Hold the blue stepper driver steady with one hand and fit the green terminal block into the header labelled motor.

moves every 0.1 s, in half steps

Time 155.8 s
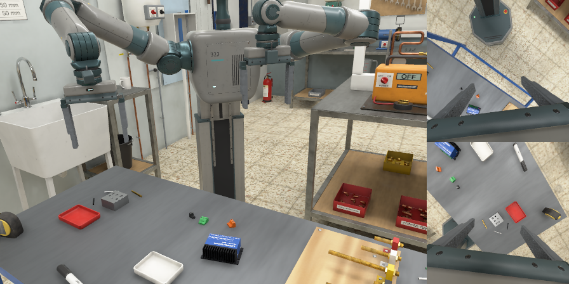C522 R414584462500600500403500478128e374487532 L536569492500600500597500522128e614516522

R503498503 L503498503
hold
R500496503
R495496504499502498500
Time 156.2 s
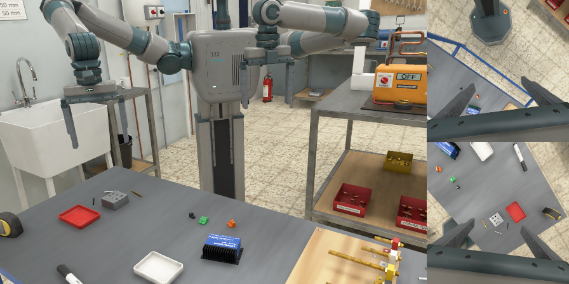C522 R414584462500600500403500478128e374487532 L536569492500600500597500522128e614516522

R493496504497504497500
R488498505497508497500
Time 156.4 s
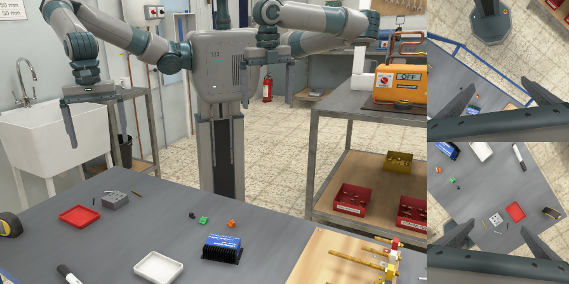C522 R413584462501600500402501479128e373488533 L536569492500600500597500522128e614516522

R484500506496510495500 L500498503
R482500507495512494500
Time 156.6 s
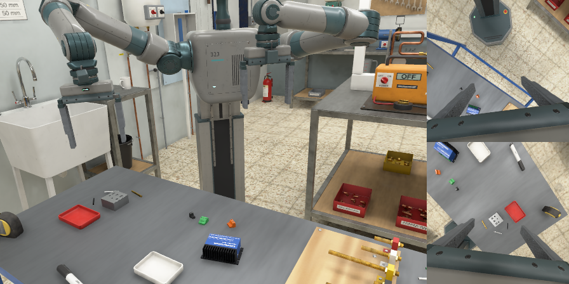C522 R412584462502600499402502481128e372488534 L536569492500600500597500522128e614516522

R480500507495512491500e468530521
R478502508495514491500e464534525
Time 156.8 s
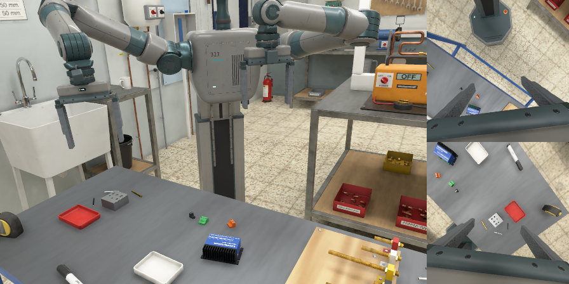C522 R411584462504600497401504484128e369490536 L536569492500600500597500522128e614516521

R476504509494516490500e459542526
R475506511495518488500e459544529
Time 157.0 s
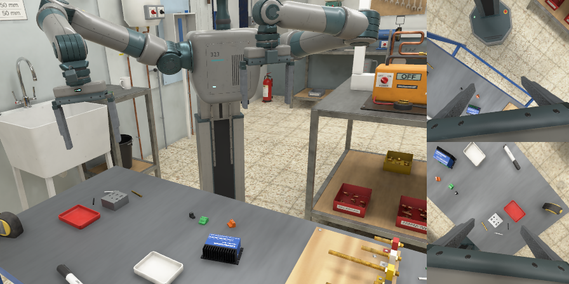C522 R408585463508600495401507490128e366493539 L536569492500600500597500522128e614516521

R475510511494520487500e457550533
R478514511494522484500e457556533
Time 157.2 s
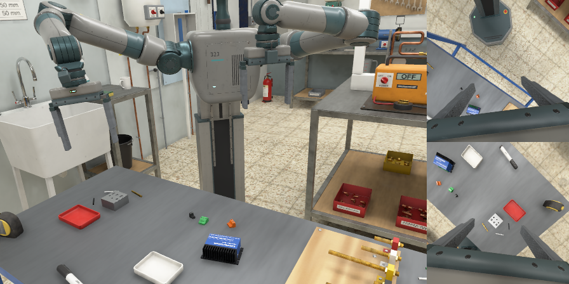C522 R406586464511599493401511495128e362497542 L536569492500600500597500522128e614516521

R481516511493522482500e455562537
R485520510495522481500e455570537
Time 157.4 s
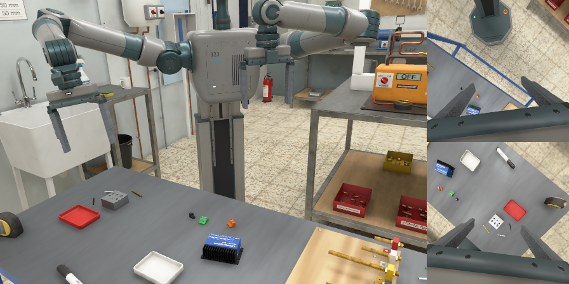C522 R404587464516598491401516501128e358502545 L536569492500600500597500522128e614516521

R488524510493524480500e459578535
R494528508495524478500e462586532
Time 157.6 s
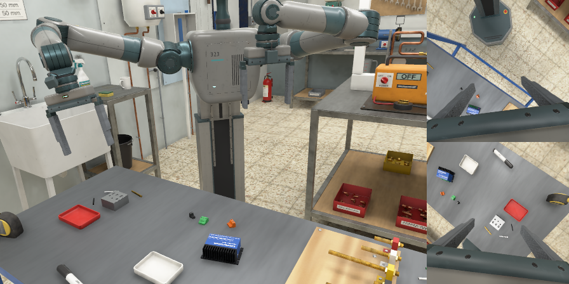C522 R403589465520597488402520506128e354509549 L536569492500600500597500522128e614516521

R499530506496524477500e463594534
R505534506495524475500e469602528
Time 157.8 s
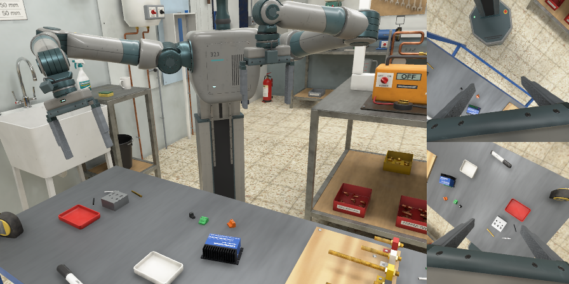C522 R403592465526595485405529514128e351516552 L536569492500600500597500522128e614516521

R512540505497524474500e473608527
R521544503498524473500e481612521
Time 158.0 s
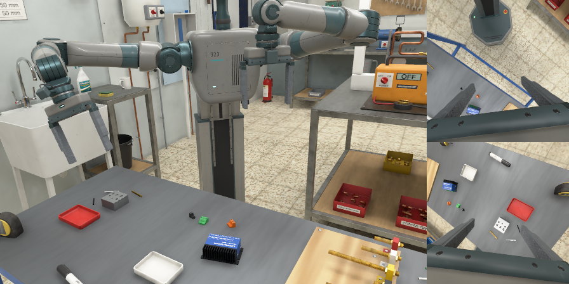C522 R404595465532593482409536520128e348526555 L536569492500600500597500522128e614516521

R533548501503524472500e489620512 Le495502497
R543554501505524472500e500622503
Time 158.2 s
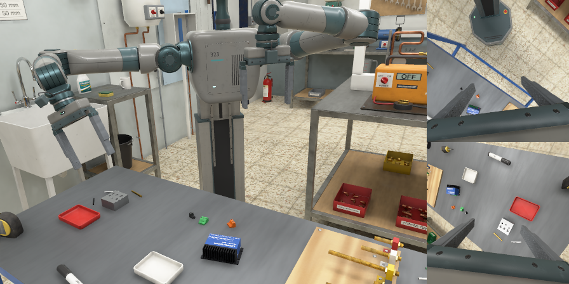C522 R406599464538590480413543526128e347535556 L536569492500600500597500522128e614516521

R554556499508522472500e506628498
R564558496509518474500
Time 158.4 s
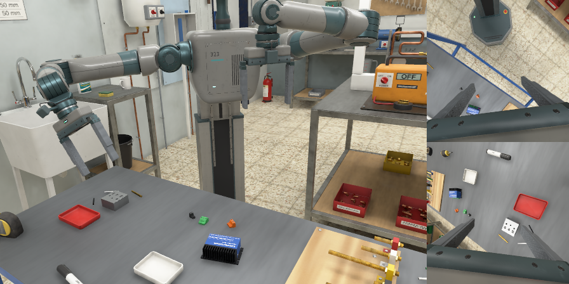C522 R410604464544587480419548533128e347545556 L536569492500600500597500522128e614516521

R579554491511514475500
R593550487512512477500
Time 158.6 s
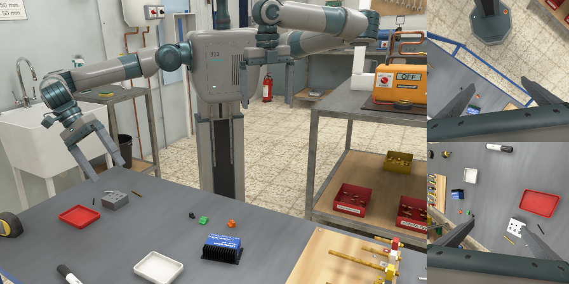C522 R416609463549585481424553538128e348555555 L536569492500600500597500522128e614516521

R608544483513508478500
R621536480513506481500e558610436
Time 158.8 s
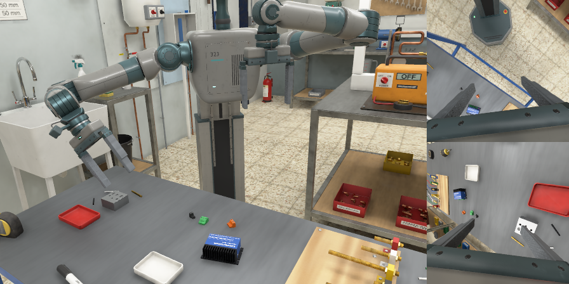C522 R425613462554582483428556542128e352565551 L536569492500600500597500522128e614516521

R631530479513502484500e566596426
R637520480511498485500e571582420
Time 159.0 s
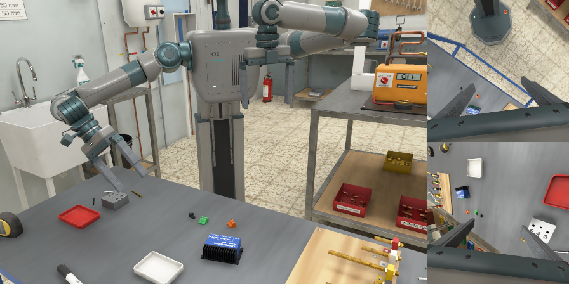C522 R435616460557581485431557544128e357573546 L536569492500600500597500522128e614516521

R641514481513496487500e577570415
R639508483512494493500e582556411
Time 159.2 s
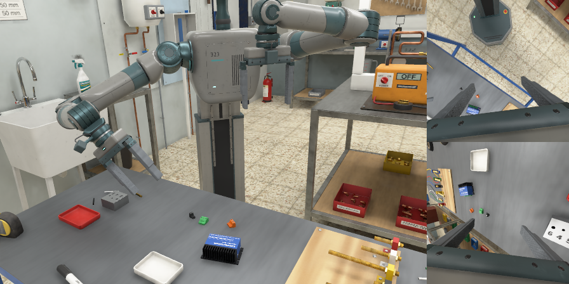C522 R444617458560579488432558545128e362579539 L536569492500600500597500522128e614517521

R635504487513492497500e584538407
R626500489511492504500e584524407
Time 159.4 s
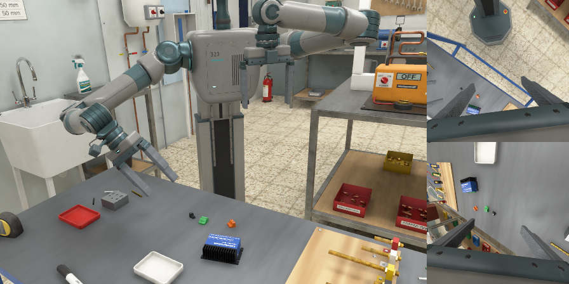C522 R458618456561579494432557546128e369583532 L536569492500600500597500522128e614516521

R613498492512490508500e581510409
R600498495512490514500e577496412
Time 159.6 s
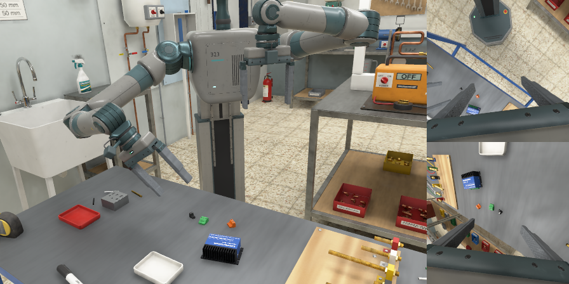C522 R465618456560580497430554546128e375584524 L536569492500600500597500522128e614516521

R586496496510492518500e574484417
R573496497508492522500e570474421
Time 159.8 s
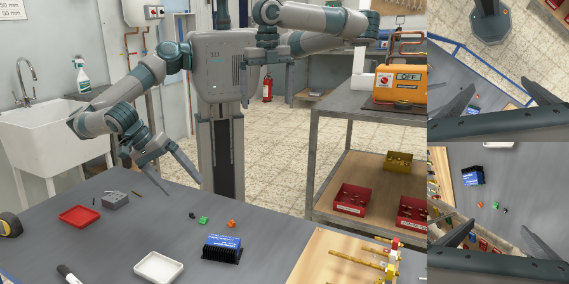C522 R474618455555583502425548546128e381583517 L536569492500600500597500522128e614516521

R561494496506492523500e568468425
R550494495506494526500e566462429
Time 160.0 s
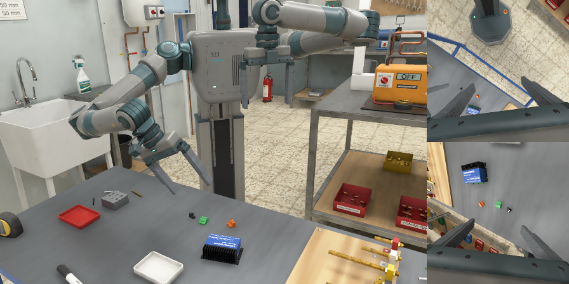C522 R477618454551586505422544545128e386580511 L536569492500600500597500522128e614516521

R542492494505494527500e563456435
R534488490502496530500e561452439
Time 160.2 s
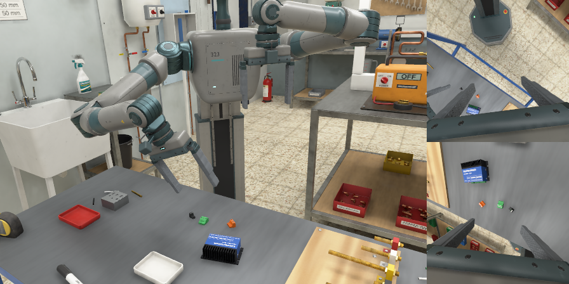C522 R482617453542590507418535545128e391577506 L536569492500600500597500522128e614516521

R528484490500496528500e558450444
R524482488497498528500e556448448
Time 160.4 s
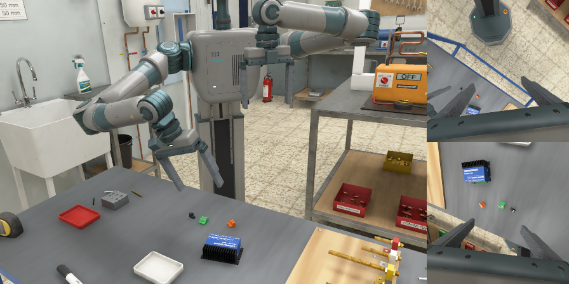C522 R484617453537593508415530544128e396573501 L536569492500600500597500522128e614516521

R515480487497500528500e552448454
R513478487496500527500e551450458
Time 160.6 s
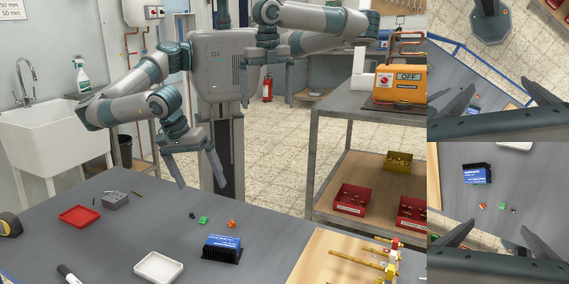C522 R485615451527596507413521544128e400569498 L536569492500600500597500522128e614516521

R508476485496500527500e546446462
R506476485495500525500e544450466
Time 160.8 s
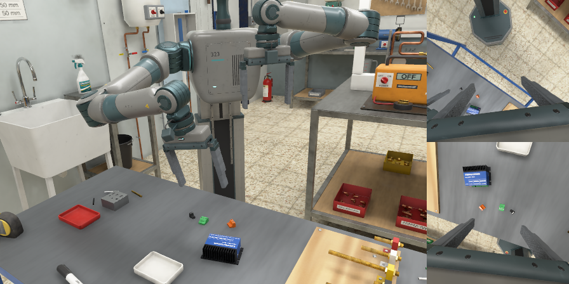C522 R486613450520598507411515543128e403565495 L536569492500600500597500522128e614516521

R503476485494502524500e542454470
R501476486494502521500e536456475
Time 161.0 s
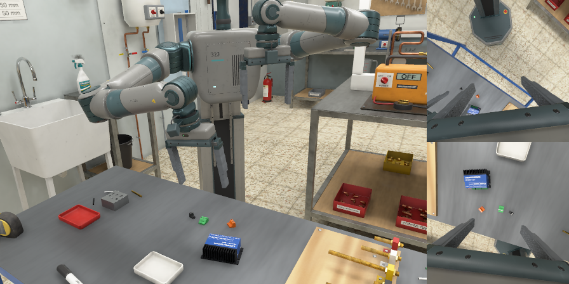C522 R486612448514599505411510543128e406561492 L536569492500600500597500522128e614516521

R500476487493502519500e530460480
R498478488494502518500e527462483
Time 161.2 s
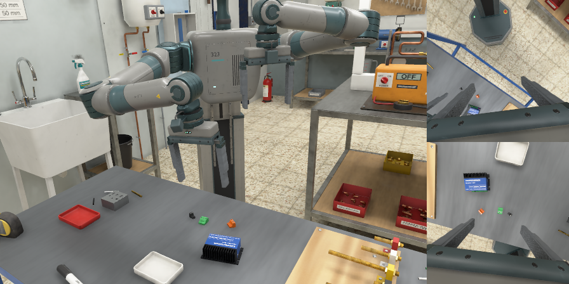C522 R486610447510599504410507544128e409557490 L536569492500600500597500522128e614516521

R498480491494502515500e528470484
R498482491495502512500e525476487
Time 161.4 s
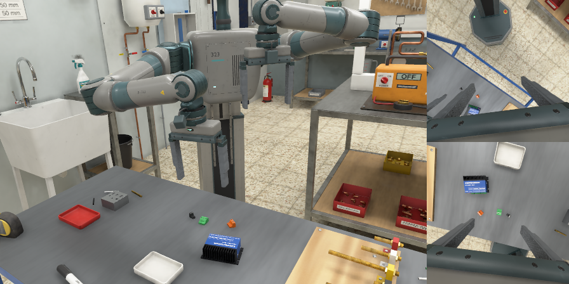C522 R486609446505600502410504544128e410554489 L536569492500600500597500522128e614516521

R498484494495502509500e518478490
R497488497
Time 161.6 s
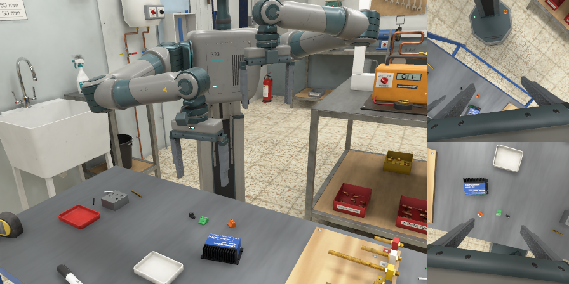C522 R485608445502600500411501545128e412552488 L536569492500600500597500522128e614516521

R499492498498500504500
R500494500500500503500
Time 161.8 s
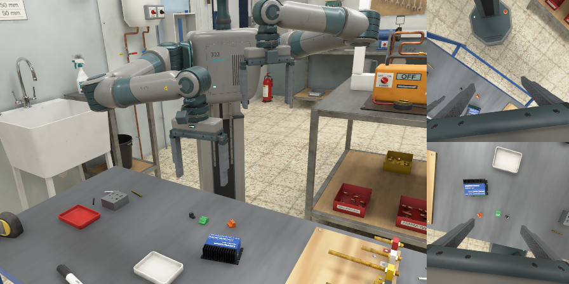C522 R485607445501600500411501545128e412551488 L536569492500600500597500522128e614516521

hold
hold
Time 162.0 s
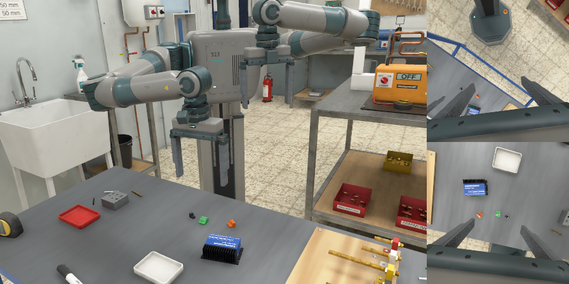C522 R485607445500600500411500545128e412551488 L536569492500600500597500522128e614516521

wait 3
R502496506
hold
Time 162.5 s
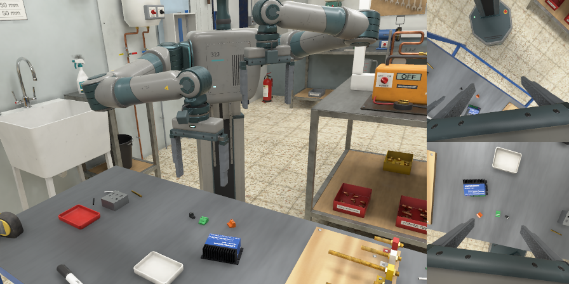C522 R485607445500600500411500545128e413551488 L536569492500600500597500522128e614516521

hold
R501496504
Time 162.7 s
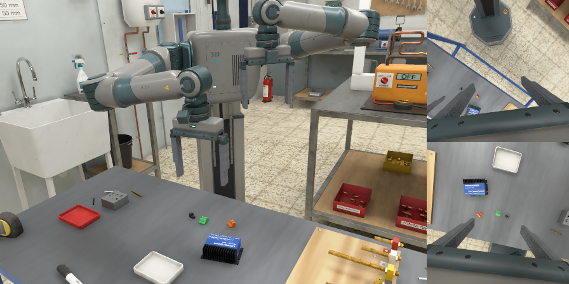C522 R485607445500600500411500545128e412551488 L536569492500600500597500522128e614516521

hold
hold
R501504502500500500488 L496506493502492506495
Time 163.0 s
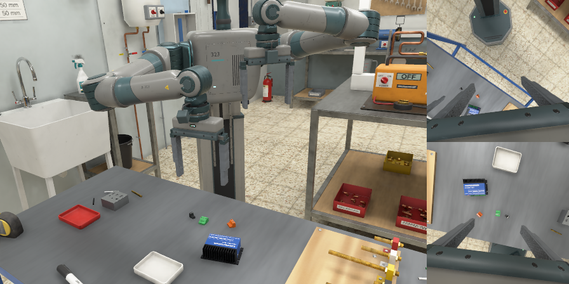C522 R485607445500600500411500545128e412551488 L536569492500600500597500522128e614516521

R501510502500500500468 L490514479505484512484
R501520502 L481526459508470522500
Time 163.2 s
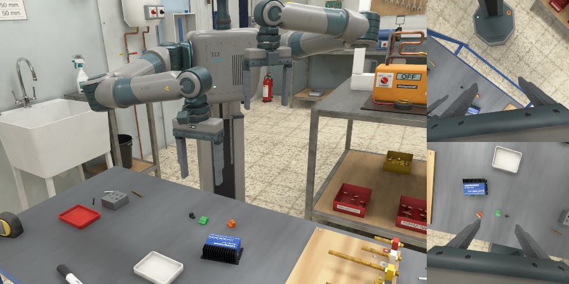C522 R485608445500600500411500545096e412551488 L535570490497600502596503527112e614518521

R501526502500500500480 L471538438511456532485
R500532503 L463548419515444542500
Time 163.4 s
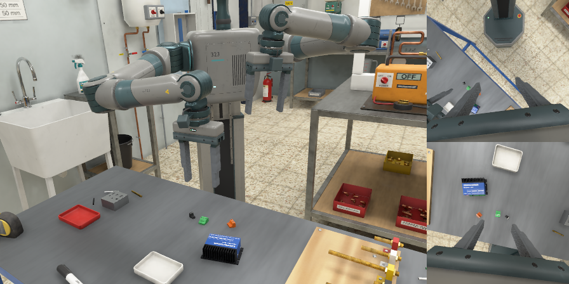C522 R485610445500600500411500545076e412552488 L532574485487599504591510539097e615522521

R500534503500500500480 L457556405517434548485
R500538503 L454558395518430553500
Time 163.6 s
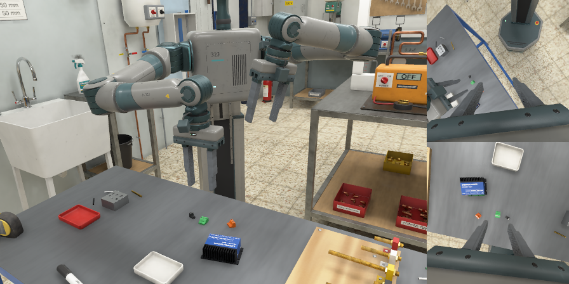C522 R485612445500600501411500545056e412554488 L530577479477597506584517551082e616529520

R501540504498500501481 L453560391519426554485
R501546504 L455558387519426554500
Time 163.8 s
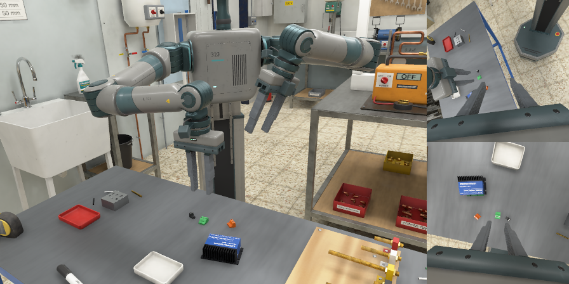C522 R485616445500600500411500545037e412556489 L526582470462592505569525568067e616537520

R503550503500500500491 L455556384519426554485
R501552502 L457556383519426554500
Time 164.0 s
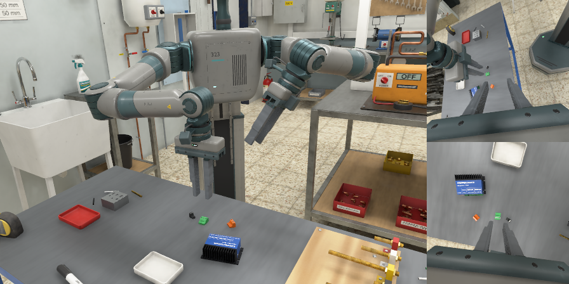C522 R485620445500600500411500545028e412558489 L522587461448585502549529582052e616545520

R501552502 L457556383518424556485
R500546503 L458556381518424556500
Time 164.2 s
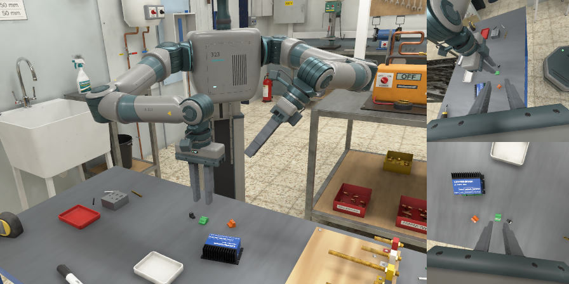C522 R485625445500600501411500545028e413560489 L517593449434574492521529593037e615553520

R500540503 L460554380518424556485e478594508
R500528503 L461554379518426556500e467592507
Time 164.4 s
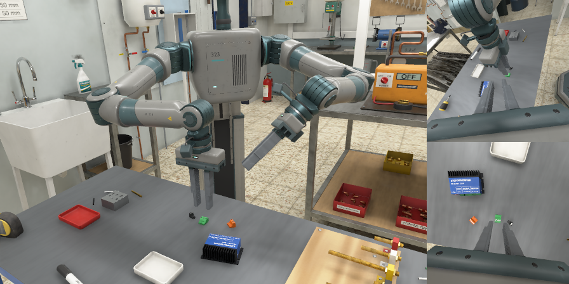C522 R485629445500600501411500545028e413562490 L514597439426565482497524597022e613561521

R500520503 L463554377518426553487e455590506
L464560379518428553500
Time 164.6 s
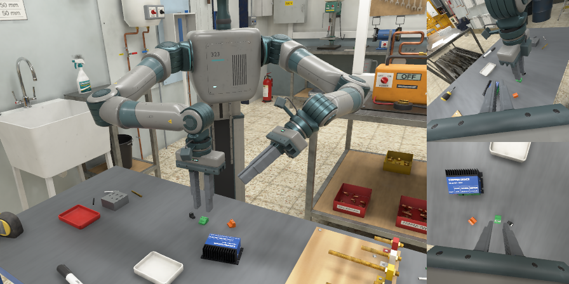C522 R485630445500600501411500545028e413563490 L511602429422555470475517595008e610567521

L462566386517432548500
L463576403512446539500
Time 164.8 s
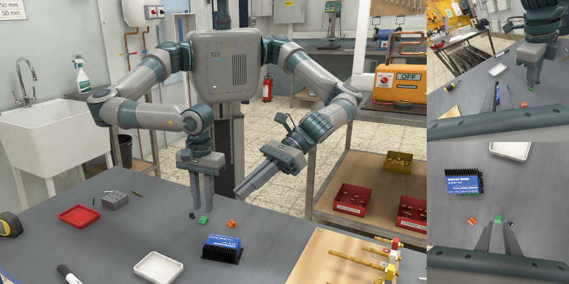C522 R485631445500600501411500545028e413563490 L508608419422547458456507590008e605575521

L464578426507460528500
L470568452503476516500
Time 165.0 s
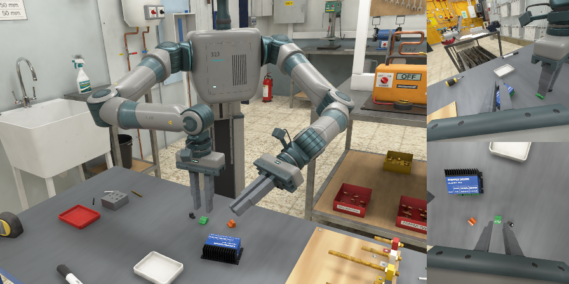C522 R485631445500600501411500545028e413563490 L505614413423542451447501585008e599581521

L475552474501488507503
L485530489500494503503
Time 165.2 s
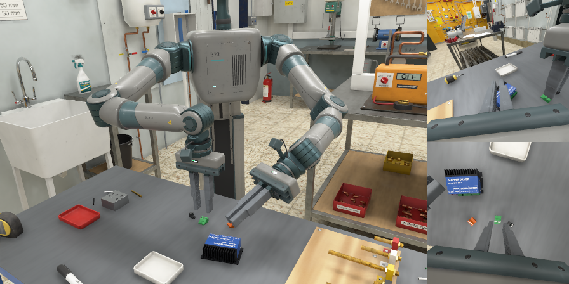C522 R485631445500600501411500545028e413563490 L503619411424541449445500583011e594584521

L493512498500498500503
L498502501500498500496
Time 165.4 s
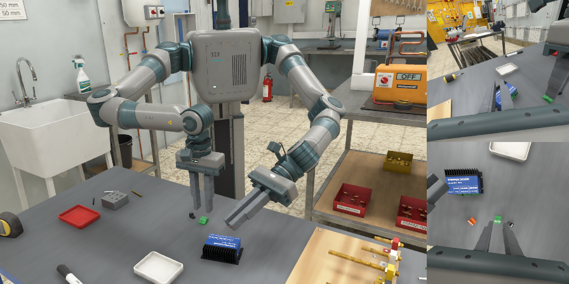C522 R485631445500600501411500545028e413563490 L502620410424541449444500583004e592585521

hold
hold
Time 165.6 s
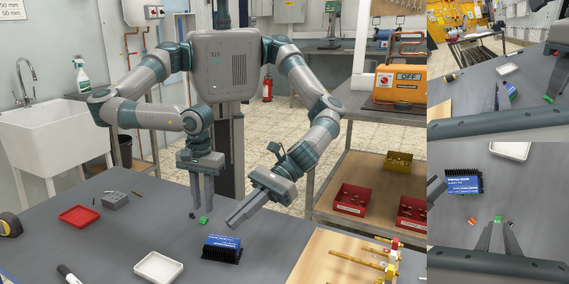C522 R485631445500600501411500545028e413563490 L502620410424541449444500583005e592585521

hold
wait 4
L502494506
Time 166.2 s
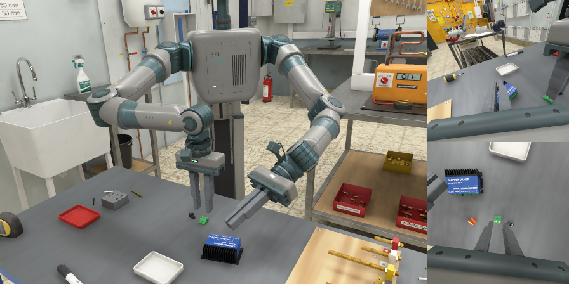C522 R485631445500600501411500545028e413563490 L502620410424541449444500583005e592585521

L504494507
hold
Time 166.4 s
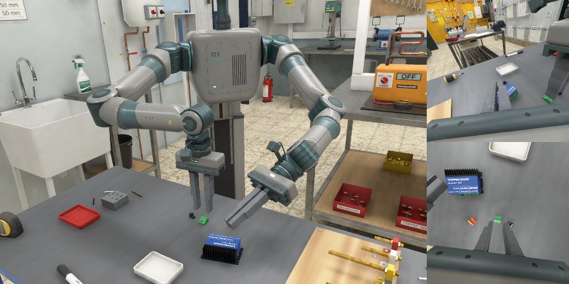C522 R485631445500600501411500545028e413563490 L502620411424541449444500583005e592585521

hold
hold
R503500503
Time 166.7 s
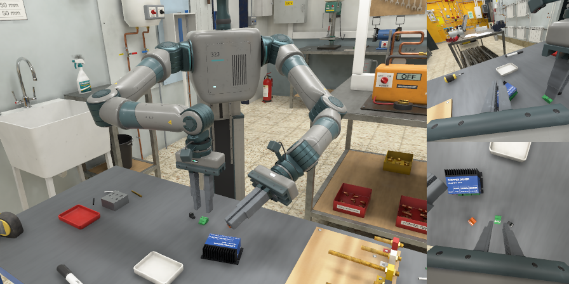C522 R485631445500600501411500545028e413563490 L502620411424541449444500583005e593585521

R501512502
R501528502
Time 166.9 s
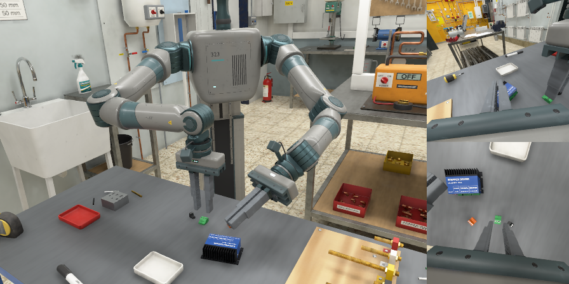C522 R485631445500600501411500545028e413564490 L502620411424541449444500583005e593585521

R501540502
R501544502
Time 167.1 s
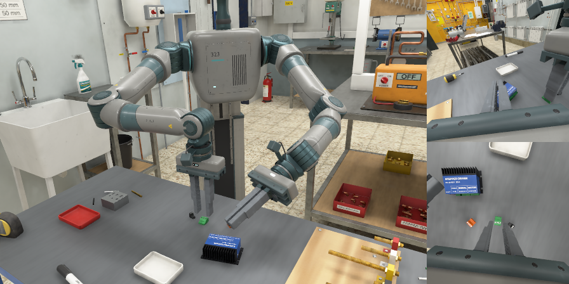C522 R485634445500600501411500545028e413565490 L502620411424541449444500583005e593585521

R503536503
R503526503e506508501
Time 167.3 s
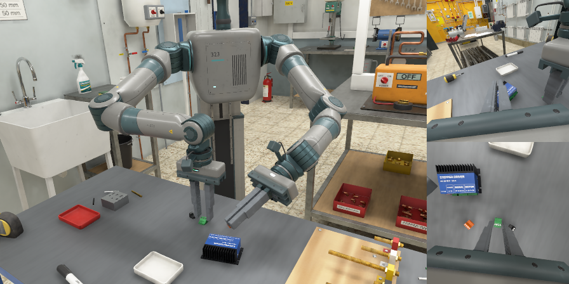C522 R485638445500600501411500545028e413567491 L502620411424541449444500583005e593585521

hold
hold
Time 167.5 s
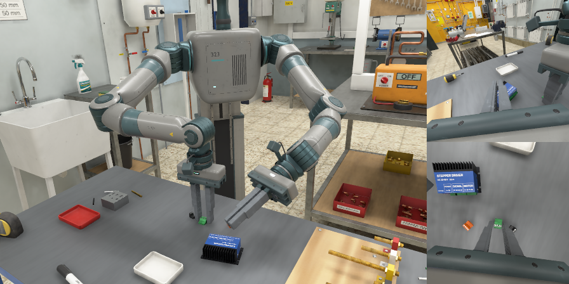C522 R485640445500600501411500545028e414567491 L502620411424541449444500583005e593585521

R501500502
R501498502498500501472
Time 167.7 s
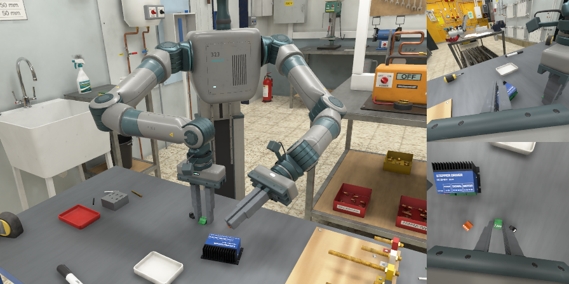C522 R485640445500600501411500545028e413567491 L502620411424541449444500583005e593585521

hold
hold
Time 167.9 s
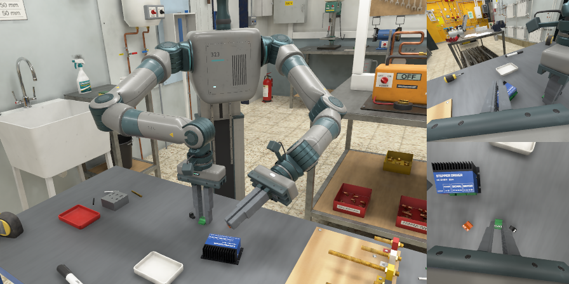C522 R485640445500600500411500545019e414567491 L502620411424541449444500583005e593585521

hold
hold
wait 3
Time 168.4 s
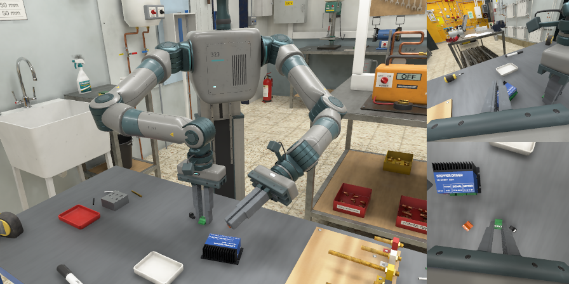C522 R485640445500600500411500545019e414567491 L502620411424541449444500583005e593585521

R501484502 L492508496
R503470500500498500500 L483520488
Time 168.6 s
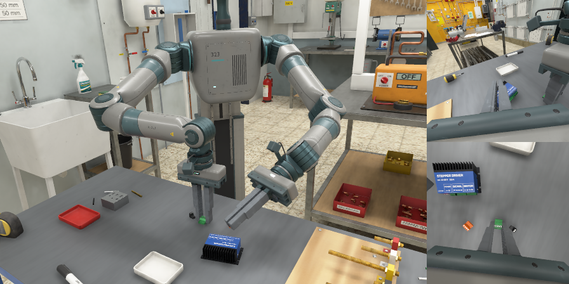C522 R485639445500600500411500545019e414567491 L502620410424541449444500583005e592585521

R513454487500494500500 L474536485
R526450468500488500500 L474546485
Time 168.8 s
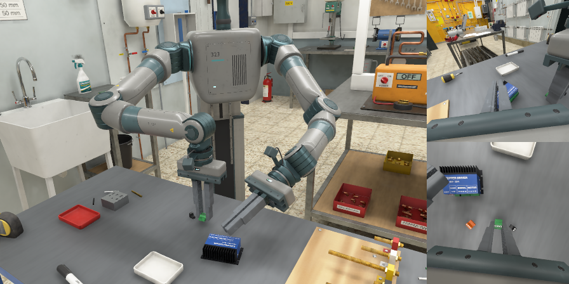C522 R486637444500600500410500544019e414565490 L500623409424541449444500583005e588586521

R543462448500480500500 L482546491499500498500
R554480431500474500500 L494540499500500497500
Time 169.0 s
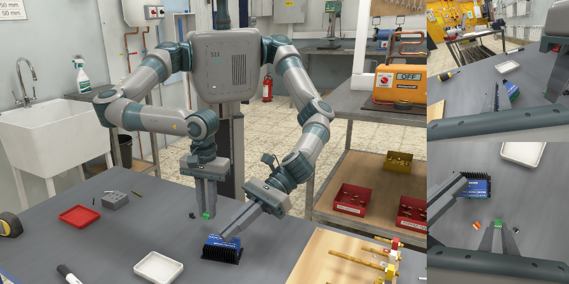C522 R489633439500600501408500538019e418563488 L498628408424541449444500583005e583588520

R550502429498476501500 L502536506502500496500
R540518435498480501500 L508530509502502496500
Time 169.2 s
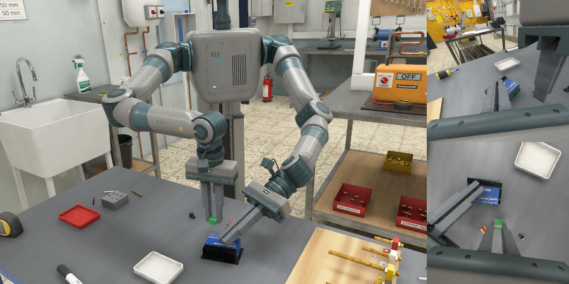C522 R493633435500600501406499533019e425563486 L498630408425541449444500583005e581588520

R523526452 L507528512502502493500
R509528467 L507536512
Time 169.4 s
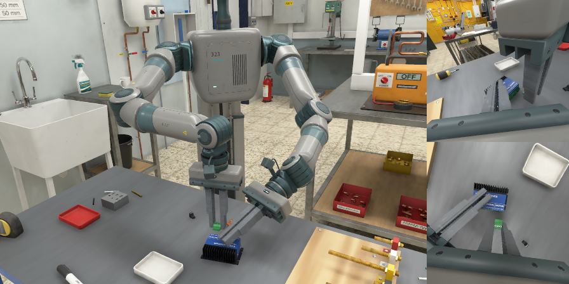C522 R496635429499600501404499528019e431563485 L498630408424541449445501583005e581588520

R500522482 L506538510
L506538508
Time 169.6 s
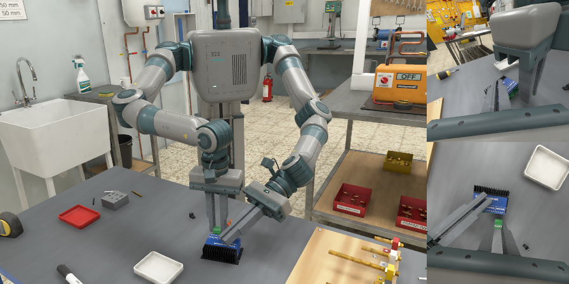C522 R495637428499600500404499528019e433564485 L498630408424541449445501583005e581589521

hold
hold
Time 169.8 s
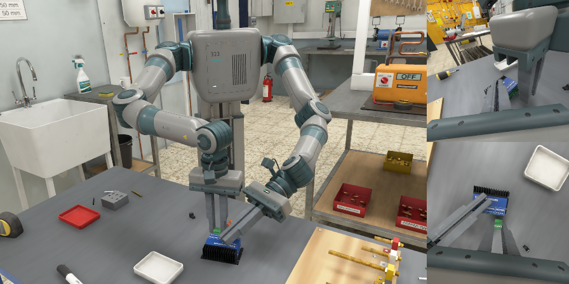C522 R495637428499600500404499528019e433564485 L498630408424540449445501583005e581589521

hold
hold
hold
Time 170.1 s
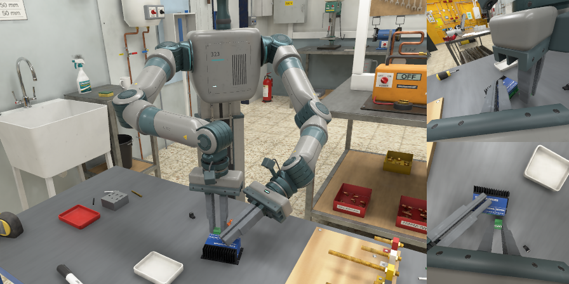C522 R495637428499600500404499528019e433564485 L499630408424540449445501583005e581589521

hold
R500500497
R502500496
hold
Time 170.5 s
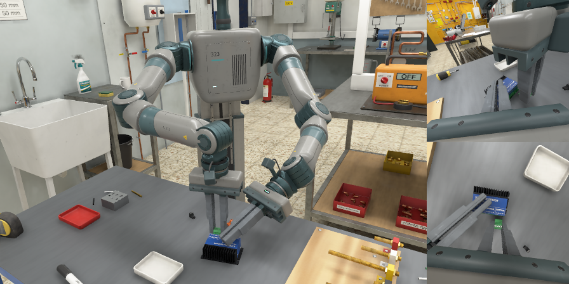C522 R495637428499600500404499528019e433564485 L499630408424540449445501583005e581589521

hold
hold
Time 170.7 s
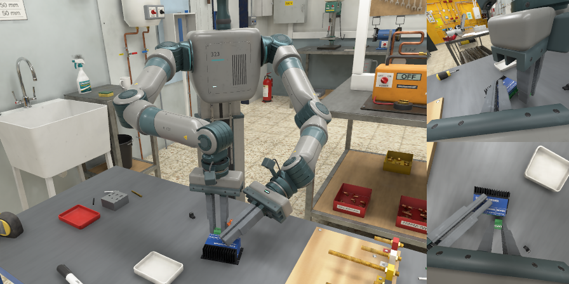C522 R495637427499600500404499528019e434564485 L499630408424540449445501583005e581589521

hold
R499500496
R498502491
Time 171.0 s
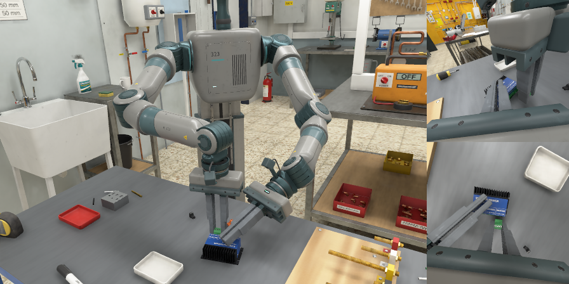C522 R495637427499600500404499528019e434564485 L499630408424540449445501583005e581589521

R497502490
R497500490
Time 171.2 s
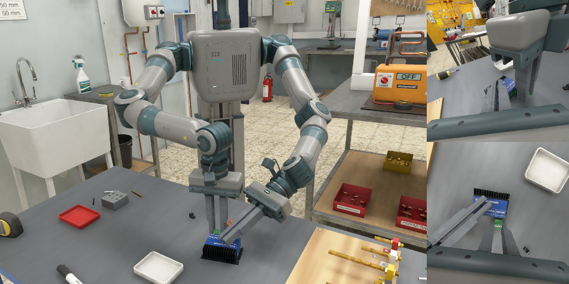C522 R495637426499600500404499528019e434564485 L499630408424540449445501583005e581589521

R498500491
R498500491
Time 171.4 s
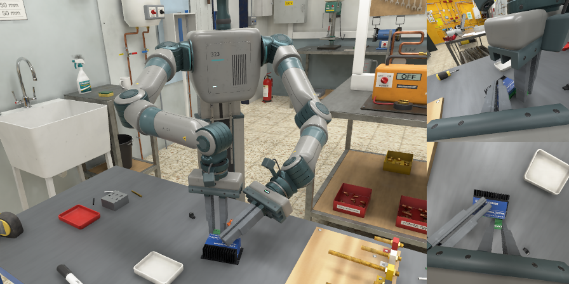C522 R495637426499600500404499528019e435564485 L499630408424540449445501583005e581589521

R499500493
R498500494
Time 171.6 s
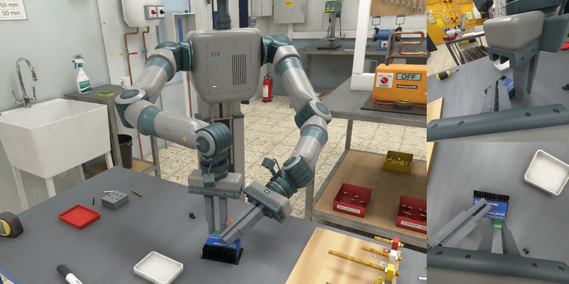C522 R495638425499600500404499528019e435564485 L499630408424540449445501583005e581589521

R496498493497500500500 L504538507
R495498491 L504538507508502491500
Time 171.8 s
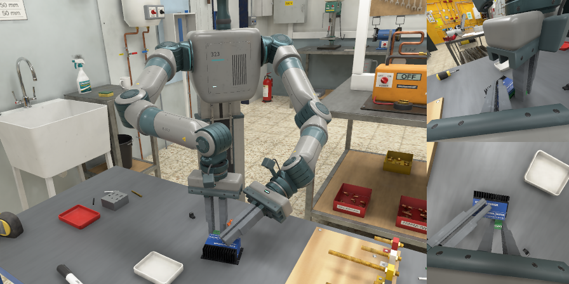C522 R495638425500600500404500528019e435564485 L499630408424540449445501583005e581589521

R497498490
R495498488 L502540509
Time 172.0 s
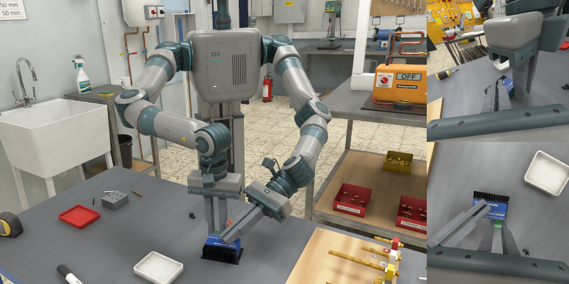C522 R495638425500600500404500528019e435564485 L499630409424541450445501584005e580589521

hold
L504540507
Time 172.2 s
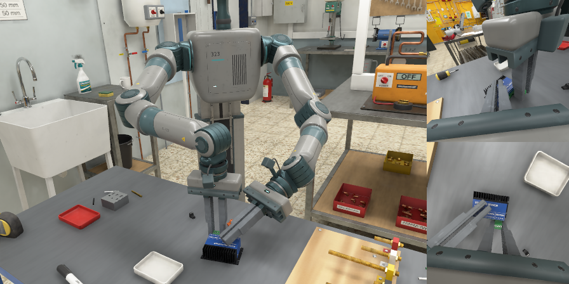C522 R495638425500600500404500528019e435564485 L499630409424541450445501584005e580589521

R498498494
R499498496 L505538506
R500498497498500501500 L504538505
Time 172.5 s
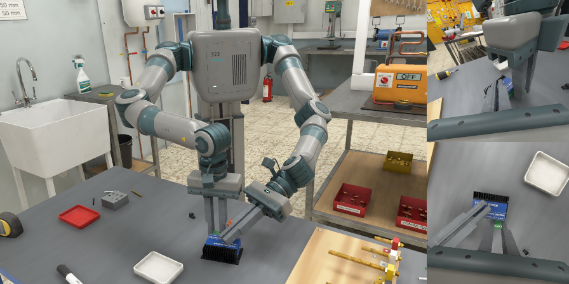C522 R495638425500600500404500528019e435564485 L499630409424541450445501584005e580589521

L504538505506498492500
hold
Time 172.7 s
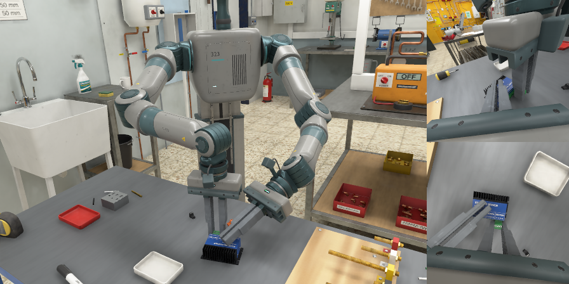C522 R495638425500600500404500528019e435564485 L499630409424541450445501584005e580589521

hold
hold
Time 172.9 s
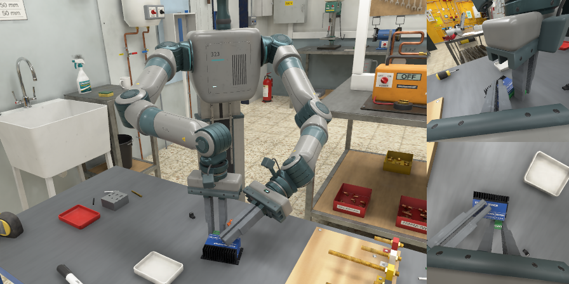C522 R495638425499600500404499528019e435564485 L499630408424541449445501583005e581589521

hold
R500498497500500500510
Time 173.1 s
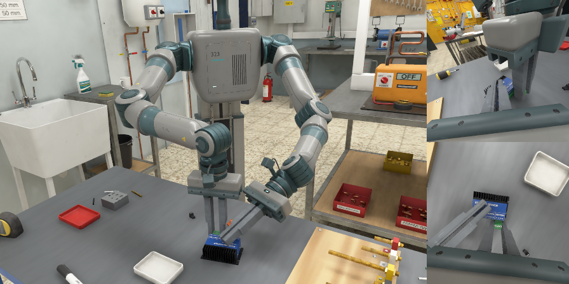C522 R495638425499600500404499528019e435564485 L499630408424541449445501583005e581589521

R500498497500500500509
R500500500 L505538506
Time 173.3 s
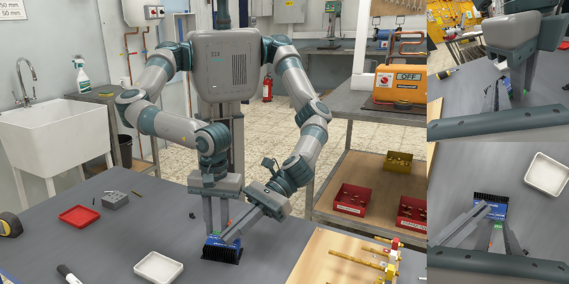C522 R495637424500600500404500528028e435564485 L499630408424541449445501583005e581589521

hold
R498492501
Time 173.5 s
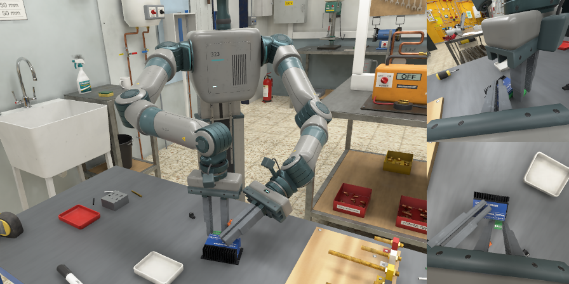C522 R495637424500600500404500528028e435564485 L499630408424541449445501583005e581589521

R500478500
R500464497500492500504e501476494
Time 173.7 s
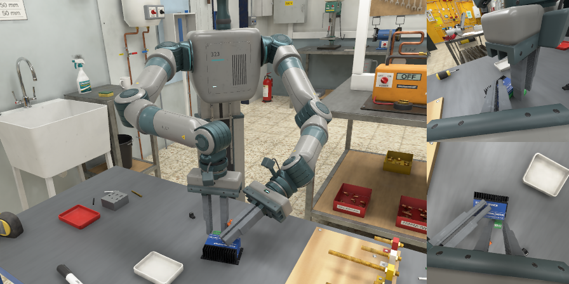C522 R494636425499600500404499528028e435564484 L499630408424541449445501583005e581589521

R501462494500476500500e501470494
R497470490500454500508
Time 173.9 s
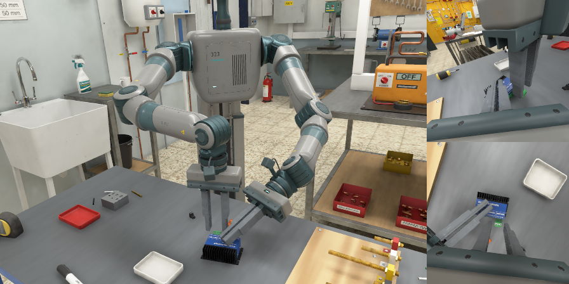C522 R495633424500600500403500524032e435561484 L499630408424541449445501583005e581589521

R496484485500434500500
R496492483500420500508
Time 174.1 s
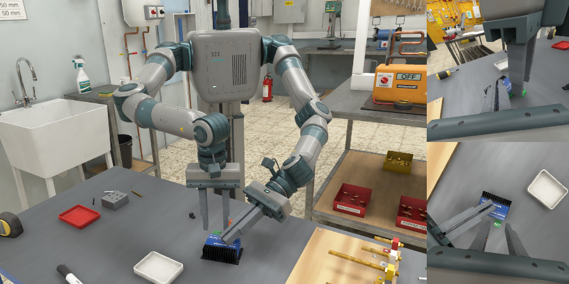C522 R494631423500600500400500502048e435559484 L499630408424541449445501583005e581589521

R495498481500414500500
R493500480500410500511
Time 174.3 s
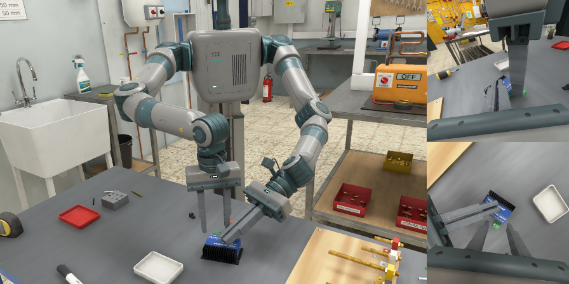C522 R494631421500600500403500478059e436559483 L499630408424541449445501583005e581589521

R493500480500410500500
R496500480500408500518
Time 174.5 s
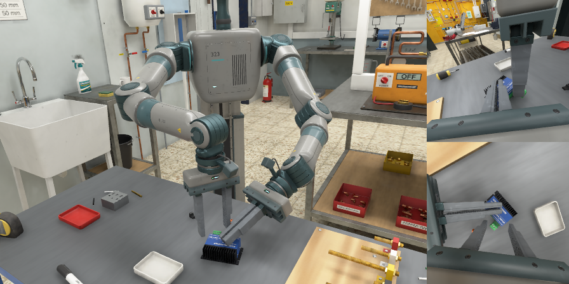C522 R493631420500600500409500459059e436559483 L499630408424541449445501583005e581589521

R496500480500410500500e520488496
R496500480500410500518
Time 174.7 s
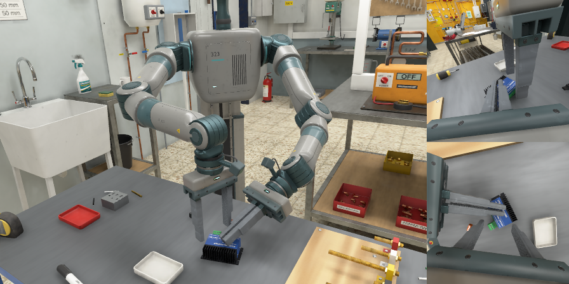C522 R493631418500600500426500433091e438558483 L499630408424541449445501583005e581589521

R495500481500410500500
R496506483500416500511
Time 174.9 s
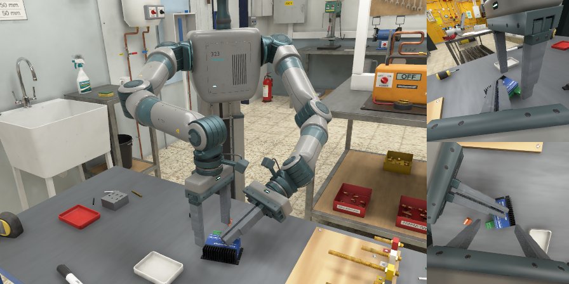C522 R492630417500600500445500416106e439557483 L499630408424541449445501583005e581589521

R494516484498428501500
R497528487498446501500
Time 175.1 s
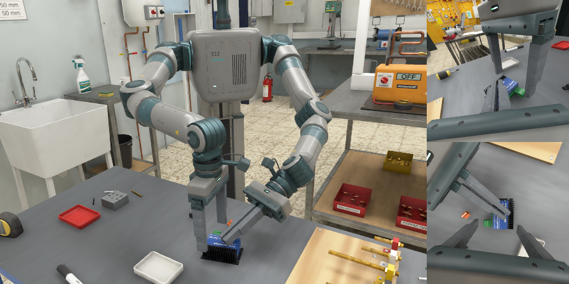C522 R492632415500600500463500407106e440557483 L499630408424541449445501583005e581589521

R498542491
R500544497500486500500
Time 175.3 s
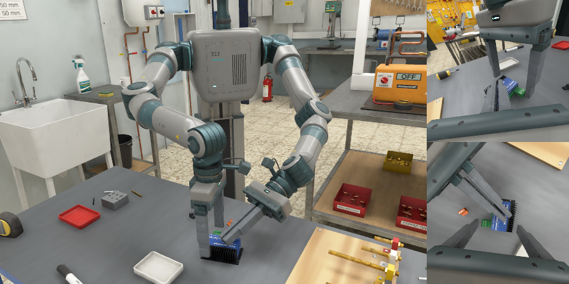C522 R492635415500600500471500404106e441558483 L499630408424541449445501583005e581589521

R500538500
R500524500500500500460
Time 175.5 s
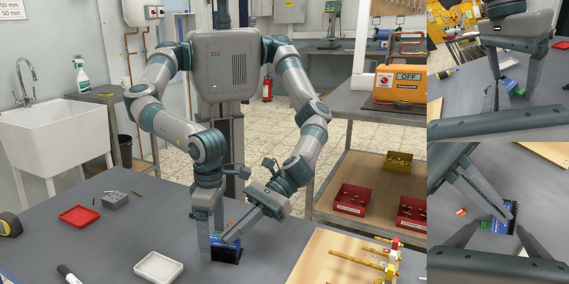C522 R492638415500600500472500404106e442560483 L499630408424541449445501583005e581589521

R499514498500500500460
R499506498500500500460
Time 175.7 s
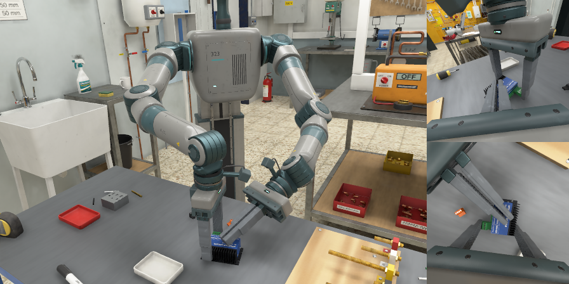C522 R492639414500600500472500404083e443561483 L499630408424541449445501583005e581589521

R499502498500500500460 L504538507
R500502500498502501460
R499502498498502501460 L502538509506502492500
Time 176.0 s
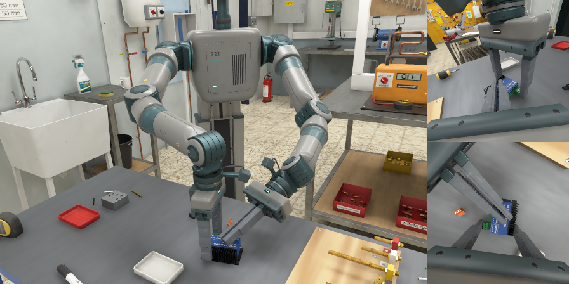C522 R492639414500600500472500404082e443561483 L499630408424541449445501583005e581589521

R497502497497502500460
hold
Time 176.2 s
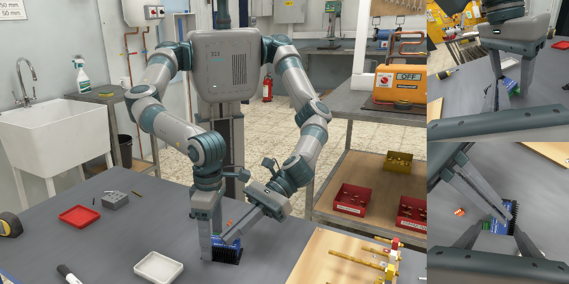C522 R492639414500600500472500404082e443561483 L499630409424541449445501583005e581589521

L504540507
hold
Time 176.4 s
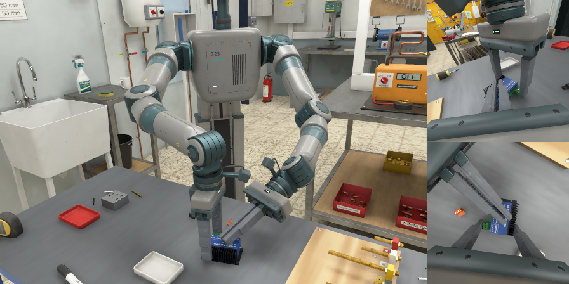C522 R492639414500600500472500404082e443561483 L499630409424541450445501584005e580589521

R499502498
R500502500498500501500 L505538506
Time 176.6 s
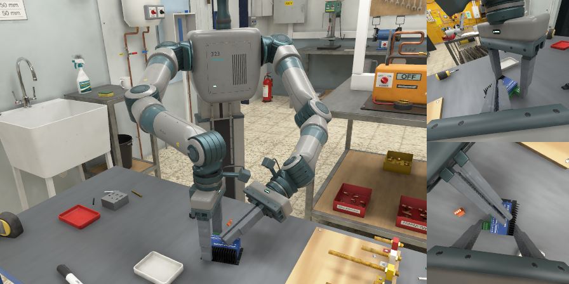C522 R492639414500600500472500404082e443561483 L499630409424541450445501584005e580589521

R501502502
R503502503500500500500 L504538505
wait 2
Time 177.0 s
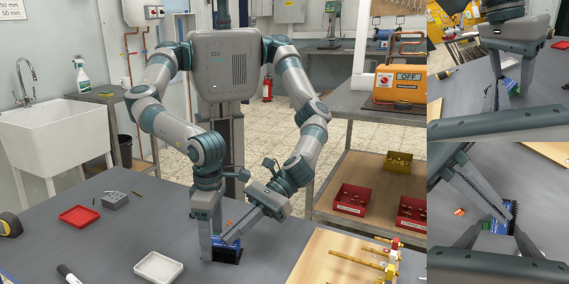C522 R492639414500600500472500404082e443561483 L499630408424541450445501584005e580589521

hold
R501502504
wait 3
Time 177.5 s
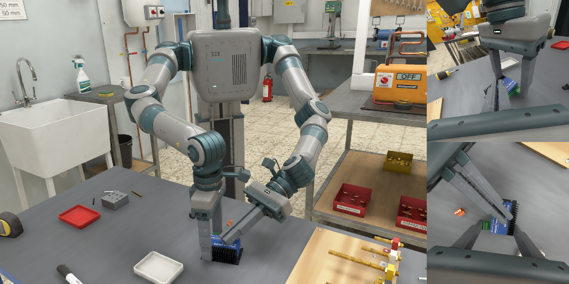C522 R492639414500600500472500404082e443561483 L499630408424541450445501584005e580589521

hold
L505538506505498493500
hold
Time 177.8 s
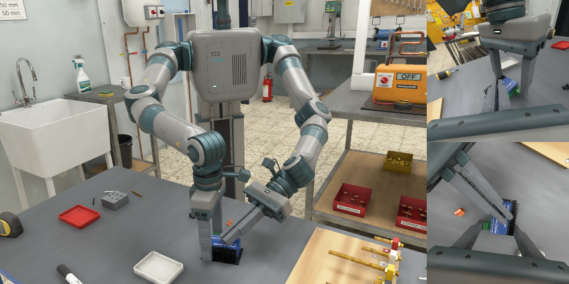C522 R492639414500600500472500404082e443561483 L499630408424541450445501584005e580589521

hold
L504538507506500492500
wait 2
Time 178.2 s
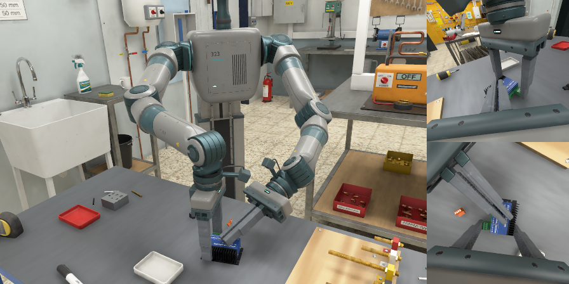C522 R492639414500600500472500404082e442561483 L499630408424540449445501583005e581589521

hold
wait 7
R503502503500500500522
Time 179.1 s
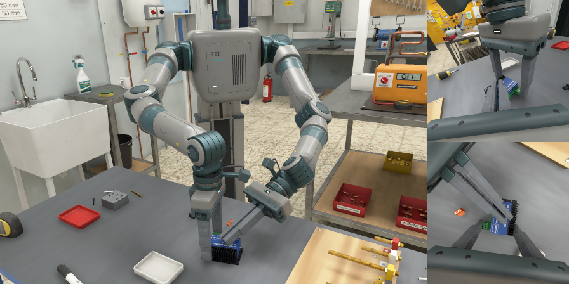C522 R492639414500600500472500404082e442561483 L499630408424541449445501583005e581589521

hold
R501502502
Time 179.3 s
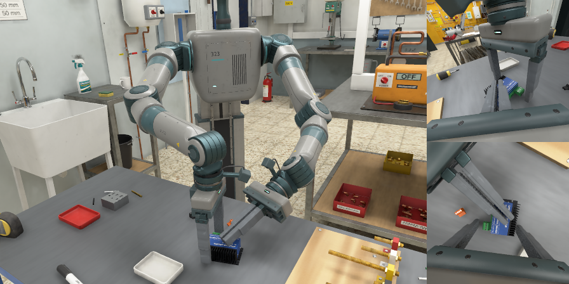C522 R492639415500600500472500404104e442561483 L499630408424541449445501583005e581589521

hold
R499498498 L502534506
R500486500 L501520504506500495500
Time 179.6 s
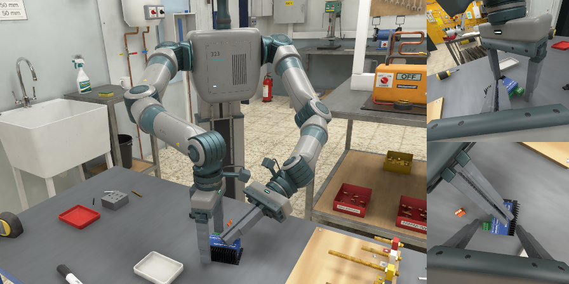C522 R492639415500600500472500404104e442561483 L499630408424541449445501583005e580589521

R500470500 L500502503505500496500
R500450500 L501478502502498499500
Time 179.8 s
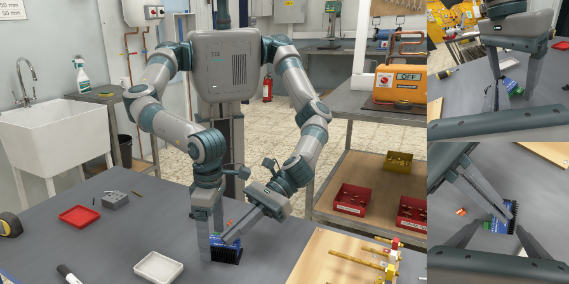C522 R492637415500600500472500404104e442560483 L499630408424541449445501583005e581589521

R501432502e495460494 L509454505500498500500
R501410504 L534428521
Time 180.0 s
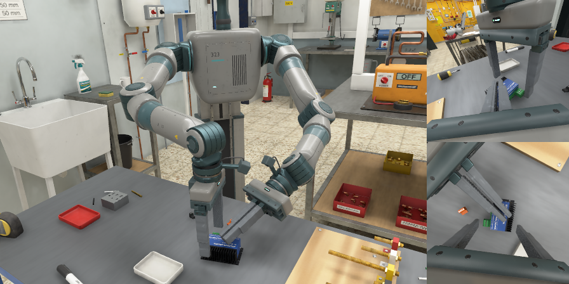C522 R492632414500600500472500404104e440558483 L499627408425541449444500583005e583588521

R502396506 L560414544
R501396507 L576418559
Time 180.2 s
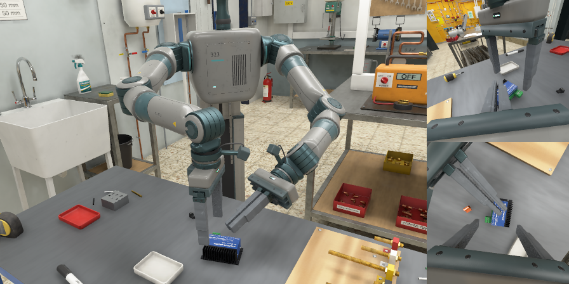C522 R492625414500600500472500404104e439553482 L502622410425541448444501583005e592586521

R502408506 L577424558
R501428504 L561442548
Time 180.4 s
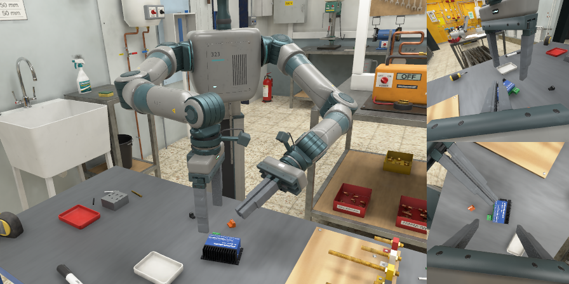C522 R492617415500600500472500404104e438549482 L509615415425541448443501582005e603583524

R500450503 L545458535501502502500
R500470503 L524476522
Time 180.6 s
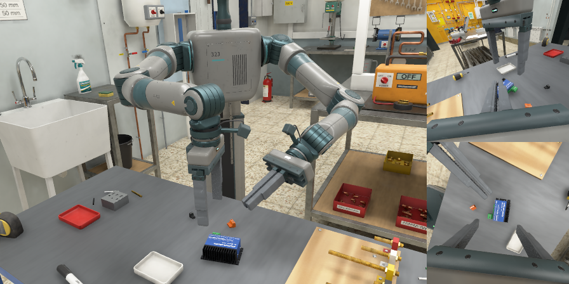C522 R492612415500600500472500404104e438547482 L513611418425541448444501583005e609581525

hold
hold
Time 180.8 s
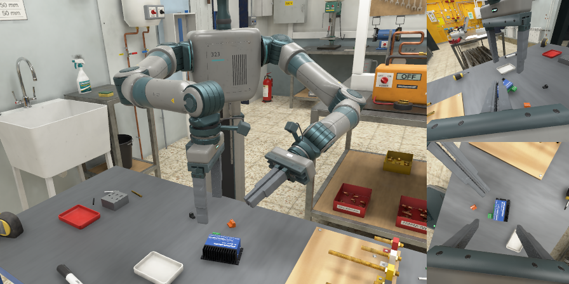C522 R492611415500600500472500404104e438546482 L515610419424541449444500583005e611580526

R500498503
L501498504
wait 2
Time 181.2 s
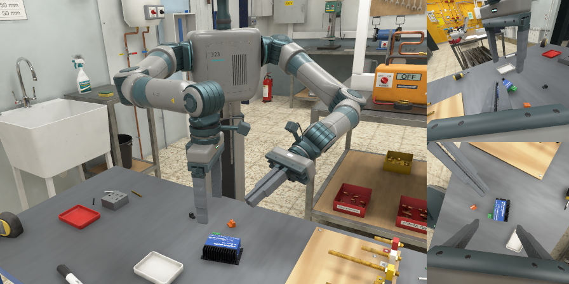C522 R492610414500600500472500404104e438546481 L515610419424541449444500583005e611580526

hold
R499498506 L498500504
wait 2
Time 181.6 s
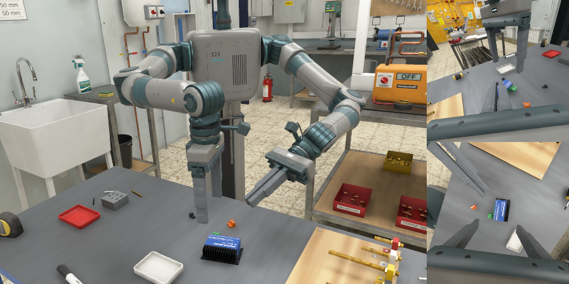C522 R492610415500600500472500404104e438546482 L515610419424541449444500583005e611580526

R499498506
hold
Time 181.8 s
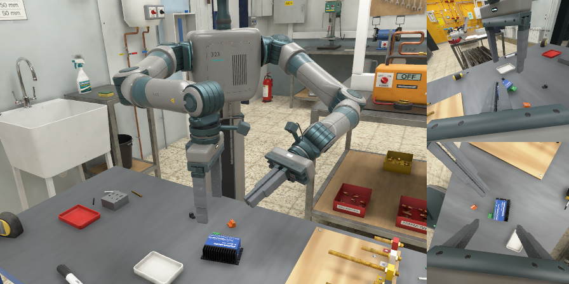C522 R492610415500600500472500404104e438546482 L515610419424541449444500583005e611580526

hold
hold
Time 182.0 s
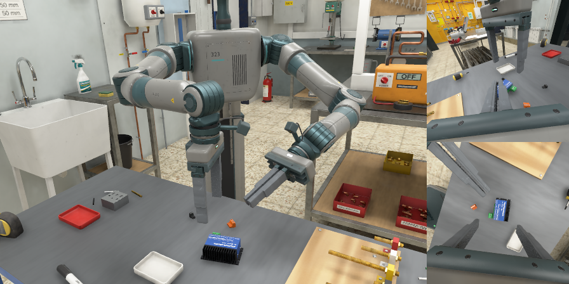C522 R492610415500600500472500404104e438546482 L515610419424541449444500583005e611580526

hold
hold
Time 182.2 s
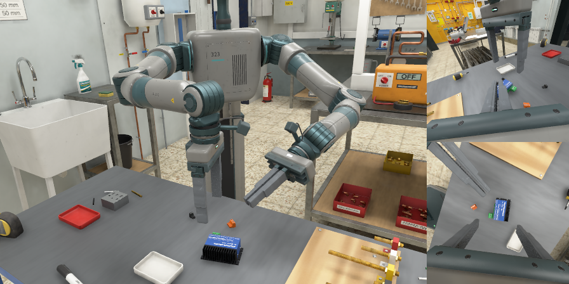C522 R492611415500600500472500404104e438546482 L515610419424541449444500583005e611580526

hold
hold
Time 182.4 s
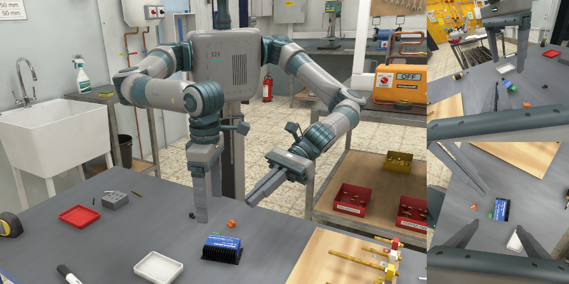C522 R492611415500600500472500404104e438546482 L515610419424541449444500583005e611580526

hold
hold
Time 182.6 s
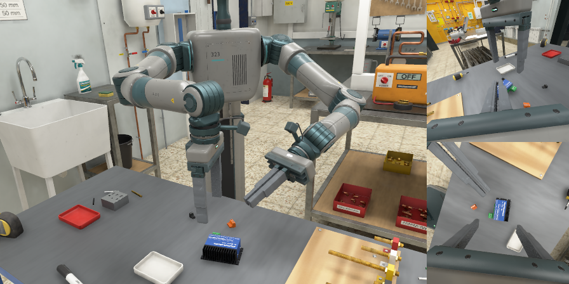C522 R492611415500600500472500404104e438546482 L515610419424541449444500583005e611581526

done
